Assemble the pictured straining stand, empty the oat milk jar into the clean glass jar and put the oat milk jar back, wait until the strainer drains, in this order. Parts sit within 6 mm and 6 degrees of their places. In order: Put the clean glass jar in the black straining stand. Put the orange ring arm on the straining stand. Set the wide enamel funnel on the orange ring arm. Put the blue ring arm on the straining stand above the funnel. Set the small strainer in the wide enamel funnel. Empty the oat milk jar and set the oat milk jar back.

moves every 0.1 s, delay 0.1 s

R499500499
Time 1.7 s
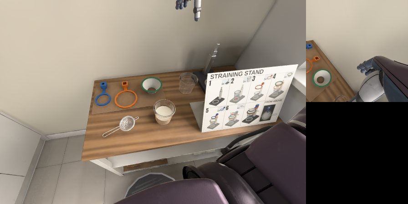C553 R523530355500600500463500593081t513490603i518589604m503590605r489590602l476588586e579497286

Rt500499500i500502500
Rt500493497i500508496m500505498r500502499
Rt499487493i500516491m500512493r500508496l500504497
Rt500483489i500517489m500515490r500515491l499510493
Rt499486489i500515488m500515489r500516489l498515486
Ri500506494m500510492r500510492l498513488
Ri500505494r500507494
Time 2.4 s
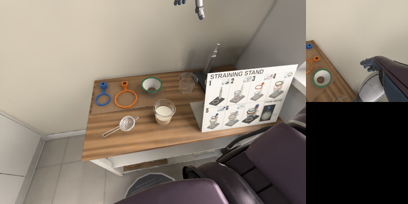C553 R523530355500600500463500593081t512471592i518607594m503607594r489606592l475599577e579497286

Rt500499498
Rt501499499i500502498l499503496
R499497499
R499490499t501500500e500491500
R499481499e500482500
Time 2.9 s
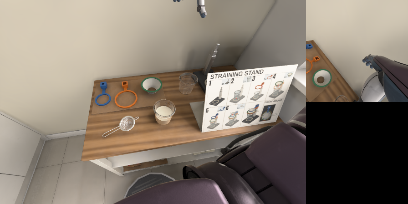C553 R523530355500600500463500593081t512469589i518610590m503610591r489611588l474604571e579496285

R499474499e500476500
R499472499e500477500
R499474499e500478500
R499478500e500479501
R499479500e501479501
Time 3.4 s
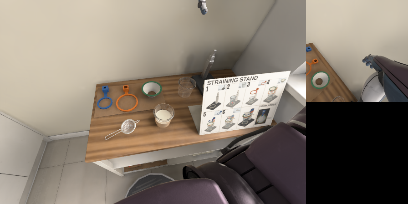C553 R523528355500600500463500593081t513469589i518610590m503610591r489611588l474605571e578495285

R499483499e502479501
R498491499e502486500
Re502495500
hold
R499499499
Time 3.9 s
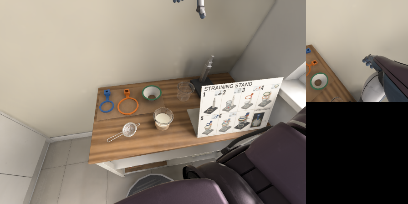C553 R523531355500600500463500593081t513469589i518610590m503610591r489611588l474605571e579497286

hold
hold
B499498501
B497491507
B494481514
B490471522
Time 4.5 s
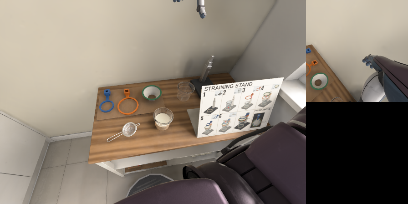C553 R524530355500600500463500593081t513469589i518610590m503610591r489611588l474605571e581497286

B487462529
B485455535
B484449539
B483445541
B482445542
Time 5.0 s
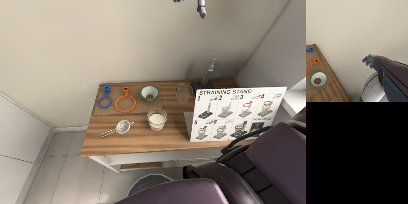C553 R524530355500600500463500593081t513469589i518610590m503610591r489611588l474605571e581497287

B483446541
B484450538
B485454534
B487462529
B491471522
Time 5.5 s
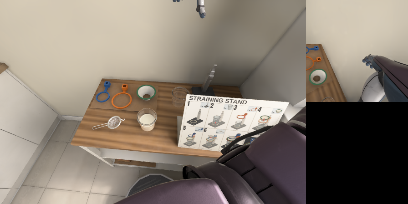C553 R523530355500600500463500593081t513469589i518610590m503610591r489611588l474605571e579496286

B494482514
B497492506
hold
hold
hold
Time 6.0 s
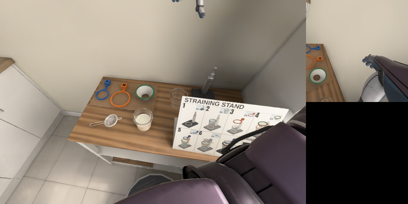C553 R523530354500600500462500593081t513469589i518610590m503610591r489611588l474605571e578496286

hold
hold
hold
R498499499
hold
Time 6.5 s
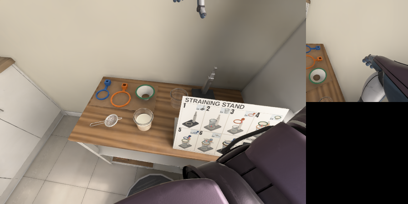C553 R523530355500600500463500593081t513469589i518610590m503610591r489611588l474605571e579497286

hold
hold
R501503500501499503500t500505505i500489508m500489508r500489508l502490510
R503508500502497506500t500512509i500488509m500488509r500488509l502489511
R507516500503495512500i500488509m500488509r500488509l502489510
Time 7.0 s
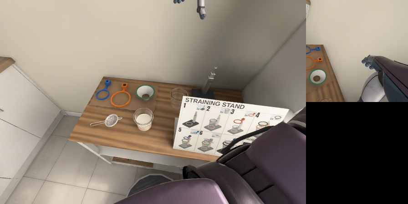C553 R524532355496600501461498592081t513474594i518602596m503602598r489603594l476595580e582499286

R511522501504493517500t500507505i500488507m500488507r500488507l501488508
R514529502506491522500t500504502i500488506m500488505r500487505l500487507
R516533503507490525500t500504502i500487504m500488503r500487503
R517538504506489526500t500505503i500490502m500489501r500490501
R518541506506490527500t500507504i500490501m500487501r500487500l500494502
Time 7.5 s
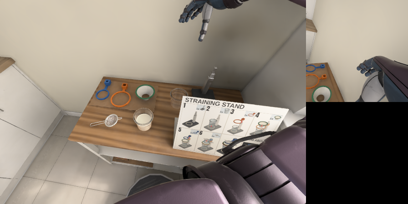C553 R530546357459591507453473584081t513485601i518583605m503584605r489584602l476580589e601531286

R519546508505491527500t500507503i500487500m500487500r500487500l500489502
R521552510503493528500t500513503i500487500m500488500r500487500l500490502
R521557513500496525500t500511502i500489500m500489500r500494500l500493501e485589493
R519560517497498521500t500514500i500495500m500495500r500495500e479568496
R510559523493502512500t500512500i500497500m500497500r500496500
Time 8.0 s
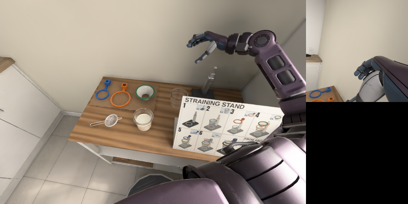C553 R539571363423564503462451578053t513501605i517566605m503566605r489568602l476568592e598578284

R499555529489504501500t500510500r500497500
R486546534486505488500t500503500i500497500m500498500
R477538537485504479500t501516499i500490499m500494499
R475531534487503474500t500505500i501500500m500499500
R476529530489503472500t500508499i500499500m500499500
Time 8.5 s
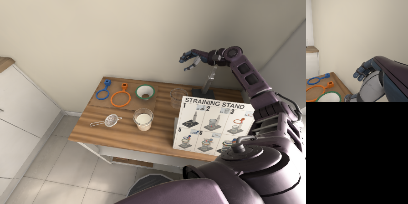C553 R533595378436577492460476588031t513517604i518559605m503562605r489565602l476567592e588579299

R482531523491504471500t499497500i500505500m500503500
R489534516491506471500i500503500m500502500
R499538508491509472500
R507539502491512474500
R512537497492513478500t500499500
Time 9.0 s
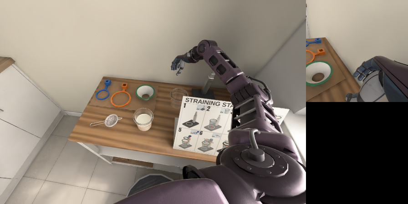C553 R530614385476595481467510594037t512515604i518564605m503564605r489565602l476567592e575577310

R514532494494513482500
R512524494496511487500
R508515495497507491500
R504507497498504495500
hold
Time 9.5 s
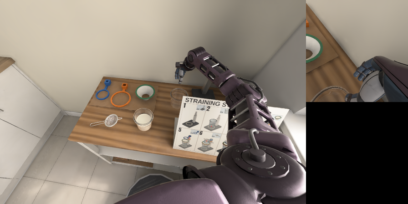C553 R536625384492597476485522596038t512514604i518564605m503564605r489565602l476567592e573578311

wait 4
R499499498
hold
R499499498
hold
hold
R499504498
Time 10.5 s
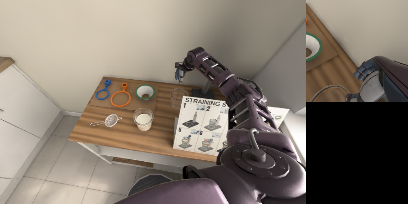C553 R536625383493597476486523596038t512514604i518564605m503564605r489565602l476567592e573578311

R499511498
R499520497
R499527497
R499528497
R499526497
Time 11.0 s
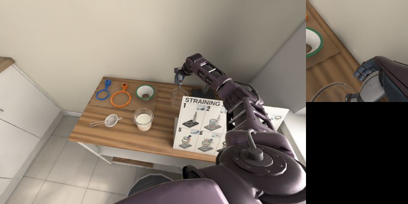C553 R536635382493597476485523596038t512514604i518564605m503565605r489565602l476567592e572582310

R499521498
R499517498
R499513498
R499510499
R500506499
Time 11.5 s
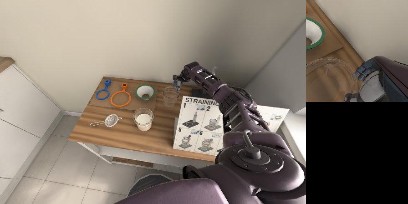C553 R536643382493597476486523596038t513514604i518564605m503565605r489565602l476567592e570586309

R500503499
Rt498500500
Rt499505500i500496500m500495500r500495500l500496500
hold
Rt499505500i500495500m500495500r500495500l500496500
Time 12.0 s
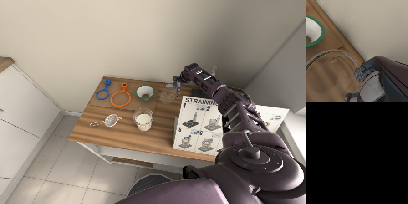C553 R536644382493597476486523596031t513517604i518562605m503561605r489561602l476564592e570586309

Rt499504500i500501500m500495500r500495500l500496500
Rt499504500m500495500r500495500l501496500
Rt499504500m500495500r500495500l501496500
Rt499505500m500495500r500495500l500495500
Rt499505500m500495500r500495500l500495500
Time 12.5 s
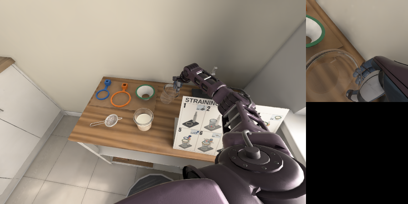C553 R536644382493597476486523596023t514522605i518564605m503553605r489554602l477558592e570586309

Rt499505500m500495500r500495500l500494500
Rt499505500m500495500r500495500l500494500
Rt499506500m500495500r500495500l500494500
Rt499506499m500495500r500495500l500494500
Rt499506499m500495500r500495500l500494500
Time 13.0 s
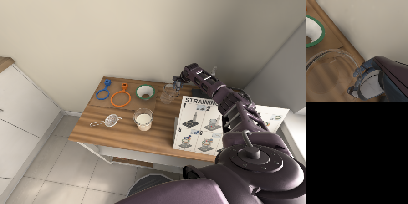C553 R536644382493597476486523596012t514530605i518564605m503546605r489546602l477548592e570586309

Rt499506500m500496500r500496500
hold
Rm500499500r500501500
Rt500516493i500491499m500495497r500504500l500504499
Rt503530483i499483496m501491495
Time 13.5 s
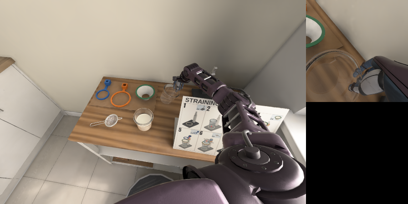C553 R536644382493597476486523596003t514536605i518563605m503542605r489544602l477545592e570586309

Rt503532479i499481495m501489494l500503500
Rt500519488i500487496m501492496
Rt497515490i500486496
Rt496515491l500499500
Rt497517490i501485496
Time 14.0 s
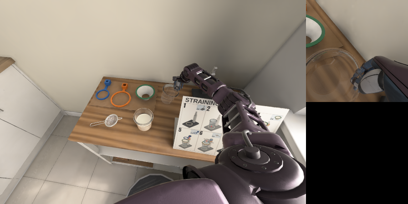C553 R536644382493597476486523596000t519546600i516559605m504538603r489546602l477548592e570586309

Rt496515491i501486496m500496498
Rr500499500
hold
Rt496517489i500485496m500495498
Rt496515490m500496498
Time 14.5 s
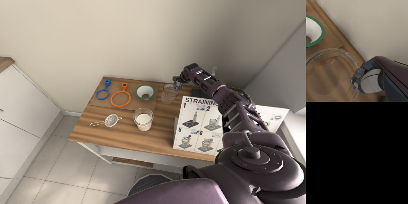C553 R536644382493597476486523596000t519546600i517559605m504538604r489546602l476547592e570586309

R499497499
R499493499t495515490m500495497
R500489499500499499500
R502486499500499498500t496519487i501484495
R504485499499500496500t496522484i501482494m499494496
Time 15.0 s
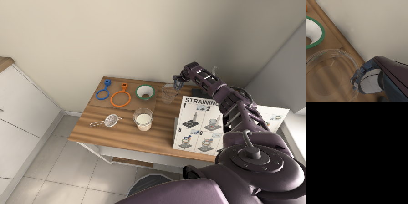C553 R536642382495597476485523596000t520546600i517559605m505538604r489545602l476547592e570585309

R505483499498500495500t497525481i501480493m499493496
R506482499498500493500i500480493
R507483499498500492500t496524482
R507485499498500492500i500479493m501495497
R505487498497500493500
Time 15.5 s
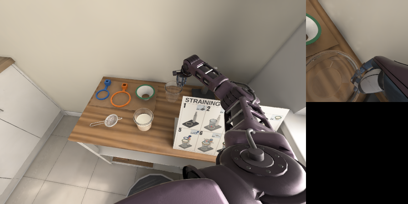C553 R540634382506596473489527595000t519547600i517559605m503536603r489545602l476547592e571581311

R504489499498500495500
hold
hold
hold
R505498497501501502500
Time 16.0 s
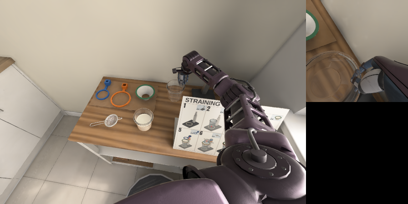C553 R541632382511595471490530595000t520547600i518559605m503536603r489545602l476547592e570580312

R513497494502504504500
R526495489502508507500
R535495484502512509500t495524482i499478492r500499500l500499500
R541496479500515508500
R543497475498517506500
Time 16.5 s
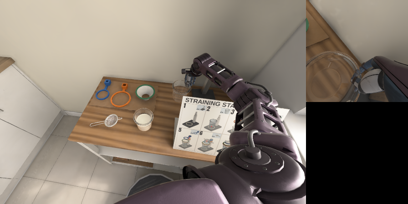C553 R554631377497596474502526596000t519547600i516559605m503536603r489545602l476547592e583578304

R547497475497517503500e532481476
R551498478497514500500e528478478
R555500482498510498500t495523483i501477492m501495498e522479483
R556501486499507497500
R551500490499505497500
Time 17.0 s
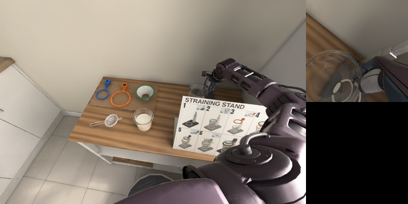C553 R580632367490596472523529593000t520547600i516559605m505537604r489545602l476546592e596568294

R544500493500503497500
R531499495500501498500
R520499497500500498500t492524482i501479492
R510499498500500499500
hold
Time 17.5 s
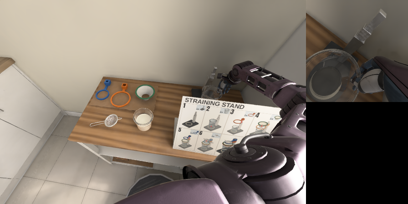C553 R595632365493596472526529592000t521546600i518558605m506537604r489545602l476546592e598565291

hold
hold
R499502499
R500507498
R500510497500500501500
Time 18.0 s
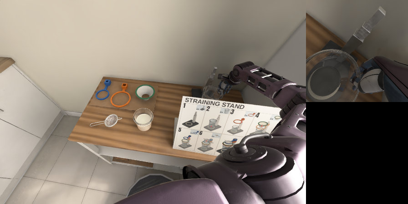C553 R595634365493596472526529592000t521546600i519558605m506537604r489545602l476546592e598566291

R500510497
R499507498
R499505499t490524482
R499504499
R499504499
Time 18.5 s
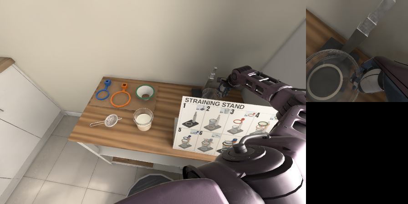C553 R596638365493596472526529592000t521546600i519558605m506537604r489545602l476546592e597568291

R499502499
hold
hold
R499502499t494513492i499489497m499497498
R499501499t500501500i500500501m500499500
Rt500498500i500502500m501502500r500502500l500502500
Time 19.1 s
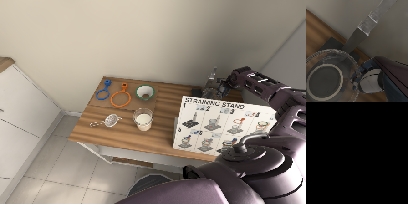C553 R596639365493596472526529592000t521546601i518558605m505537604r489545602l476546592e597568292

R500501499t499496500i501504500m501504500r500505500l500505500
Rt496483502i500511500m504519503r500511500l500512500
Rt492468503i500521500m502529501r500520500l500517500
Rt490465501i499514500m499526500r500516500
Rt493480501i499502500m496513499l501509500
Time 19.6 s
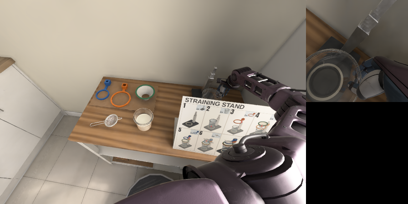C553 R596639365492596472526529592033t517522604i519577605m508559605r489561602l476561592e597568292

Rt495490500i499493500m497503500
Rt496496500i499491500m498499500
Rt497498500i499491500
Rt497499500
Rt498500500
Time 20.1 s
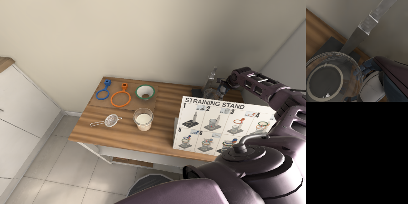C553 R596639365492596472526529592046t512508604i517568605m504566605r489566602l477567592e597568292

Rt498501500
Rt498502500
Rt498502500
Rt498503500
R500499499
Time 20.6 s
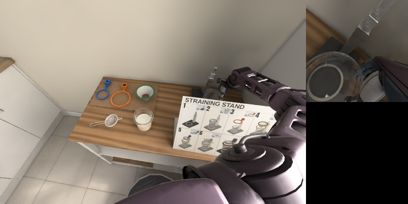C553 R596639365492596472526529592043t512511604i517566605m504566605r489566602l477567592e597568292

R500499499500501500500t499502501
R501498499
R500498499500503500500t499501500
R500499499500505500500
R500499499500508500500
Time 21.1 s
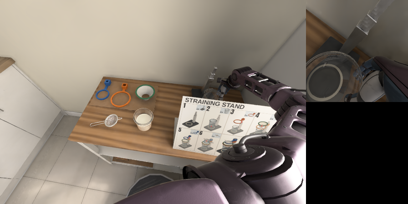C553 R596638365491596472529529591039t513514605i517566605m504566605r489566602l477567592e597568292

R499499499500510500500
R499499499500513500500
R499500499500515500500t498499500
R499499499500517500500
R499499500500519500500
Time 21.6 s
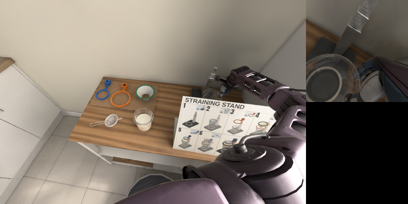C553 R596638365486596474548529583039t512514605i517566605m504566605r489566602l477567592e597569292

R499497500500519500500t501499500
R499496500500519499500
R499491500500516499500
R498486499500513500500
R499481499500509500500
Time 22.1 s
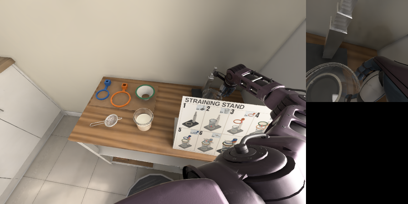C553 R596636365479596480571529564040t512513605i517566605m504566605r489566602l477567592e596569293

R499476499500506500500
R499475500
R499478499
R499485499
R499492499
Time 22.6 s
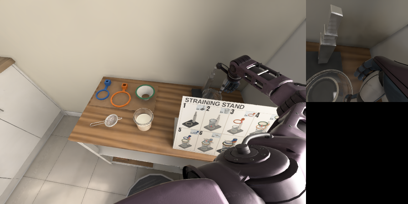C553 R596626365477596482575529559040t512513605i517566605m504566605r489566602l477567592e598564292

hold
hold
hold
B502503502
B507510507
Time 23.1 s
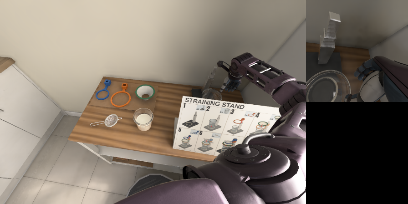C553 R596625365477596481575529559040t512513605i517566605m504566605r489566602l477567592e597564292

R497499500 B514520514
B521531522
B527540529
B531548534
B534552536
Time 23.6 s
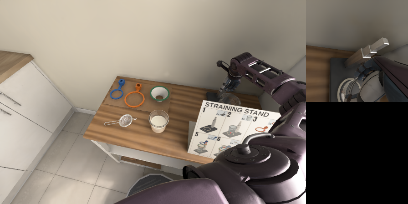C553 R595624365477596481575529559040t512513605i517566605m504566605r489566602l477567592e597564292

B535554537
B535553537
B532549535
B529544532
B524536526
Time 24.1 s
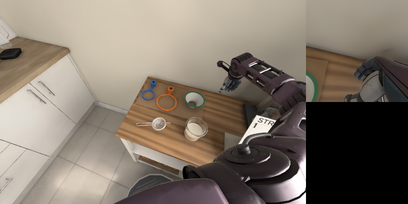C553 R596625365478596481575529559040t512513605i517566605m504566605r489566602l477567592e599564292

B518527519
B511517512
hold
hold
hold
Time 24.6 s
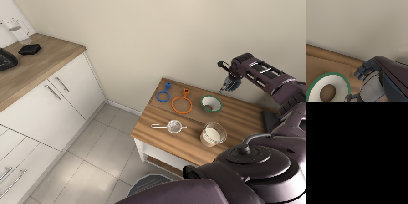C553 R596625365478596481575529559040t512513605i517566605m504566605r489566602l477567592e599564292

hold
hold
hold
hold
hold
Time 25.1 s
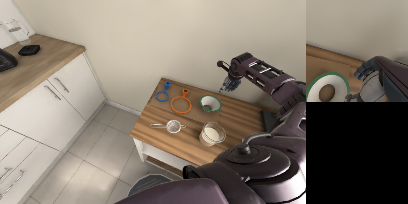C553 R596624365478596481575529559040t512513605i517566605m504566605r489566602l477567592e598564292

R497502503501499501500t500493500i500507500m499507501r500507500l500507500
R493504508502497501500
R488508516504495502500
R484512522505493503500
R477517529508490504500
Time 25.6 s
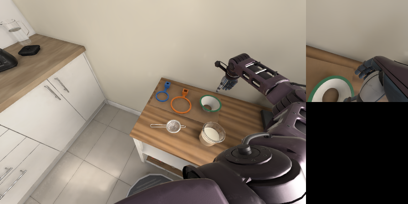C553 R592628371476596484570529565054t512506605i517573605m503572606r489573602l477574592e595569296

R471521532511488505500
R464524532514486506500
R460524530516485507500
R456523524518486507500
R456520518519488507500
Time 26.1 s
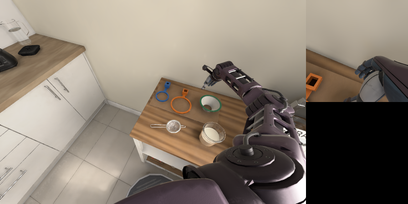C553 R574639387467595499550518585054t512506605i517573605m503572606r489573602l477574592e585580301

R459517512518490505500
R465512508515492503500
R474507504511495502500
R482504503507497501500
R491501501
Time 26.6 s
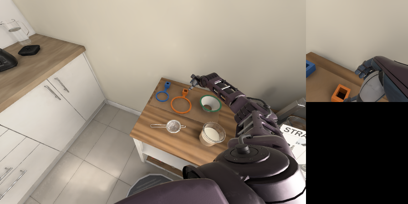C553 R559645392461591516538501592054t512506605i517573605m503572606r489573602l477574592e581588299

R496500500
hold
hold
R498505499
R496512500
R493520501
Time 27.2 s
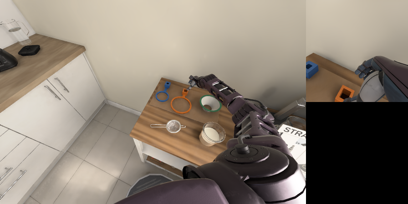C553 R557647392461591516538500592054t512506605i517573605m503572606r489573602l477574592e579589300

R492525501
R492523501
R494518501
R495514501
R496512500
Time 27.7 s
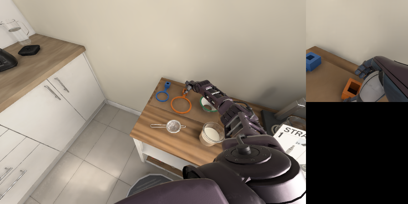C553 R554658393461591516538500592054t512506605i517573605m503572606r489573602l477574592e572594302

hold
R498502499
hold
Rt500505500i500496500m500495500r500495500l500496500
hold
Rt500505500i500496500m500494500r500495500
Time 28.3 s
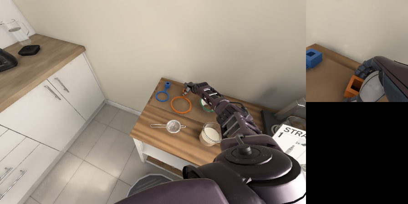C553 R554660393461591516538500592050t512508605i517571605m503570606r489570602l477571592e570595303

Rt500504500i500495500m500494500r500495500l500497499
Rt500504500i500495500m500494500r500495500l500496500
Rt500504500i500495500m500494500r500495500l500496500
Rt500504500i500495500m500494500r500495500l500495500
Rt500504500i500495500m500494500r500495500
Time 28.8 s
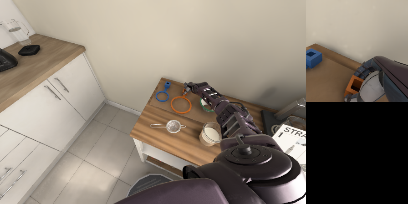C553 R554660393461591516538500592036t512514605i517563605m503561606r489563602l477566592e570595303

Rt500499500i500494500m500499499r500495500l500496500
Ri500494500r500499500l500495500
Rt500503500i500499500m500497499r500499500l500492500
Rt502521496i500493498m501493498r500498499
Rt503536489i500485495m501489497r500495499
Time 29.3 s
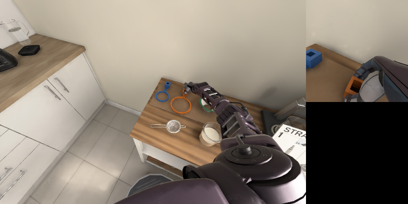C553 R554660394461591516538500592033t512513605i517558606m503558605r489559602l477557592e570595303

Rt505543481i500479492m501487495r501494498
hold
Rt504542481i499477492m500485495l500498500
Ri498477491
hold
hold
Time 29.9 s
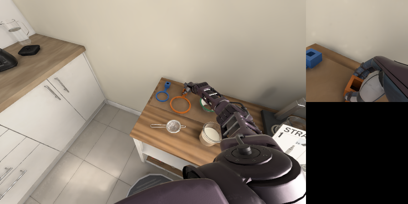C553 R554660393461591516538500592030t514516605i519558606m503558606r490558602l477553592e570595302

R500493499
R500485499
R499474499
R497465499500499500500e520485497
R494453500500497498500
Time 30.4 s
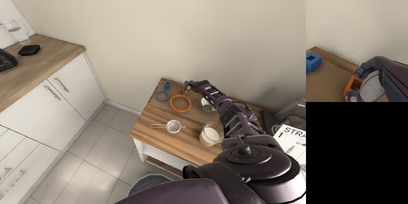C553 R554653394461591516538500592029t514516605i518558605m503558606r490558602l477553592e575592301

R490445501500495496500
R487440503500494496500
R487438504500493497500
R487437505499492498500
R488438504499492500500
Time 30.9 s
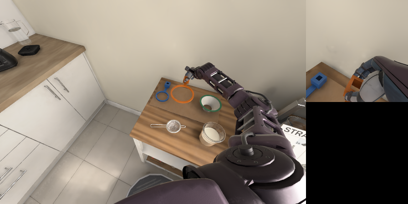C553 R549625395465593514530497595029t514516605i518558605m503558606r490558602l477553592e582581304

R490438504499492502500
R491440504499492503500
R493448504498492503500t503542481m501484494r500495499
R495458504499492503500
R498469503499493503500
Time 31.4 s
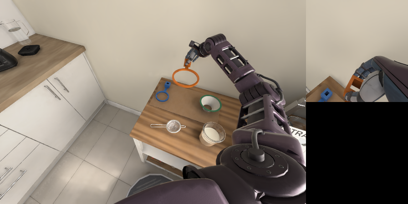C553 R545597398461592506517500599029t514516605i518558605m503558606r490558602l477553592e580571309

R499479501500495503500
R500489500
R500495499500499501500
hold
hold
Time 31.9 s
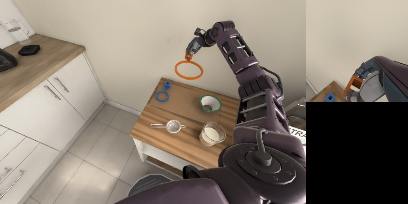C553 R545590398458590504510501599029t514516605i518558605m503558606r490558602l477553592e579569311

hold
B499498499
B495493497
B489485493
B483477489
Rt502542481r501494499 B477469486
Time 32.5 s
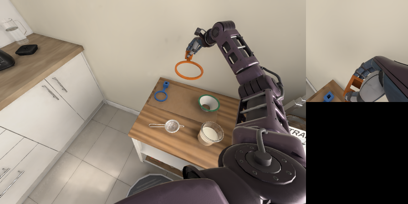C553 R546590398458591504511501599029t514516605i518558605m503558606r490558602l477553592e583569309

B472463483
B468458481
B465453478
B461449476
B459446475
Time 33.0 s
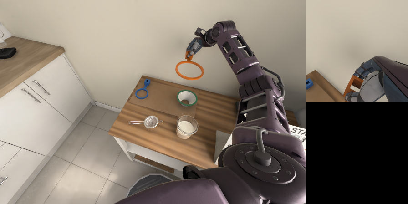C553 R545590398458591504511501599029t513516605i518558605m504558606r490559603l477553592e584569309

B458445474
B458445474
B459446475
B461448476
B463450477
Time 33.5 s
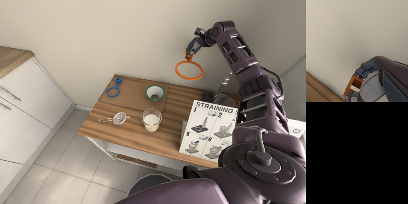C553 R545590398457590504511501599029t513516605i519558605m504558606r490559603l477553592e583569309

B466455479
B470460482
B475467484
B480474488
B486481491
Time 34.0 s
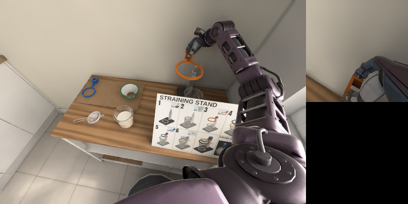C553 R544590398457590504510501599029t513516605i519558605m504558606r490559603l477553592e580569310

B492489495
hold
hold
hold
hold
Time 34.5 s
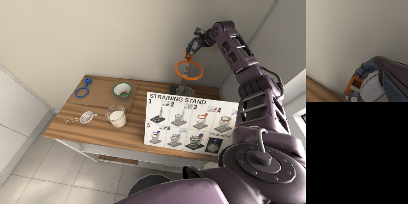C553 R545590398458591504510501599029t513516605i519558605m504558606r490559603l477553592e579569311

hold
hold
hold
hold
R501503497500498500500
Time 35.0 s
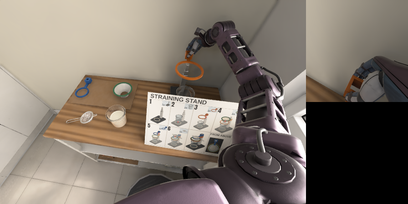C553 R545590398458590504511501599029t513516605i519558605m504558606r490559603l477553592e579569311

R504508496501497500500t504542481m501483493r500493498
R505512496501496500500
R504513496500496499500
R502508497
hold
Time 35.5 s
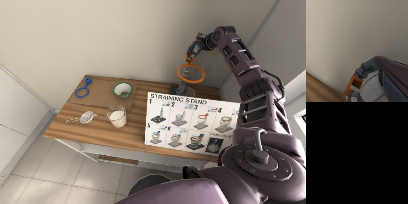C553 R547595397458591502505500600029t513516605i519558605m505558606r490558602l477553592e580571309

R499499498
hold
hold
R499506500499500499500
R499513500498501498500
R499520500
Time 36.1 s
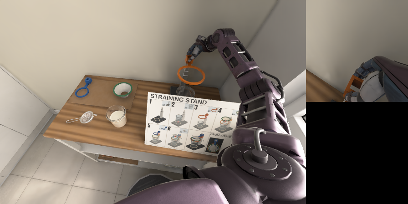C553 R547598397459591501505501600029t513516605i519558605m505558606r490558602l477553592e580572309

R500522500498501500500
R501521500498501502500
R501518500496501504500
R502515501496500505500
R502513501496500504500
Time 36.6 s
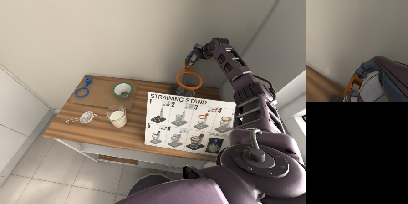C553 R548609398455589497506507600029t513516605i519558605m505558606r490558602l477553592e577575310

R501509500497500503500
R500504499
R500502499500500500500
R499502499
R498501498
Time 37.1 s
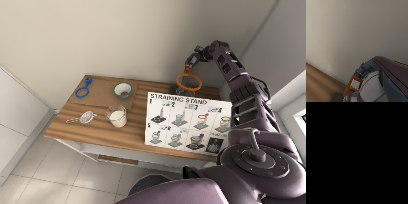C553 R548612399453588495506509599029t513516605i519558605m505558605r490558602l477553592e576576311

R497501497
R496501497
R496500497
R496500497502500498500
R496500496504500496500
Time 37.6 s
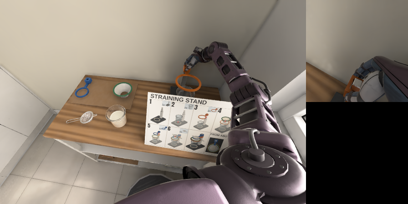C553 R547613398454589496506508599029t513516605i519558605m505558605r490558602l477553592e576577309

R496500496504500494500
R497501497504500495500
R498503498503500497500
R500503499
R500502499
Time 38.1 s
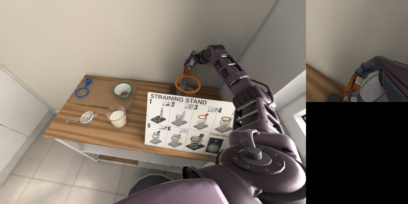C553 R547614398460592501507501600029t513516605i519558605m505558606r490558602l477553592e578578308

hold
hold
hold
R499503499
R499508499
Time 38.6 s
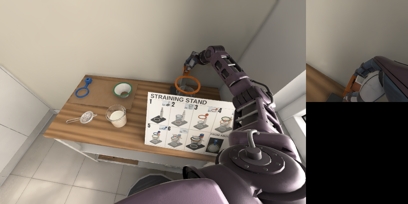C553 R547615398460592501507501600029t513516605i519558605m505558606r490558602l477553592e578578308

R499510499
R499509499
R499506499t505542481i498478492m499483493r501493498
R499504499
R499502499
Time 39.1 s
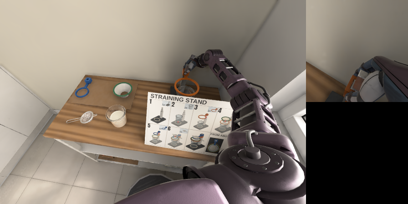C553 R547619398460592502507501600029t514516605i517558605m503558605r490558602l477553592e577580308

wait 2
Rt501524494i500489497m500491497r500497499
Rt499500500i500499500m500499500r500500501
Rt500498500i500502500m500502500r500502500l500502500
Rt500497499i500504500m500504500r500504500l500505500
Rt500492499i500510500m500510500r500509500l499515500
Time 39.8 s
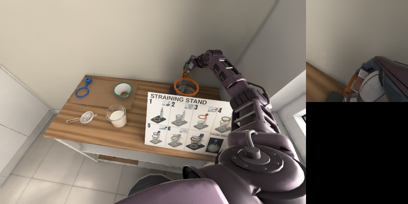C553 R547619398460592501507501600035t513512605i517560605m503560606r490560602l477555592e577580308

Rt500487499i500516500m500516500r500512500l498520500
Rt500492500i500511500m501511500r500512500l500516500
Rt499498500
Rt499502501
Rt500502500i501500500
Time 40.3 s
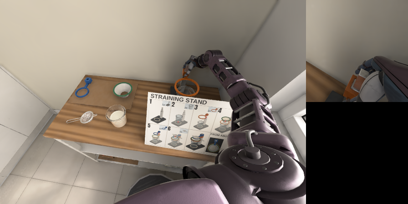C553 R547619398460592501507502600058t513503605i517574605m504574606r490574602l477574592e577580308

Rt500502500
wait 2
R501493498
R502486498
R505474499
R504464499502499500500t500505500i500495500m500495500r500496500l500497500
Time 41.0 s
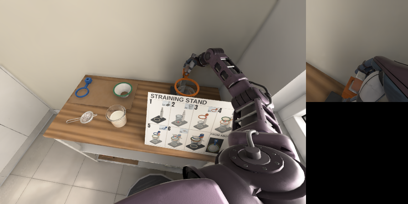C553 R548615398460592501507502600056t513505604i518574605m504574606r490574602l477574592e578578308

R494458501509499499500l500497500
R482459502516498499500t500505500i500495500m500495500r500495500l500498499
R474471503520497499500t500505500i500495500m500495500r500495500l499501499e508500493
R472484502520497499500t500504500i500495500r500495500l499502498e505505493
R476494501516497499500t500510499i500495499m500497499l499499498
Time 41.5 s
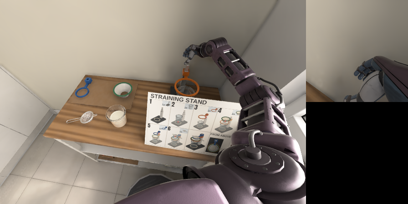C553 R540599400461589523503477597041t513512604i518566605m504566606r490567602l477569593e582576306

R482497500511498500500t500502500i500499500l500502498
R491498499l500499499
R496499498502500500500
Rl500498500
R499500499
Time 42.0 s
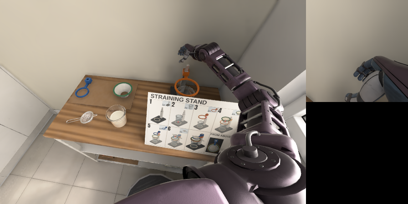C553 R536598400461587531502467594037t513515604i518565605m504564605r490565602l477567591e582578305

hold
B501502499
B502509497
B504518493
B507528490
B510537486
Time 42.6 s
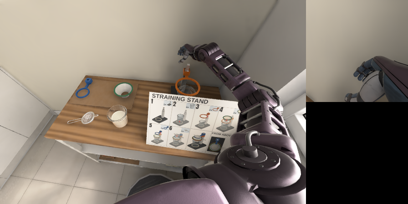C553 R535598400461587531502467594037t513515604i518565605m504564605r490565602l477567591e580578305

B512545483
B513552480
B515558479
B516563477
B517565476
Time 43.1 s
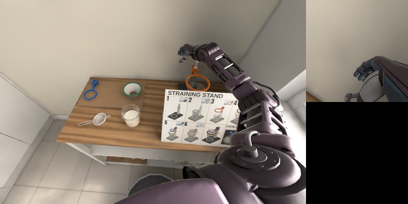C553 R535598400461587531502467594037t513515604i518565605m504564605r490565602l477567591e581578305

B518568474
B519568474
B518566475
B517563477
B515559478
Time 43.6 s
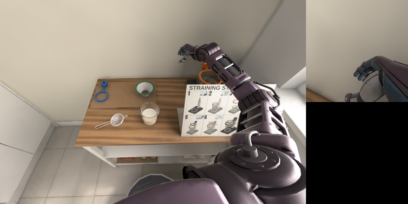C553 R536598400461587531502467594037t513515604i518565605m504564605r490565602l477567591e582578305

B514554480
B513548482
B511540485
B508531488
B505522492
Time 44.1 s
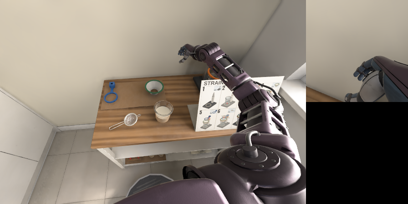C553 R537598400461587531502467594037t513515604i518565605m504564605r490565602l477567591e583578305

B503512495
hold
hold
hold
hold
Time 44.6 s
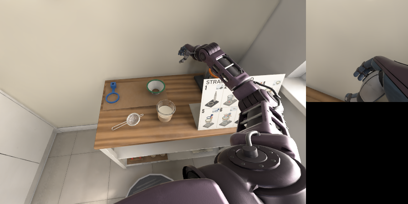C553 R536598400461587531502467594037t513515604i518565605m504564605r490565602l477567591e582578304

hold
hold
hold
hold
R496504498502500499500
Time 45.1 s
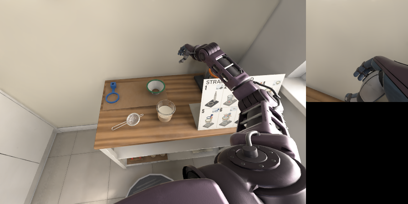C553 R536598400461587531502467594037t513515604i518565605m504564605r490565602l477567591e582578305

R492510497505499499500
R485520496508498498500
R480529495511498497500
R474539493512498497500
R469545490512499497500
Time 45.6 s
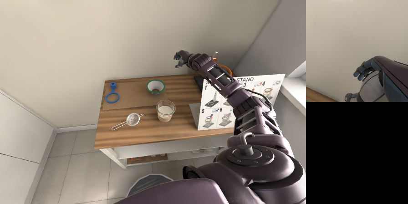C553 R529609399463583542498454589037t513515604i518565605m504565605r490565602l477567591e578588301

R465548486509502496500
R462547482505506494500
R459541478500511491500
R456536475496516487500
R457526475494519484500
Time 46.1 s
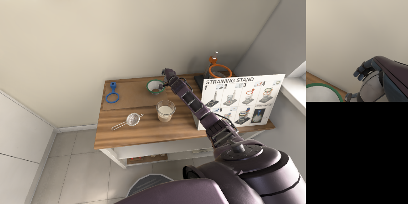C553 R510631390480584550502449586037t513515604i518565605m504565605r490565602l477567591e556612292

R461517476494520483500
R467509479495518484500e447508498
R473505483495515485500
R481502488496511489500
R487501492498508492500
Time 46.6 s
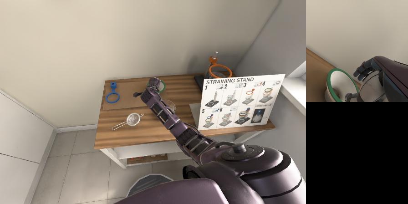C553 R497637381515589543515455588037t513515604i518565605m504565605r490565602l477567591e531617289

R494500495499504496500
hold
R499499499
hold
hold
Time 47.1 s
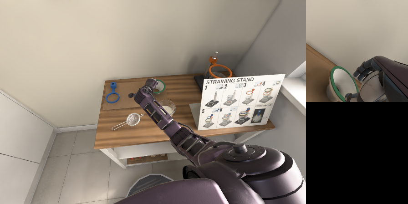C553 R495637380519589542516455588037t513515604i518565605m504565605r490565602l477567591e528617289

R500505501
R502512503
R503520506
R504524507
R503523507
R503519505
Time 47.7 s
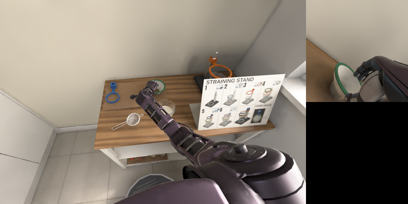C553 R497646382519589542516455588037t513515604i518565605m504565605r490565602l477567591e528616290

R501514504
R501511503
R500506501
hold
R500500499
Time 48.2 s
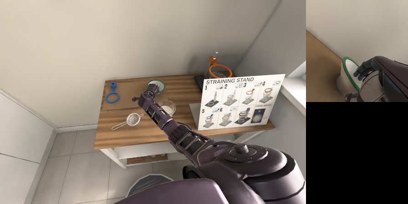C553 R498652384519589542516455588037t513515604i518565605m504565605r490565602l477567591e527615291

Rt500505500i500495500m500496501r500495500l500494500
hold
Ri500495500m500495500r500494500l500494500
Rt500504500i500495500m500494500r500494500l500495500
Rt500504500i500495500m500494500r500494500l500495500
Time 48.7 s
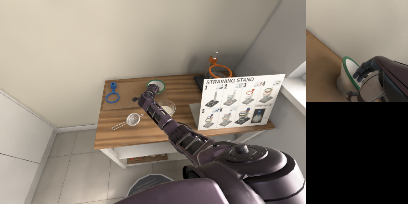C553 R498652384519589542516455588026t513520604i518559605m504559605r490558603l477560592e527615291

Rt500504500i500494500m500495500r500494500l500495500
Rt500504500i500494500m500494500r499494500l500495500
Rt500504500i500494500m500494500r499494500l500495500
Rt499504500i500494500m500494500r500494500l500495500
Rt499505500i500494500m500494500r500494500l500495500
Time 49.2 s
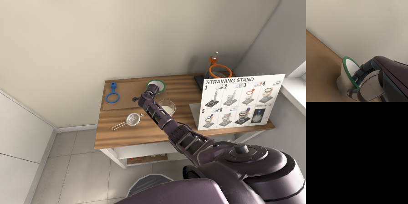C553 R498652384519589542516455588011t513526605i518549606m504549606r489549603l477551592e527615291

Rt500505500i500494500m500494500r500494499l500495500
Rt500505500i500494500m500494500r500495499l500495500
Rt500502499i500497499m500499499r500497500l500494500
Rt502516494i499491496m500497498r501497499l500494500
Rt504531484i498484491m500494495r501495498
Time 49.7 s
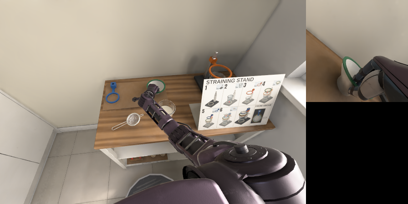C553 R498652384519589542516455588002t512528605i518542605m504543605r489543603l476543592e527615291

Rt506540475i498481489m500491495r501494497
Rt506538476r501493497
Rt504535478i498479488m501491495l501499500
Ri498476487
Rt503533479i498476486
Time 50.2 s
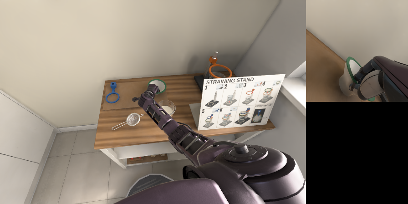C553 R498652384519589542516455588000t515534603i517544606m505541604r489541602l477540592e527615291

hold
hold
R499492499
R500484499
R504473500e511498505
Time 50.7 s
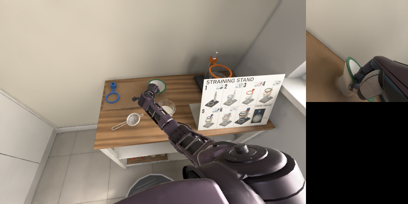C553 R498649384519589542516455588000t516533603i518543605m506541604r489541602l477540592e527615291

R511465501500501499500t501534479i498478487e517497507
R528465504500502500500
R546469507500503500500
R556470509
R557467509501502499500
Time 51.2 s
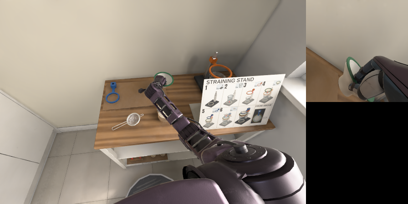C553 R514634387520589541519455588000t516533603i517544605m506541604r490541602l477540592e541614294

R555464507502501499500t500533479i498477487m498490494r501495497e541490504
R554462506503501499500e542487504
R554462506503501499500e541484503
R554463506502501499500
R554464505502502499500
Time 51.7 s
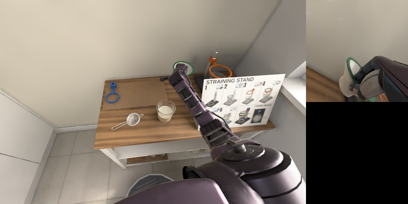C553 R542616392522587544519452586000t515533603i517544605m504540604r490541601l477540592e561607295

R555465504501503500500t500533480m501491495
R558468503500505500500
R560473502498507501500
R562481502496510502500e525477503
R561489501494513503500t499533480e524475505
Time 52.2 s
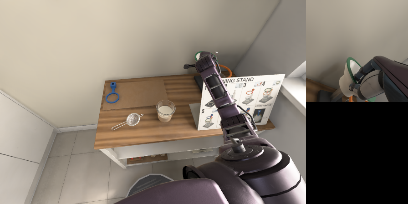C553 R571602394525589539528455584000t515533603i517544605m502540604r489541601l477540592e575597296

R555498500492514503500e516478506
R545504498492513503500
R532506498493511503500
R520504499496508502500
R509502499498504501500
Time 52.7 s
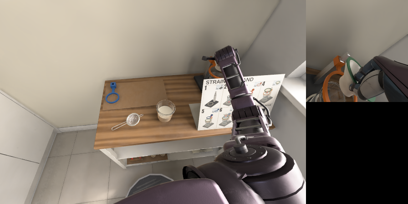C553 R592604393526594523547467582000t514533603i517544605m502540604r489541601l477540592e579590299

Rt498533480m502491494
hold
hold
R499504499499500499500
R498510499
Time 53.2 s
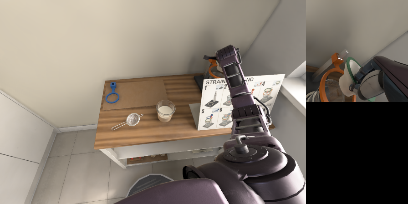C553 R593605393526594522548468581000t514533603i517544605m503541604r489541602l477540592e579590300

R497518499497499499500
R497524499497499499500
R497524499497499499500
R497522499497500499500t497532481
R497515499498500499500
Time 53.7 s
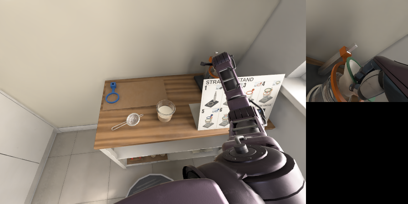C553 R592616393527595517547472584000t514533603i517544605m503541604r489541602l477540592e576593299

R498509499
R499506499
R499506499
R499504499m501490493
hold
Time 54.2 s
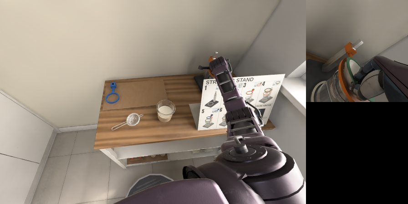C553 R592620393527595517547472584000t513533603i517544605m503541604r489541602l477540592e575594299

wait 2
Rt497517493i499488495m500495497r501497499
Rt500501500i500499500m500499500r500499500
Rt500498500i500502500m500502500r500502500l500502500
Rt500497500i501504500m500504500r500504499l500505500
Rt499490499i500512499m500509499r500514500l499514501
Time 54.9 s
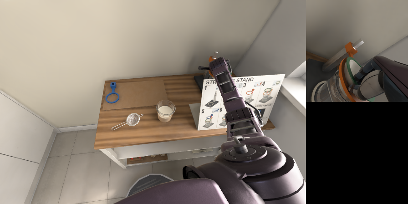C553 R592620393527595517547472584001t514531604i517546606m504543604r489543602l477541592e575594299

Rt498484500i500517499m500514500r500514500l499518501
Rt498484500i500512500m500514502
Rt499494501i500505500m500510502r500507500l501506499
Rt500501501l501505499
hold
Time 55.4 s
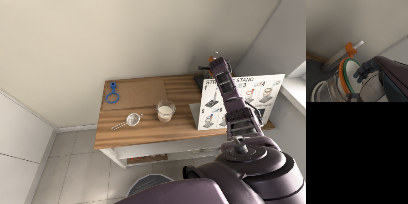C553 R592620393527595517547472584033t512515604i517561605m503560605r489559602l477559592e575594299

R499498499l500503500
R499497499r500501500
R499496499
hold
R499497499
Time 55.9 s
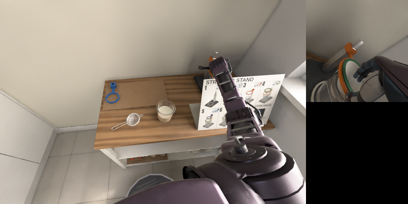C553 R592619393527595517547472584031t512517605i517561605m503560605r489561602l477563592e575594299

R500496499
hold
hold
hold
R499495499
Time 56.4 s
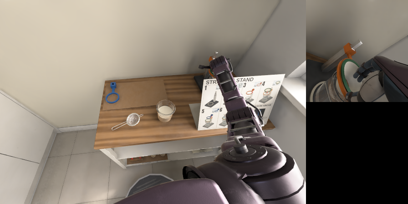C553 R592619393527595517547472584031t512517605i517561605m503560605r489561602l477563592e576594299

R499490499
R499482499
R499478499500500501500t500495500i500505500m500506500r500506500l500506500
R497483496500500504500t500489500i500512500m500512500r500512500l500512500
R494492492500499507500
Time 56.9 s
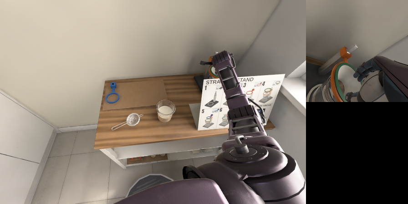C553 R592611393525595517547473584041t512513605i517566605m503566606r489567602l477570592e577592300

R494501491501499507500
R495504492501500506500
R497504495
hold
hold
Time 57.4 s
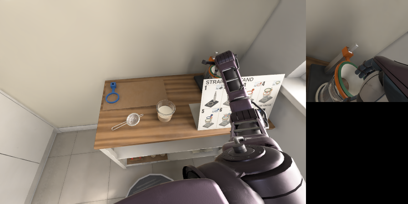C553 R590612390517597518549476584053t512507605i517573605m503572605r489573602l477575592e578593297

hold
B501500503
B503501510
B505503522
B508504534
B511505545
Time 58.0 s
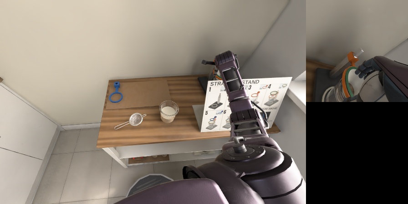C553 R589612390517597518549476584053t512507605i517573605m503572605r489573602l477575592e578593298

B513506554
B515508563
B517509569
B518510574
B518510578
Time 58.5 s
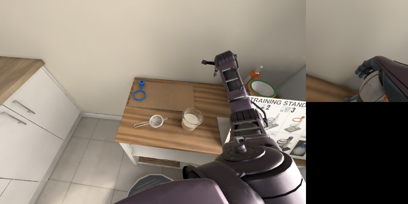C553 R589612390517597518549476584053t512507605i517573605m503572605r489573602l477575592e578593297

B519510580
B519510578
B518510576
B517509573
B516508567
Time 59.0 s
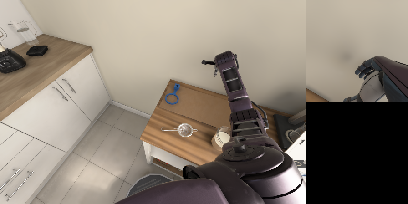C553 R590613390518597517549476584053t512507605i517573605m503572605r489573602l477575592e578593297

B514507560
B512506551
B510505541
B507504529
B504502518
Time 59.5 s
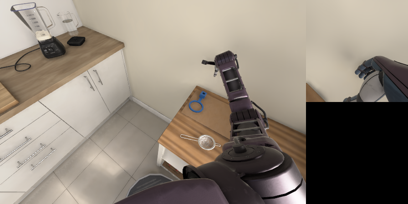C553 R590613390518597517549476584053t512507605i517573605m503572605r489573602l477575592e579593297

hold
hold
hold
hold
hold
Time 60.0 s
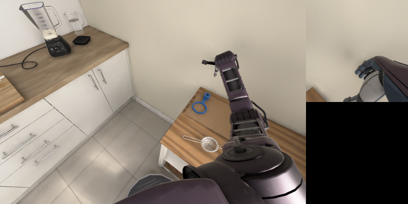C553 R590612390517597518549476584053t512507605i517573605m503572605r489573602l477575592e578593298

R496504498500500503500
R495511496501499506500
R495523493502499512500
R498532491504499516500
R505544489504501521500
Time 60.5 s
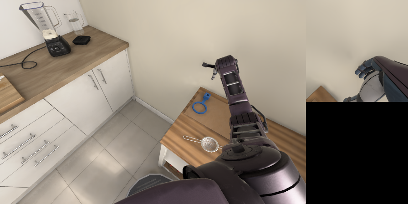C553 R588621388503598520551481584053t512507605i517573605m503572605r489573602l477575592e578597293

R511551488504502524500
R514548488504504523500
R512540488503504519500
R508529489501504514500
R504519492500503509500
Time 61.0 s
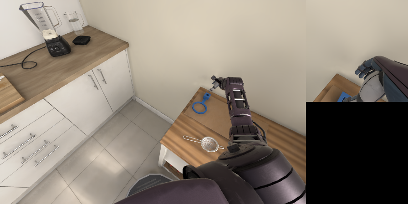C553 R592642383470592526559497580053t512506605i517573605m503572605r489573602l477575592e578603287

R501509495500502505500
hold
R500499499500500500500
hold
R499499500
R498502500
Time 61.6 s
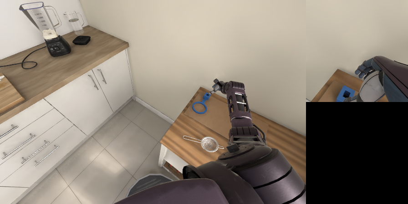C553 R593645382466591526561500579053t512506605i517573605m503572605r489573602l477575592e578603286

R497508501
R496516502
R495524503
R495525503
R495521502
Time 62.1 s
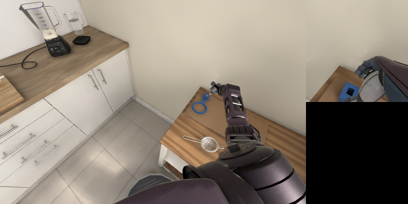C553 R591653384466591526561500580053t512506605i517573605m503572605r489573602l477575592e574604289

R496516502
R496513501
R497509501
R498504500
hold
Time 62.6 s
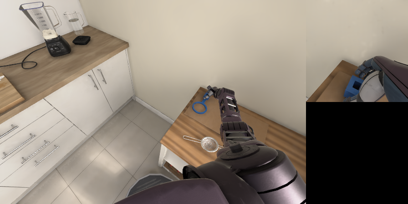C553 R590660384466591526561500579053t512506605i517573605m503572605r489573602l477575592e571604292

hold
Rt500504500i500495500m500495500r500495500l500496500
hold
Rt500504500i500495500m500495500r500495500l500497500
Rt500504500i500495500m500495500r500495500l500496500
Ri500495500m500495500r500495500
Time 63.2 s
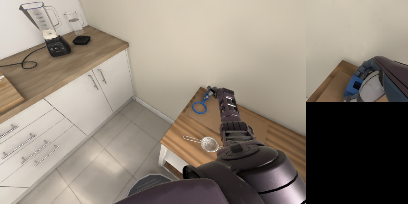C553 R590660384466591526561500579043t513511605i517567605m503566605r489567602l477570592e571604292

Rt500504500i500495500m500495500r500495500l500497500
Rt500504500i501495500m500495500r500495500l500497500
Rt500504500i501495500m500495500r500495500l500497500
Rt500500499i500495500m500497500r500495500l500497500
Rt500508498i500497499m500498499r500495500l500492500
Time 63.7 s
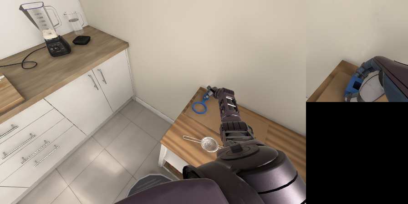C553 R590659384466591526561500579034t513513605i518560605m503560606r489560602l477564592e571604292

Rt502525494i499490498m500495498r500498500
Rt504540485i499483494m500491496r501496499
Rt504542482i499480493m500489496r501494498
Ri500477492m501487495l500498500
hold
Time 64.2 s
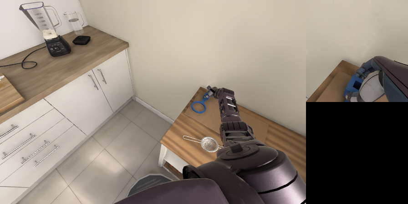C553 R590660384467591526561500579030t514517604i517560605m503560605r489559602l477557592e571604292

hold
hold
hold
R499493499
R499486499
R499476499
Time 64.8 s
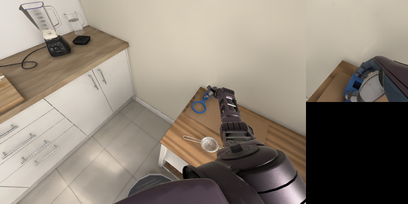C553 R590657384467591526561500579030t514517604i519559605m504560605r490559602l477556592e572604291

R497467499501498500500
R492457501505493500500
R486450502509487500500
R484445502510483500500
R483443502510482499500
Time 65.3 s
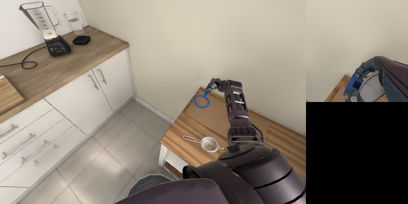C553 R586636385463588529549491587030t514517604i519559605m504560605r490559602l477556592e579603286

R484441502508482499500
R485440501507483498500
R485439501505484498500
R484440501503485498500
R481443504500485497500
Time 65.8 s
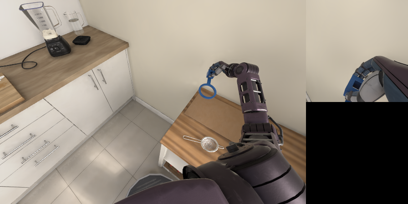C553 R578607386458587527522481596030t514517604i519559605m504560605r490559602l477556592e586594288

R479448507497486497500
R476461512494489498500
R475475515492492498500e493470530
R479488513493495499500e492478524
R485495509495498499500e493486516
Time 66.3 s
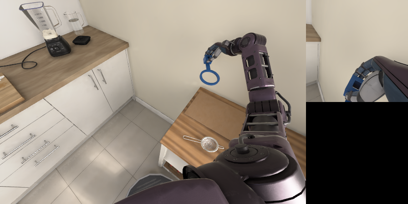C553 R567591391458590512505489599030t514517604i519559605m504560605r490559602l477556592e585579301

R492499504497499500500e495493508
hold
hold
hold
hold
B499499499
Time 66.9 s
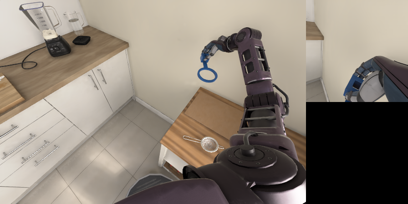C553 R565591393458590509504492600030t514517604i519559605m504560605r490559602l477556592e584578303

B494494495
B488488489
B481481482
B475475476
B469469471
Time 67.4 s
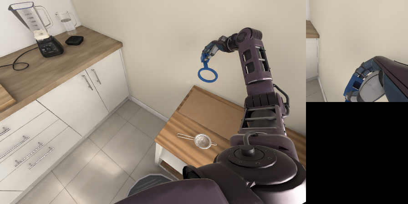C553 R566591392458590509504492600030t514517604i519559605m504560605r490559602l477556592e585578302

B463465466
B459461462
B456458459
R499498498 B453455456
B450453454
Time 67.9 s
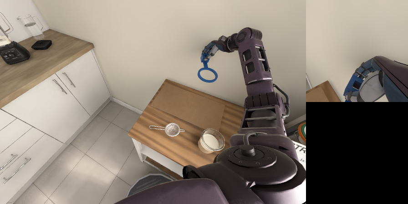C553 R566591393458590509504492600030t514517604i519559605m504560605r490559602l477556592e584578302

B448451453
Rt503540482m500487497 B449452453
B449452453
B450453454
B454456457
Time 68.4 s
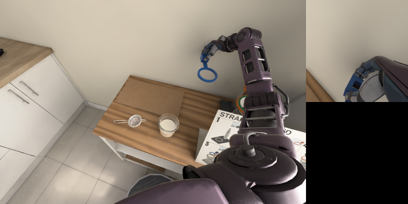C553 R565591393458590509504492600030t514517605i519559605m504559606r490559602l477556592e584578303

B457459461
B461462464
B466466468
B471472473
B477478479
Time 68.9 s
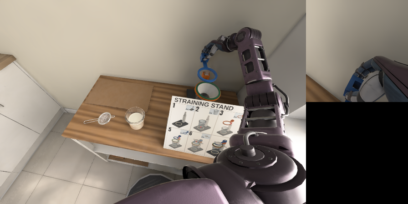C553 R565591393458590509504492600030t514517605i519559605m504559606r490559602l477556592e583578303

B484484484
B490489490
hold
hold
hold
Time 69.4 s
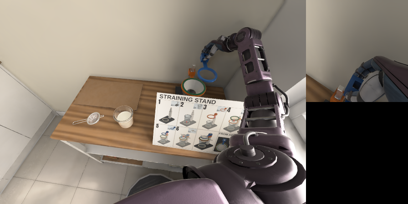C553 R565591393458590509504492600030t514517605i519559605m504559606r490559602l477556592e583578303

hold
hold
R500499499
R496501501499500500500
R491504504497500500500
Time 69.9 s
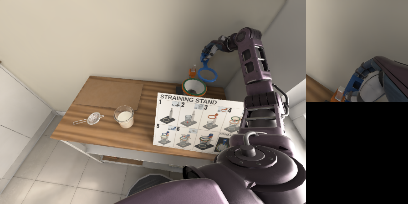C553 R565592393458590508504492600030t514517605i519559605m504559606r490559602l477556592e583578303

R486508508496500500500e489497512
R483510511495500500500e487494514
R485509510495500500500e488493513
R489505507
R493502503498500500500
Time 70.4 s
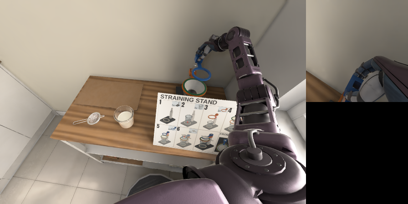C553 R559596398458591502503500600030t514517605i519559605m504559606r490559602l477556592e578575309

R497500500
R499499499500500500500
Rt502540482m500487495r501493498
hold
R500499498499500501500
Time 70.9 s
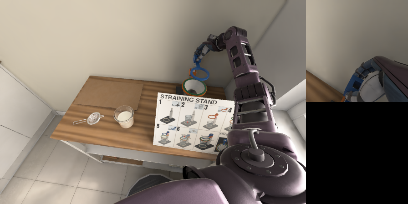C553 R558596398458591501503500600030t513517605i519559605m504559606r490559602l477556592e577575310

R500501499498500502500
R500504500497500503500
R500507500495500505500
R500508500495500505500
R500508499
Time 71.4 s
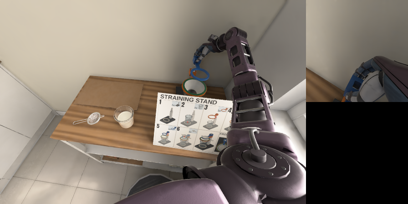C553 R558599398452588496503507600030t513517605i519559605m504559606r490559602l477556592e575574312

R499507498
R499505498
R499503498
R499502499499500500500
R498501498
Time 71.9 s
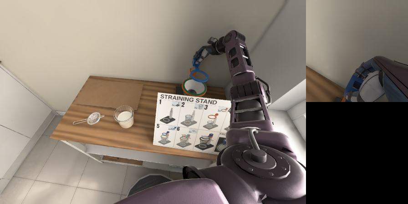C553 R558602399451587495503508600030t513517605i519559605m504559606r490559602l477556592e574575312

R497501497
R496501496
R495502496
R496501497501500499500
R496500497503500497500
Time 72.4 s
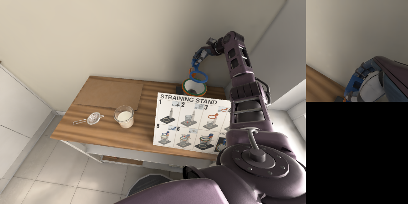C553 R557603398452588495503508600030t513517604i519559605m504559606r490559602l477556592e574576311

R496500496505500495500
R497500497505500494500
R498502498504500496500
R500503499
R500503499t505540482
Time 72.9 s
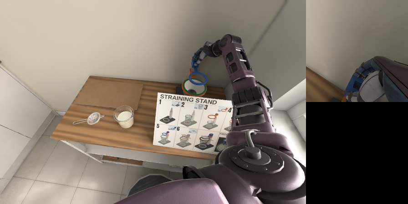C553 R557604398458591501504501600030t512517604i519559605m504559606r490560602l477556592e577579308

hold
hold
hold
R499503499
R499507499
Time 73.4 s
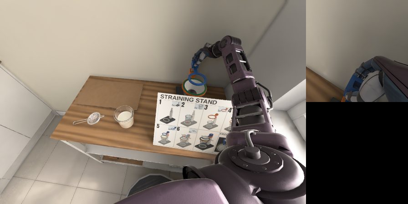C553 R557605398458591501504501600030t514517605i519559605m504559606r490559602l477556592e577579308

R499512499
R499513499
R499511499
R499509499
R499507499
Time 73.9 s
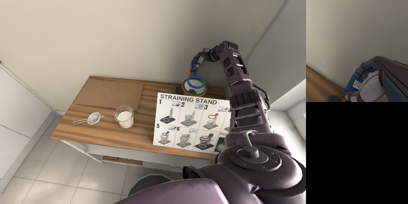C553 R557611398458591501504501600030t514517605i519559605m504559606r490559602l477556592e576582308

R499505499
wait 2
Rt502532489i498482495m500490497r500495498
Rt500512498i499494499m500497499r500498500
Rt500499500i500501500m500501500r500501500l500501500
Rt500497500i501503500m500503500r500503500l500504500
Rt500496499i501505500m500505500r500505500l500506500
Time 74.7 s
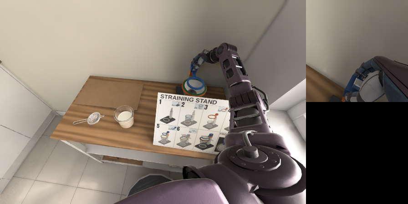C553 R557612398458591501504500600033t514514605i518560605m504560606r490560602l477556592e576582308

Rt500486499i500516500m500515500r500514500l499518500
Rt499489500i499511500m500512500l500515500
Rt499494500r499508500l501509499
Rt499501500m499501500l501503499
hold
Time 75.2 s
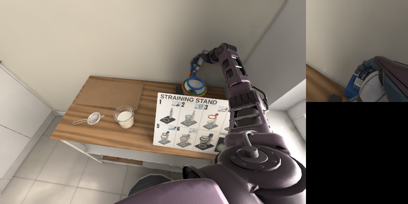C553 R557612398458591501504501600057t513504604i518573605m503574606r489574602l477575592e576582308

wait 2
R501494499
R502487499
R503476498500499499500
R503469497501497498500t500507500i500494500m500494500r500494500l500496500
R498466494505492494500t500505500i500498500m500499499l500494500
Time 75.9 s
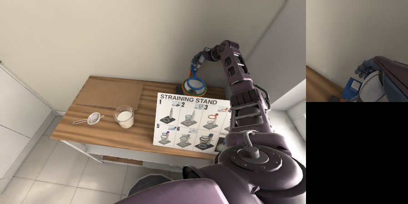C553 R558606398459591501503501600056t513505604i518573605m503573606r489574602l477575591e577579308

R493470490509486491500t501518499i499491500m500495499r500494500l500494500
R489481488510483492500t500505500i500495500m500495500r500495500l500495500
R489491488508483495500t500503500i500495500r500495500l500495500
R491498491505487497500i500497500m500495500
R495499494503491499500t500511498i500493499m500498499
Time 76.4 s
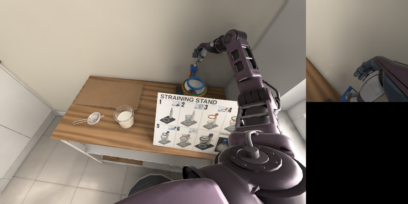C553 R555596394468595505479488597037t513516604i518564606m503566605r489564602l477566592e581578306

R497500496501495500500t502526492i500486497m500494498
R498499497500498500500t500498500i500501500m500499500
hold
hold
hold
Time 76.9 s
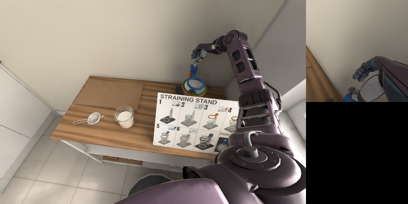C553 R554596392469595504473487595030t513520604i518561605m503562605r489563602l477565592e581578305

B502502503
B506506513
R498500500 B512513528
B518520542
B523527554
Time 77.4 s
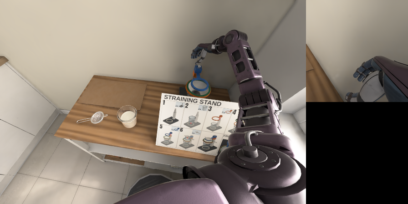C553 R554596392468595504473487595034t513516604i518563605m503563605r489563602l477565592e576578308

B526532563
B529535570
B530536573
B530537574
B529536572
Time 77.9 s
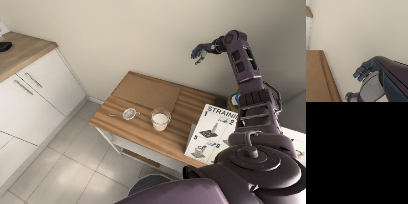C553 R554596392469595504473487595034t513516604i518563605m503563605r489563602l477565592e576578308

B527532565
B524528557
B520523546
B514516532
B507508518
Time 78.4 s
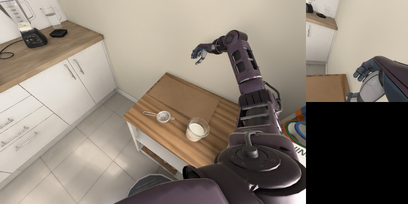C553 R555596392469595504473487595034t513516604i518563605m503563605r489563602l477565592e581578306

hold
hold
hold
hold
hold
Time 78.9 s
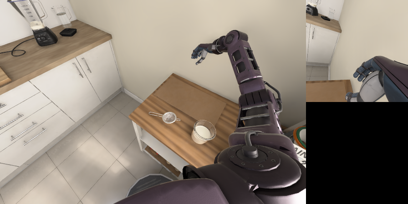C553 R554596392469595504473487595034t513516604i518563605m503563605r489563602l477565592e580578306

hold
hold
hold
R497501497501497500500
R495503495502493500500
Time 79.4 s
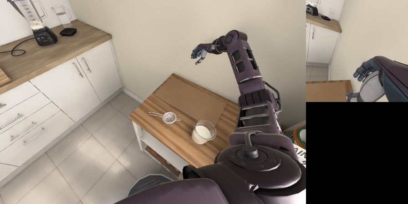C553 R554596392469595504473487595034t513516604i518563605m503563605r489563602l477565592e581578305

R492506491503488501500
R490510488504483502500
R488516484506478503500
R486521481507475504500e499510495
R485525478507473505500e501507495
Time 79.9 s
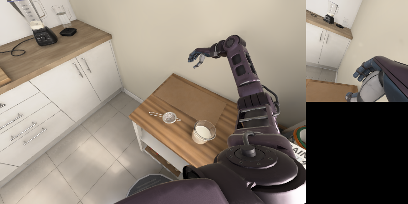C553 R550602387465594502448479583034t513516604i518563605m503563605r489563602l477565592e581582303

R485527476506473505500e500504497
R486529475507473505500e498505499
R486531474507473506500e495505501
R487533472507473506500e494505503
R487534471508473506500e492504504
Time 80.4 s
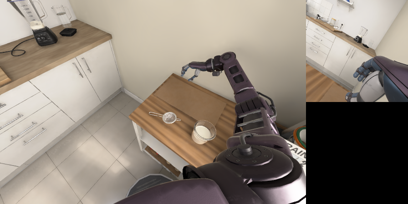C553 R543616375457590494420465548034t513516604i518563605m503563605r489563602l477565592e580585303

R487536467508473505500e494502504
R487537464509473503500e498497504
R489537459509475501500e503497499
R491535456509476499500e506500494
R493530457507480496500e510502489
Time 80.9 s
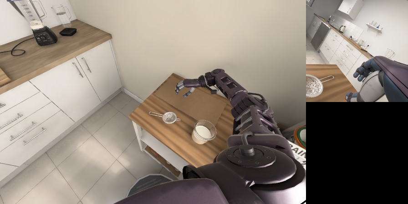C553 R537635357456589488410456503034t513516604i518563605m503563605r489563602l477565592e580585302

R495522463506485494500e513501487
R497514472504490495500e512498490
R498508480503493496500e509497492
R499503490
hold
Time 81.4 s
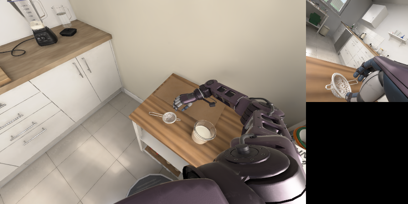C553 R536644343465593487409463480034t513516604i518563605m503563605r489563602l477565592e585585298

hold
hold
hold
R497505498
R496512498
R494521498
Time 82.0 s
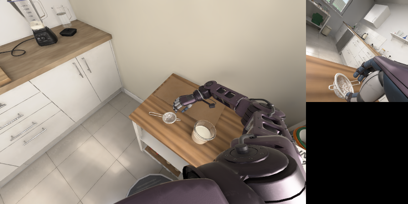C553 R535646342465593487409463480034t513516604i518563605m503563605r489563602l477565592e584586298

R493525498499499500500
R493524497
R494519498
R495516498
R496512498
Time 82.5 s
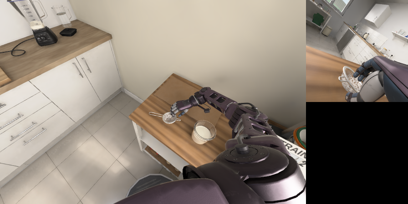C553 R533657341465593486409463480034t513516604i518563605m503563605r489563602l477565592e577593299

R497507498
hold
hold
Rt500505500i500495500m500496500r500495500l500495500
hold
Ri500495500m500496500r500495500l500495500
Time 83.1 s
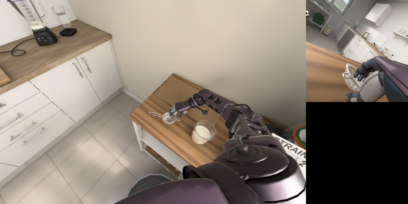C553 R532659341465593486409463480029t513519604i518560605m503561605r489561602l477562592e576594299

Rt500503500i500495500m500496500r500495500l500495500
Rt500503500i500495500m500496500r500495500l500495500
Ri500495500m500496500r500495500l500495500
Rt500503500i500495500m500496500r500495500l500495500
Rt500503500i500495500m500496500r500495500l500495500
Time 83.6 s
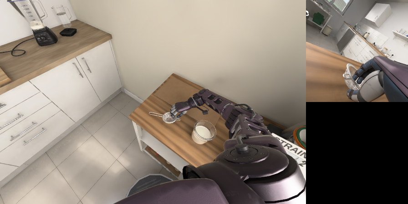C553 R532659341465593486409463480017t513523604i518552605m503555605r489553602l477554592e576594299

Rt500503500i500495500m500495500r500495500l500495500
Rt500503500i500494500m500495500r500495500l500495500
Rt500504500i500494500m500495500r500494500l500495500
Rt500502500m500495500r500495500l500495500
Rt500499500i500499499m500495500r500499499
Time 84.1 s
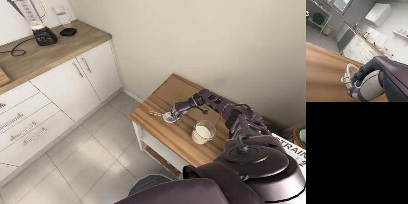C553 R532659341465593486409463480008t513526605i518546606m503547605r489545603l477546592e576594299

Rt500502500i500499499m500497500r500499499
Rt501518494i499489496m500498498r501498499l500496500
Rt503532485i498481492m501495496r501496499
Rt505539476i498475487m501492494r501494497
Rt504536479r501493496
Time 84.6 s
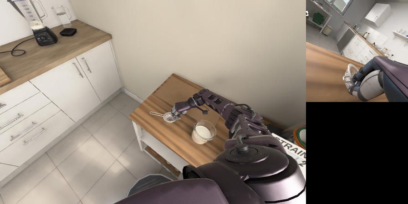C553 R532659341465593486409463480000t514531603i518544606m504543603r490545602l476541592e576594299

Rt504534480i497476487r501492496
Rm500493497r501493497
Ri498476487
hold
hold
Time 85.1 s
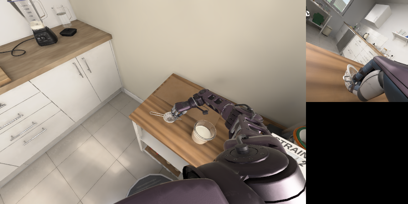C553 R532659341464592486410462480000t514531603i517543606m503542603r490545602l476540592e576594299

R500495499
R499487500
R498476501501500498500
R494467503502501497500
R481463511507504492500
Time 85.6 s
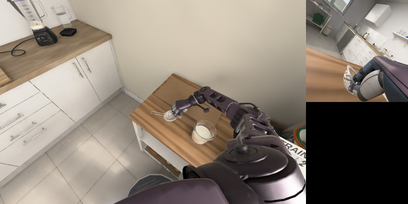C553 R531651342466593487409464479000t515532603i517544606m503542603r490543601l476540592e581589298

R468462519513506488500t501533480i498475486e514474506
R460461524518508488500
R458460524520509491500
R459458523521510496500
R462457523521510500500
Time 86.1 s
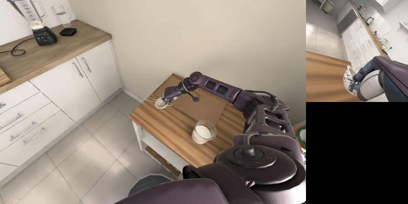C553 R514632354483597518402485486000t515532603i517543606m503542603r490543601l476540592e585579302

R464456522521511504500
R465455522520511508500
R467454522519513512500t500532481
R470455522518514514500
R473457521516515517500
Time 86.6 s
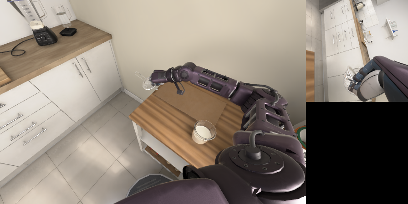C553 R498609366478582552403474500000t515532603i517543606m503542603r490544601l476540592e582577305

R476459521514516519500
R481464521511517519500
R486467521509518520500
R491473521506519520500
R496478521503520519500
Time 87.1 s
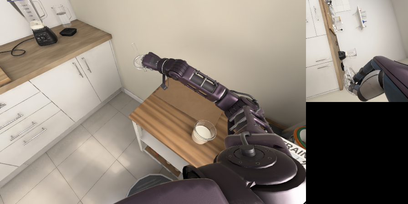C553 R488590378472562573421442519000t515532603i517543606m503542603r490544601l476540592e571592304

R500484518501519516500
R502489515499517513500t499532481r501494497
R502494511499513509500
R502497507499509506500
R501499503500505503500
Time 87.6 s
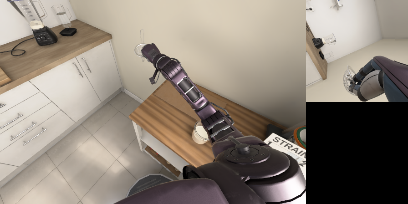C553 R489584385478558579441428537000t515532603i517543606m503542603r490543601l476540592e557604301

hold
hold
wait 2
Rt498532482
B500500498
B500501492
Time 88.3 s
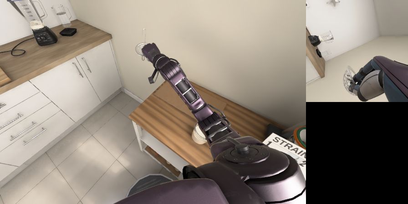C553 R489584385479557579443427538000t514532603i517543606m503542603r490543601l476540592e555605301

B499502482
B499504472
B499505464
B499506455
B498506448
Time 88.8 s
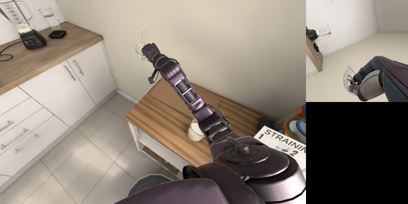C553 R489584385479557579442427538000t514532603i517543606m503542603r490543601l476540592e556605299

B498507440
B498508433
B498509428
B498510424
B498510420
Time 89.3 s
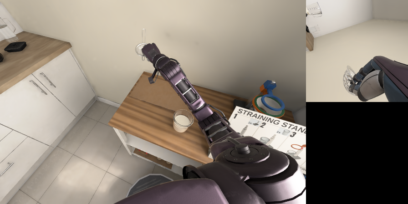C553 R489584385479557579442427538000t514532603i517543606m503542603r490543601l476540592e557605299

B497510418
B497510418
B498510418
Rt497532482 B498510418
B498510421
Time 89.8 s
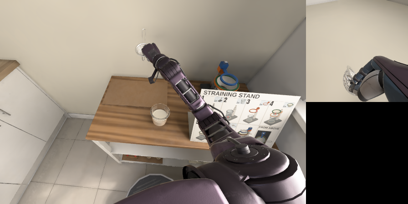C553 R489584385479557579443427538000t514532603i517543606m503542603r490543601l476540592e557605299

R499499499 B498510424
B498509429
B498508434
B498507440
B498506448
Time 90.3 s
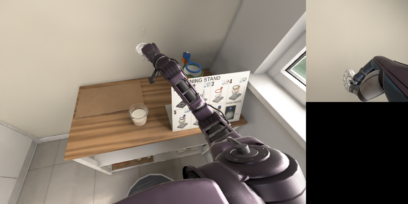C553 R489584385479557579442427538000t513532603i517543606m503542604r490544601l476540592e557605299

B498506456
B499505464
B499503472
B500502482
B500501492
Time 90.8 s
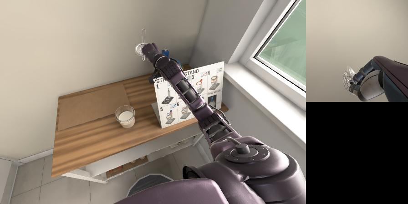C553 R490584385479557579442427538000t513532603i517543606m503542604r490544601l476540592e556605301

hold
hold
hold
hold
R499499501500502501500
R500498503499505503500
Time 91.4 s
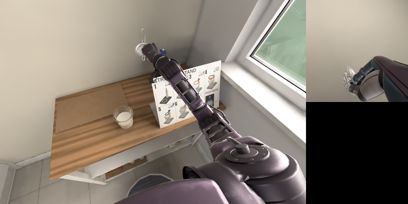C553 R489584386479557579443427538000t513532603i517543606m503542604r490544601l476540592e555605301

R500498507497509506500
R502498510496513508500
R506499514494518510500
R511501516493521510500
R516505517491523509500e462503500
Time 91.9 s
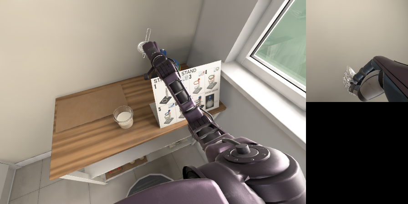C553 R492584391488561578462425553000t513532603i517543606m503542604r490544601l476540592e539610299

R519508516490524508500e473496505
R522511516489524507500e484491511
R523512517488524505500e487487514
R525515517488524503500e491484516
R525517516487524502500e491482517
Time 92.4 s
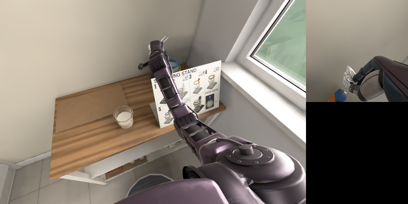C553 R503590400510575566497434575000t513532603i517543606m503542604r490544601l476540592e530606304

R527519515487524500500
R527520515487523499500
R525519513488520498500t497531483i497475486m502492496
R521517511489516498500
R516512507492512499500m500494497
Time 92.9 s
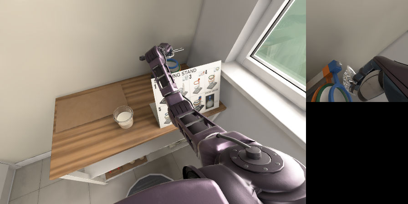C553 R517601407530586540527452583000t513531603i518543606m505541604r490544601l476540592e524596312

R511508504495508499500t498532482i497477487m498499499r500493496
R505503501497504499500
Rm500495497
hold
hold
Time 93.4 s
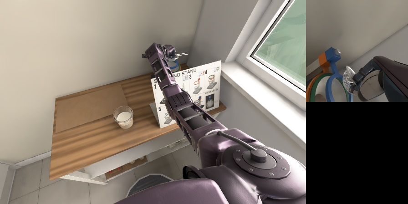C553 R521604408535589530534458584000t512531603i518543606m504542604r489545601l476540592e522592314

R499500499500503499500r501493497
R498501499500506498500
R496502500499510497500
R495503500498513496500
R496508500498511496500
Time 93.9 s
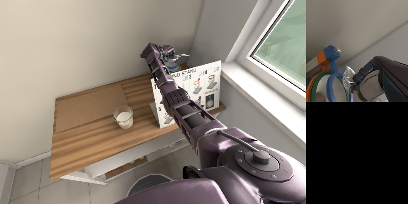C553 R520605409542588524543457580000t512531603i518543606m504542604r489545602l476540592e518586316

R498514499499508497500
R499515499500504498500
R500511499
R499508498
R499507498
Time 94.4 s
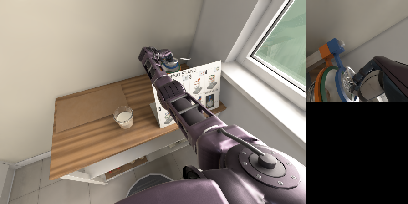C553 R520611409546586520548456576000t512531603i518543606m504542604r489545602l476540592e515582318

Rt500532482
hold
hold
Rt499525488i498482491m500496498r501494497
Rt499509497i499494497m500499499r500498499
R499497499t500499500i500501500m500501500r500501500l500501500
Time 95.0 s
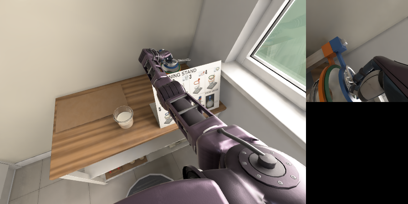C553 R520613409546586520547457577000t512531603i518543606m504542604r489545602l476540592e514582318

R499495499t500497500i500503500m500503500r500503500l500504500
R499494498t499495500i500504500m500505500r500505500
R500495498t499484500i500519499m500515500r500511500l499520501
R500496498i500517500m500515501l500517500
R500495499t500491501i500511500m499512501r500510500
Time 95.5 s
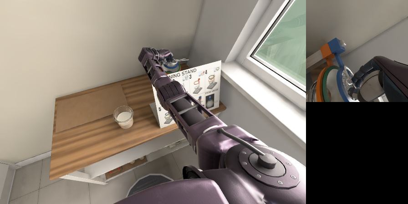C553 R520611409546586520547457577022t512520604i517556606m504553604r489554602l475553593e515582318

R499490499t501499501l501507499
R499484499t501502501
R500476498
R500470498r501501500
R500472498
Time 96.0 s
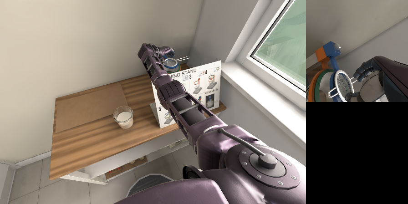C553 R520604409546586521547457577033t513516605i517562606m503561605r489562602l477563592e515581318

R499479499
R500489498
hold
hold
R499499499
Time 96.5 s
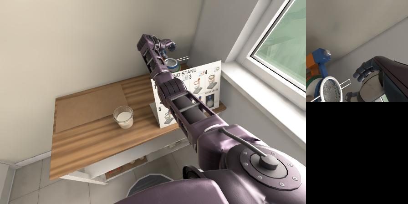C553 R520597409546586520547457577033t513516605i517562606m503562605r490562602l477563592e515580319

hold
hold
R494500497501498501500t500489499i500511499m500511500r500511500l500511500
R487502496502495503500t500478499i500522499m500523500r500520501l500519497
R476504494504491505500t500471496i500530495m500532496r500531497l500524491
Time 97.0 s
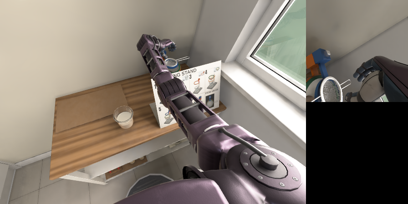C553 R518597408545587522547456577045t513511605i517568606m503568605r490569602l476571592e515582318

R467506491507488506500t500472492i500530490m500527493r500530491l499525485
R457509487509484509500t500479491r500520491l500518487
R450511482510481512500t499488493m500510494r500510494l500509492
R449511477511480514500t500495497m500506497l500503497
R451510472511479515500
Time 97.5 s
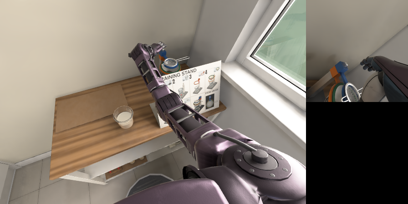C553 R498601403523588542533452581081t512476596i517603596m503602597r490603594l476599577e513597308

R455510467510479516500e513535471
R459510462510480518500e527532475
R465510456509481519500e538528478
R470511451508481520500e545525479
R477513446506482521500e545523474
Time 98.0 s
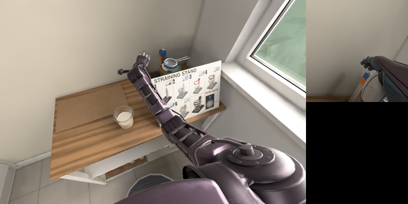C553 R477606386481579558520446581081t513475595i517603596m503604597r490604593l476600576e526613295

R482515442505483522500e539524463
R489517441503484523500e533524453
R495520440501484524500e529524443
R502525442499485524500e529519440
R507529446497487524500e529512441
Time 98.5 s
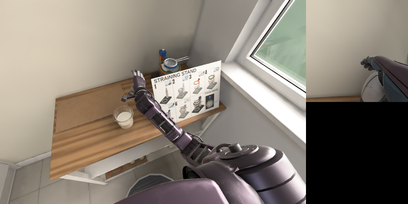C553 R469613357437560550518448584081t513475595i517603596m503604597r490604593l476600576e543624271

R510535452494488524500
R511540459492488524500
R511545468489488523500
R511547476487489522500
R510544485487490519500
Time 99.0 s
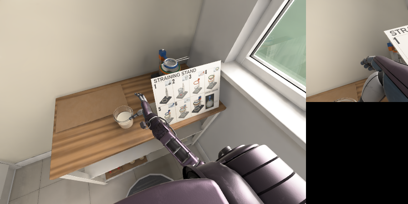C553 R474632336410533528517468593081t513475595i517603596m503604597r490604593l476600576e554625252

R508540491488492516500
R505530496491494511500
R503520498494496507500
R500509499496498503500
R499503499
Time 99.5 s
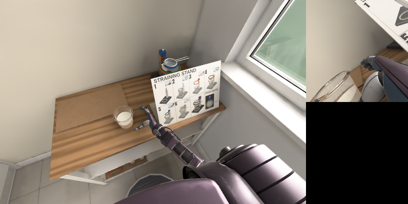C553 R477647332402515513511487598081t513475595i517603596m503604597r490604593l476600576e557624255

hold
hold
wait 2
R499501501
hold
hold
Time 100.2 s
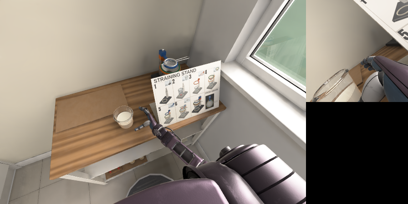C553 R477647332402516513511488599081t513475595i517603596m503604597r490604593l476600576e557624255

hold
R494503501
R488506502
R478511503
R471515505
R468515505
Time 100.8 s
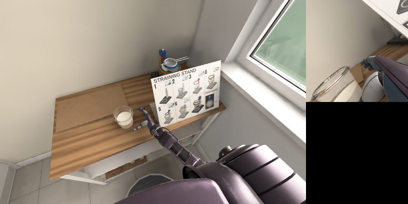C553 R471650333402516513511488599081t513475595i517603596m503604597r490604593l476600576e549626257

R470512505
R474507504
R478504503
R483502502
R487501501
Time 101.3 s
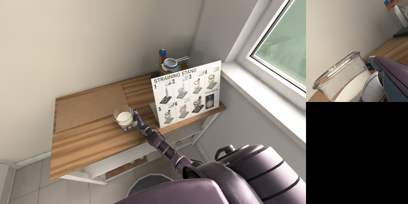C553 R458655335402515513511488599081t513475595i517603596m503604597r490604593l476600576e537627260

R492500500
hold
hold
Ri500498501m500494504r500496503l500495505
hold
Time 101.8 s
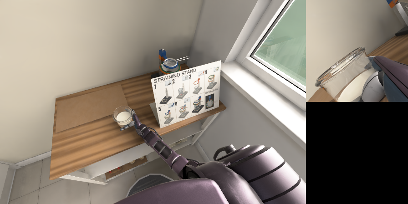C553 R456655335402516513511488599081t513475595i517603595m503604597r490604593l476600576e535627261

Rm500494504r500495503
Rm500495503r500495503l501495504
Rm500495503r500496503
Rm500495503r500496503l500491506
Rm500495503r500496503
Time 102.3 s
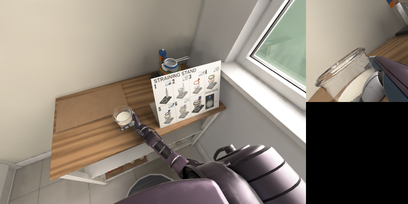C553 R456655335402516513511488599081t513475595i517602596m503594603r490596599l477592583e535627261

Rm500494502r500495503l500495503
Rm500494501r500494502
Rm500495500r500494501
Rt500507503i500497502m500499500r500499500l500503498
Rt500508504i500496502
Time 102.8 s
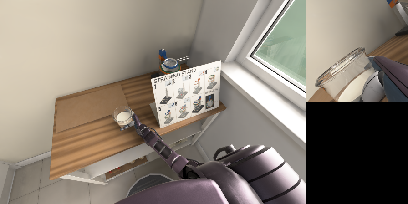C553 R456655335402516513511488599081t513475595i517602596m503588605r490588602l476585587e535627261

Rt500508504i500495503m500497501l500502499
Rt500502501m500495501r500499500
Rt500501500m500495500l500498501
Rt500501500i500497501m500495500r500498500
Rt501503502i500497502m500494500r500498500l500498501
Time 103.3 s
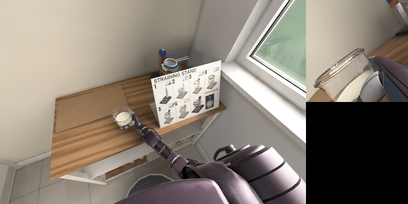C553 R456655335402516513511488599081t512483599i517597599m503586606r490588602l476587586e535627261

Rt501504502i500496502m500493500r500498500
Rt501505502i500496502m500492500r500498500l500499501
Rt501506502i500495502m500491500r499498500l500499501
Rt501506502i500495502
Ri500495502m500490500
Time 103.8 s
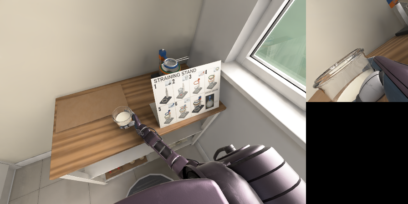C553 R456655335402516513511488599081t512488601i517594601m503585605r489585602l476585587e535627261

R499496500t501506501i500494502m500489500
R499490500t500507502
R499479501500501500500t500508502m501488501
R500468502501502500500
R502457506501505499500t503511502i500494502m502486500
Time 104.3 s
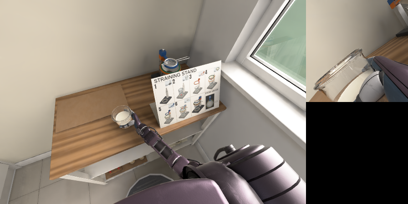C553 R456650335402516514512488599081t511488602i517592601m502585606r489585602l476585588e538627259

R505449511501509498500
R507445515501512498500t503512503i500493503m501485500r500496501
R508445516500512497500e489501495
R509445517500511497500t502513502i500492503m502483500r500495501e490500503
R511444518501511497500t501515502i500490503e490499510
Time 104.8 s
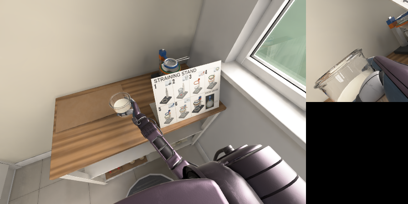C553 R459626343407520530527487595081t513489602i516594601m502586606r489585602l476585588e535627256

R514447518501510497500
R516448519501508497500t499516502i501489504m502481500e499497525
R519449519500507497500t498517502i501489504m502480500r501494501e511494538
R523451520500506496500e516491543
R527454522501505496500t498519502i500487504m502479499e517488542
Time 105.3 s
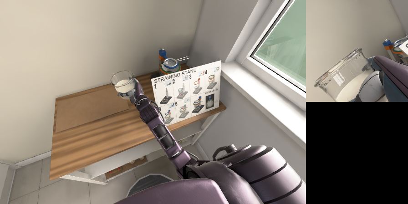C553 R467600353413525543541485590081t513490603i517594600m502587606r489585602l476585588e536625270

R531457523501504496500e518485540
R534461524501503496500t498522502i500485504m502477499r500492502e524483539
R538466525501502495500e530480536
R542473526500501495500t498525502m502476499l500499501e535478530
R545479526500501496500e539477524
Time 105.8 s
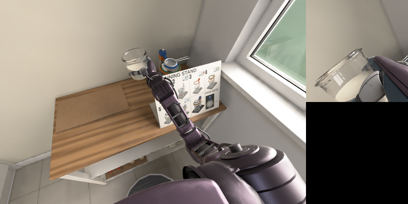C553 R484582366418531548544481588081t513490603i516593600m502587606r489586603l476585588e549616288

R547484527501501496500t498527502i501484505m502475499
R548489527501501496500t498528502m502474499
R548494528501501496500t498530501i501483505
R548499527501501496500
R548502527501501496500t498531501r500491502l500499501
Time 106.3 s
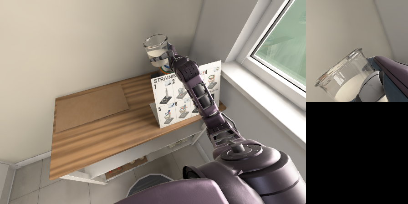C553 R508577380420536549544478587081t513492603i517593601m502587606r489585603l476584588e567605294

R548506527501502497500e533476501
R547509528501502497500m502474498l500497501e528476501
R546511528500503497500e523477502
R545512527500504497500t499531501l500499500
R544514527500504497500
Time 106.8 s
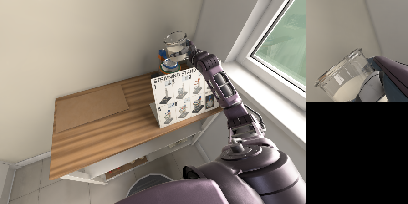C553 R531582396424539551545475586081t514490603i517593601m503586606r489585603l476583589e580594295

R541514526501504497500
R537513523501504497500
R529510517501504498500
R520507511
R510503506500502499500
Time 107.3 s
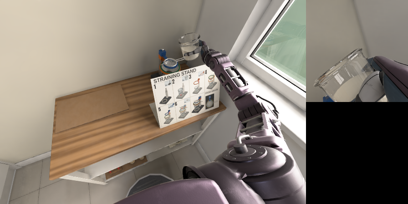C553 R550589408428541556549472583081t514491603i517593601m503586606r489584603l476583589e583585298

R504500501t496531501i501485504l500499500
hold
hold
hold
hold
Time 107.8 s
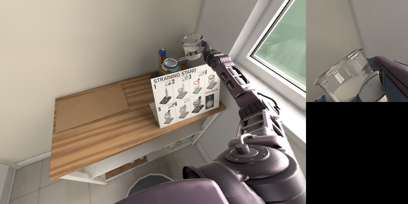C553 R552591409429542557550472582081t514491603i517593601m503586606r489585603l476583589e583584299

Rt496531501i501486504l500498501
R498496496
R498495495
hold
hold
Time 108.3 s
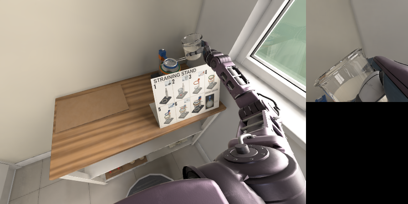C553 R552590409429542557550472582081t513490603i517593601m503587606r489585603l476583589e583585299

Ri501487504
hold
hold
R498499498499499497500
R496501498499499493500
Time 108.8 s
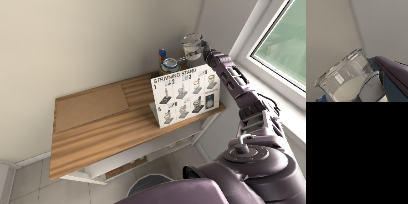C553 R551590409429542557550472582081t512491603i517593601m503587606r489585603l476583589e583584299

R495502498499500490500l499497501
R494503498498500489500
R494503498498500488500
R493504498498500488500
R493505499498500488500
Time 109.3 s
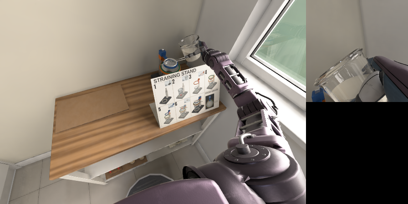C553 R550593409438556555544466583081t514491603i516593601m503586606r489585603l475582589e582585300

R493507499498500488500l501497501
R494508499498500488500
R494507498498500489500
R495504498499500491500
R497503497499500493500
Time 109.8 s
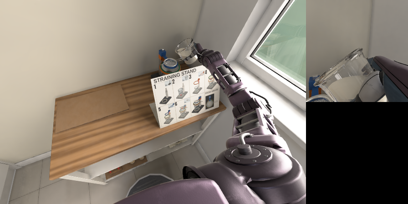C553 R547598409450569553537462585081t514490603i516593601m503586606r489585603l476582589e579586302

R498501498499500494500
R499500498499500495500
R499500498500500495500
R500500497500500495500
R500499497499500495500t494532500i502487504r501493501
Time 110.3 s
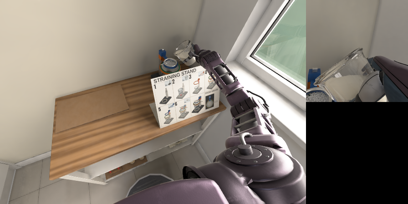C553 R547601410457574552533459585081t515490603i516593601m503586606r489585603l476582589e578586302

R500499498499500495500
R499499498499500495500
R499500497499500495500
R499499497500500496500
R499499498500500496500
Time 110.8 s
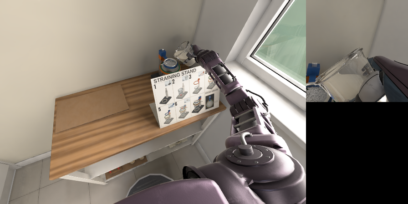C553 R547602409463578550529458586081t515491603i517594600m503587606r489585603l476582589e578586303

R499499498499500495500
R499499498499500495500
R499499497499500495500t493531500r500491502
R499499497500500495500
R500498498500500495500
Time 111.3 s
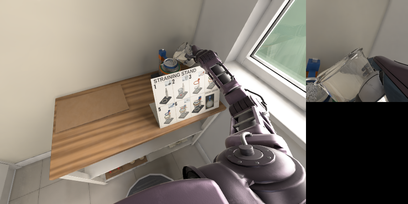C553 R547603409470581549526457587081t515491603i517594600m503587606r489586603l476582589e577586304

R499497498499500495500
R499497498499500495500
R499496498499500495500
R499496498499500495500
R499495498500500495500
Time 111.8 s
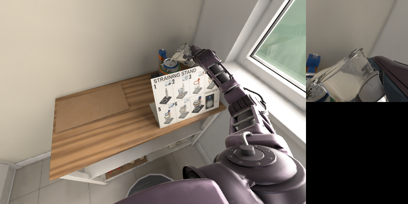C553 R547603409477584548522456587081t515491603i517594600m503587606r489586604l476582589e577585305

R498496497500500495500r500492501
R498496498499500495500
R498496498499500495500
R499496498499500496500
hold
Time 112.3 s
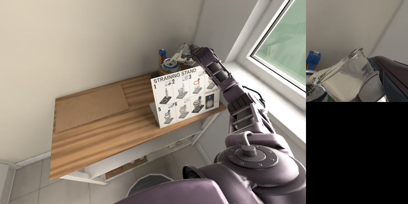C553 R547602409484587547519456588081t515491603i517594600m503587606r489586603l476582589e576584306

R499496498500500499500
hold
hold
hold
hold
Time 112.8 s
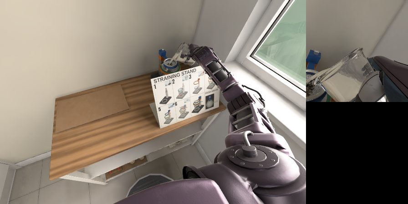C553 R547602409485587547518456588081t515491603i517594600m503587606r489586603l476582589e576584306

R500498498
hold
hold
R500498498
hold
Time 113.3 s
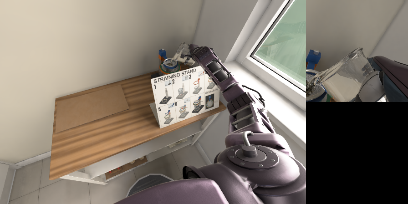C553 R547602410485587547518456588081t515491603i517594600m503587606r489586603l476582589e576584306

hold
hold
R499497498500500498500
R498496498500500496500
R498495498499499495500
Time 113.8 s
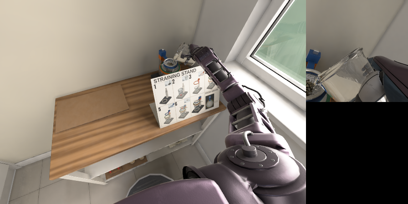C553 R547602410487587547517456588081t515491603i517594600m503587606r489586603l476582589e575584306

R498495498499499495500
R498495498499500495500
R498495498500500495500
R497495499500500495500
R497496499499500495500
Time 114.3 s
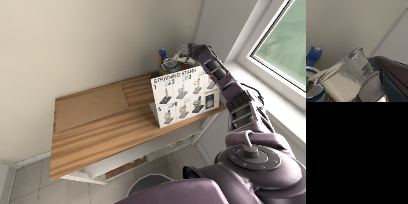C553 R547601410494589546513455589081t515491603i517594600m503587606r489586603l476582589e575583308

R497496498499500495500
R497495498499500495500
R497495498499500495500t492532500i503486504l501497501
R497495499500500495500
R497495499500500495500
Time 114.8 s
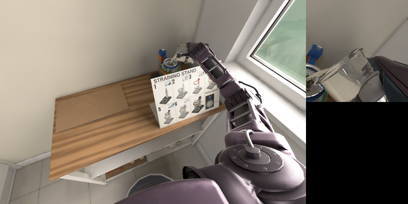C553 R546600410501590544509456589081t515491603i518594600m503587606r489586603l477583589e573582309

R497496498499500495500
R496496498499500495500
R496496498499500495500
R496495499500500496500
R497496499499500496500
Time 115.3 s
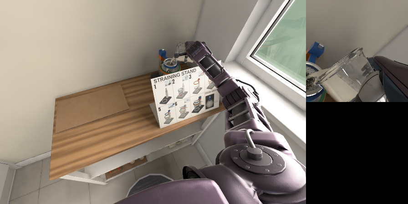C553 R545599410509590543505457590081t515491603i518594600m503587606r489586603l477583589e571581311

R497496498499500495500
R497496498499500495500
R497496499500500495500
R497496499500500495500
R496496499499500495500
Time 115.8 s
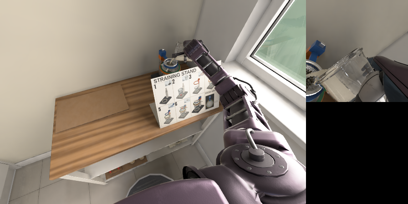C553 R544598410516589542502457590081t515491603i518594600m503587606r489586603l477583589e569581312

R496496498499500495500
R495496499499500494500
R493495499499500492500
R492495499498500491500
R491494499499500491500
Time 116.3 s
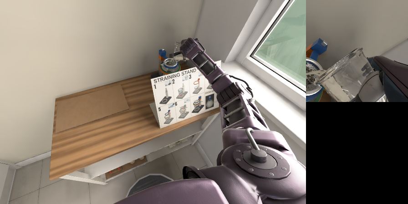C553 R542597411526588540497459591081t515491603i518594600m503587606r489586603l477583589e566580315

R491495500499500490500
R492495500499500490500
R493495499498500491500
R494495499498500493500
R496495499
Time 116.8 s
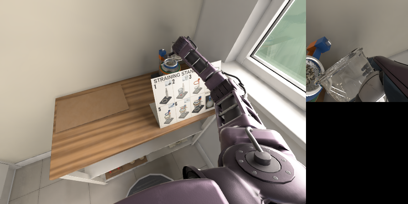C553 R539596411540584537491463592081t515491603i518594600m503587606r489586603l477583589e561578317

R497497498500500498500
Rt493532500i501487504r501491502l499496502
R499498498
hold
hold
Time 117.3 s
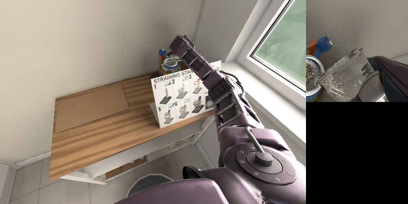C553 R539595411542583537490463593081t515492603i518594600m504588606r490586603l477582589e560578318

hold
hold
Ri501487504r499492501l500496501
hold
hold
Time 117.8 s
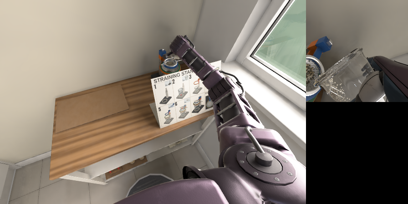C553 R539595411542583537490463593081t513492603i518593600m504587606r490586603l477582589e560578318

Rt495531500l500498501
hold
hold
Rr500490502l500499500
hold
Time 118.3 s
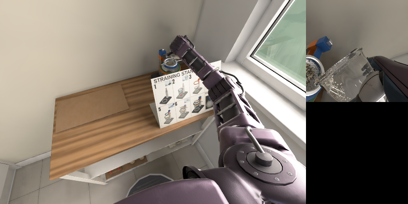C553 R539595411542583537490464593081t514493603i518594600m504588606r489586603l477583589e560578318

hold
Rt496531500r500491502l500501500
hold
Rt497531500i500487504l500499501
Rr500491502l500492503
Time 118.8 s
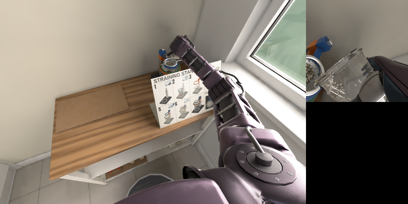C553 R539595411542583537490463593081t513492603i518594600m504588606r490587603l477584588e560578318

hold
hold
Rl501499501
hold
hold
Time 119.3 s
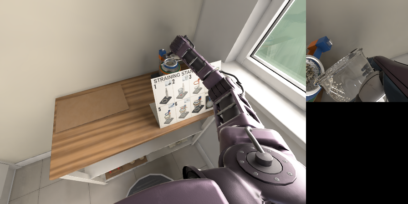C553 R539595411542583537490463593081t515492603i518593600m504587606r490586604l476582589e560578318

Rl501495502
hold
hold
Rl501497501
hold
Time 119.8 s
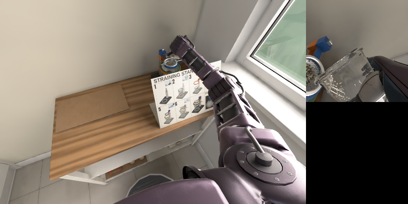C553 R539595411542583537490464593081t515492604i518594600m504588606r490586604l477582589e560578318

hold
Rt494531500l501496502
Rl501500500
Rl501495502
Rl501496501
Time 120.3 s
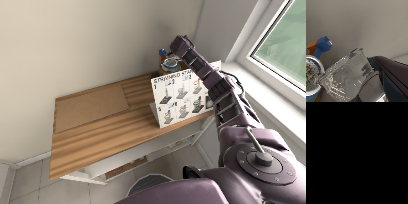C553 R539595411542583537490464593081t515492603i518593600m504587606r490586604l477582589e560578318

hold
hold
hold
hold
hold
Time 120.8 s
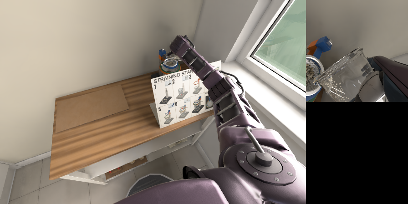C553 R539595411542583537490464593081t516491603i518592601m504586606r490585604l477581589e560578318

hold
hold
hold
hold
hold
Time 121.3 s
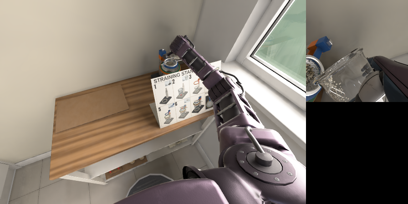C553 R539595411542583537490463593081t516491603i518592601m504586606r490585604l477581589e560578318

Rt492532500i501487504r499494501l502499500
R502499498501500503500
R505501497502500507500e511499496
R510503496503500513500
R514504495503500519500
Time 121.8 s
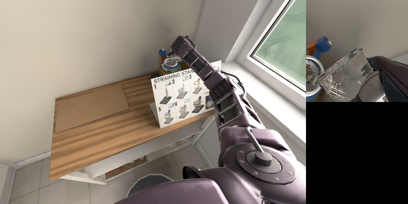C553 R540596411537585538493461592081t515491603i518593601m504587606r490585604l477581589e564578316

R516507495504500524500
R515508495505500527500
R514509496505500528500
R513508496505500529500
R509507497506500529500i501487504r500492501l501497501
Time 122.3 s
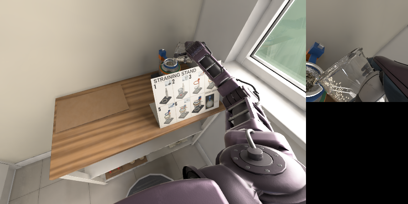C553 R546601410498590544511456589081t515491603i518594600m504587606r490586604l477582589e574582308

R506503497506500529500
R501497497505500529500
R495490495505500527500
R476484488503499519500
R457479480501498511500
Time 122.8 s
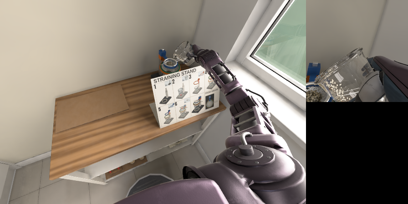C553 R545600409457574551532459586081t515492603i518594600m504587606r490586604l477582589e578587302

R444478474500498505500e490512499
R441479472500497503500
R442481472500496503500
R443483472500496504500
R442485471500495505500
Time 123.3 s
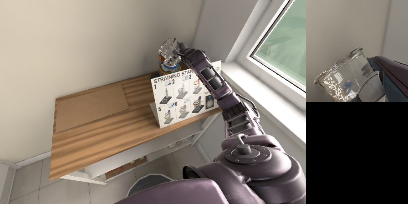C553 R519590397448570549532462587081t515492603i518594600m504587606r490586604l477582589e570594303

R441488470500494505500
R441492468501494506500e474515502
R443497467501493507500
R444504466501492509500
R446510466501491510500
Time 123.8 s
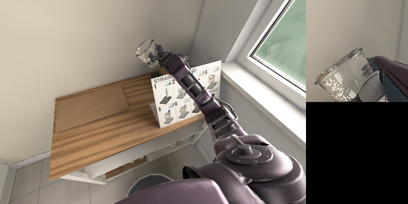C553 R490586381436563544527465590081t515492603i518594600m504587606r490586604l477582589e556602303

R450519465501490512500
R455527464501489513500e484526473
R461536463500489514500e490527466
R468542464500489515500
R475550465499490515500
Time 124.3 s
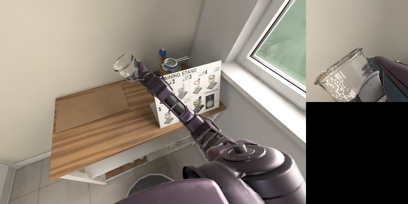C553 R467599364417547531518469593081t515492603i518594600m504588606r490586604l477582589e547616289

R481554466498491514500
R486555467498492514500
R490557468497494514500
R493557468496495513500
R495555468495496512500
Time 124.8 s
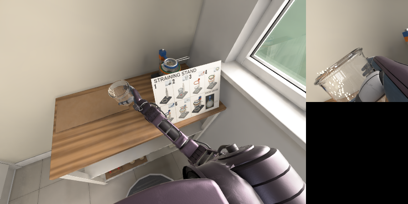C553 R458626347405526518512476596081t514492603i518594600m504588606r490586604l477582589e544625268

R497548472495498510500
R498540476495499508500
R499528483497500506500
R499519489498500504500
R499509494
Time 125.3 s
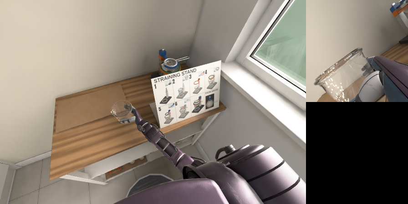C553 R458647336402512514512485598081t514492603i518594600m504588606r490586603l477582589e540627260

R499503497
hold
hold
hold
Rt496531500l500496502
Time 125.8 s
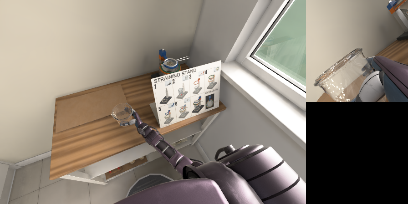C553 R457648335402511514512486598081t513492603i518593601m504587606r490586604l477582589e540627260

R499499501
hold
hold
R500500500t497531500
hold
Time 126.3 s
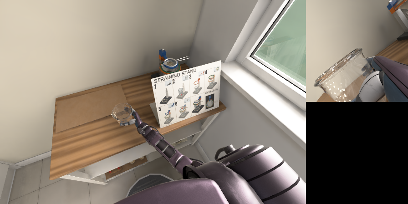C553 R457648335402511514512486598081t513492603i518594600m503588606r489586603l476582589e540627260

hold
R499505499
R499511499500500499500
R498515499
R498514499500500499500
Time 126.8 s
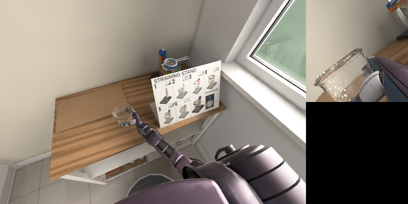C553 R458651335402512514512486598081t513492603i518593600m503587606r489586603l476582589e538627261

R499511499t498531500
R499507499
R499503499
hold
hold
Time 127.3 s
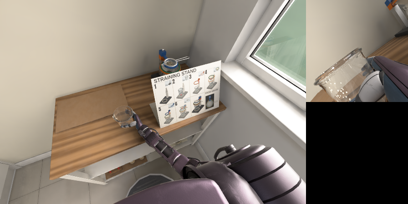C553 R457655335402512514512486598081t515492604i518594600m503588606r489586603l477582589e537626262

Rt498523502i500490504m501482501r500493501l501497501
Rt498508502i500496502m500493501r500498501l500499500
Rt500499500i500500499m500501500r500501500l500501500
Rt499498500i500502498m500503498r500503499l499502499
Rt499498500i500505497m500505497r500504498l499504498
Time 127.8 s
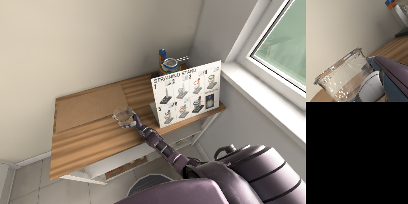C553 R457656335402513514512486598081t516488603i518596599m504590606r490588603l477583588e537626262

Rt498489494i500513491m500512491r500516490l498517487
R499500500t498483487m500512491r500514491l498517486
Rm500509494l500510492
Rt499496496i500501500r500504497
Rt499501501i500496504l500503497
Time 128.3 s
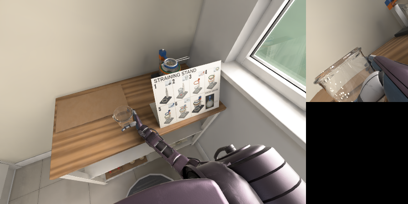C553 R457656335402512514512486598081t514471591i518609590m504604596r490603594l476598578e537626262

Ri500495504
Rt499502502
Rt500501501
hold
hold
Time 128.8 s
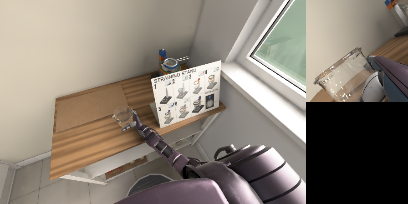C553 R457656335402512514512486598081t513474594i518604594m504604596r490605593l476601575e537626262

R505499499
R512497498
R523494496
R532490494
R536482490
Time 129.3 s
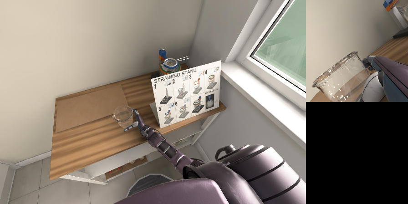C553 R464654334402513514512486598081t513474594i518604594m504604596r490605593l476601575e545626260

R534474485
R526464479
R516457474
R510453472
R509453473
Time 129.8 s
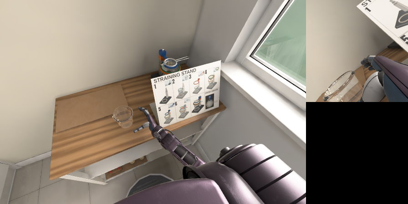C553 R477638325402513514512486598081t513474594i518604594m504604596r490605593l476601575e562622247

R508458476
R507464479
R504474485
R502483490
R501492496
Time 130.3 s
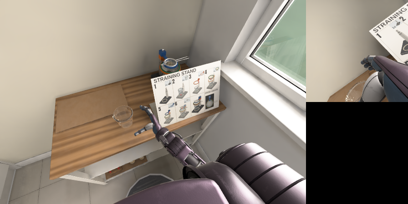C553 R481620315402513514512486598081t513474594i518604594m504604596r490605593l476601575e568619238

R500497499
R499500500
hold
hold
hold
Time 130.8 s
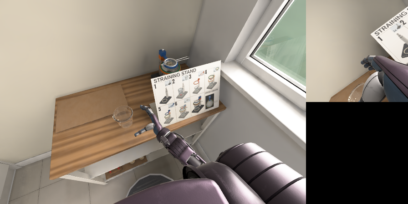C553 R482619314402512514512486598081t513474594i518604594m504604596r490605593l476601575e568618238

hold
R498501501
hold
hold
hold
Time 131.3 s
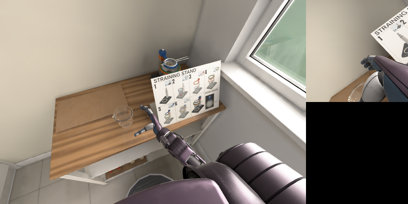C553 R481619314402512514512486598081t513474594i518604594m504604596r490605593l476601575e568619238

hold
hold
hold
hold
hold
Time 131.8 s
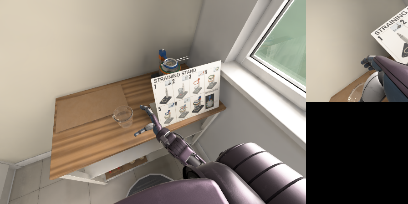C553 R481619314402512514512486598081t513474594i518604594m504604596r490605593l476601575e568619238

hold
hold
hold
hold
hold
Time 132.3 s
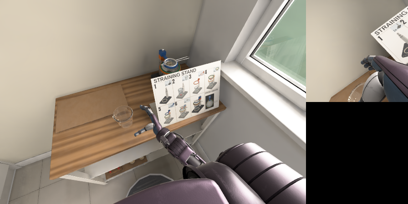C553 R481619314402512514512486598081t513474594i518604594m504604596r490605593l476601575e568619238

hold
hold
hold
hold
hold
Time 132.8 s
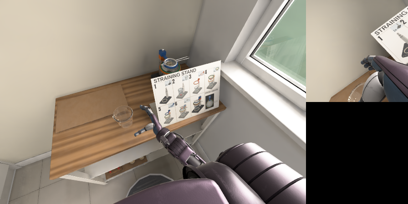C553 R481619314402512514512486598081t513474594i518604594m504604596r490605593l476601575e568619238

done
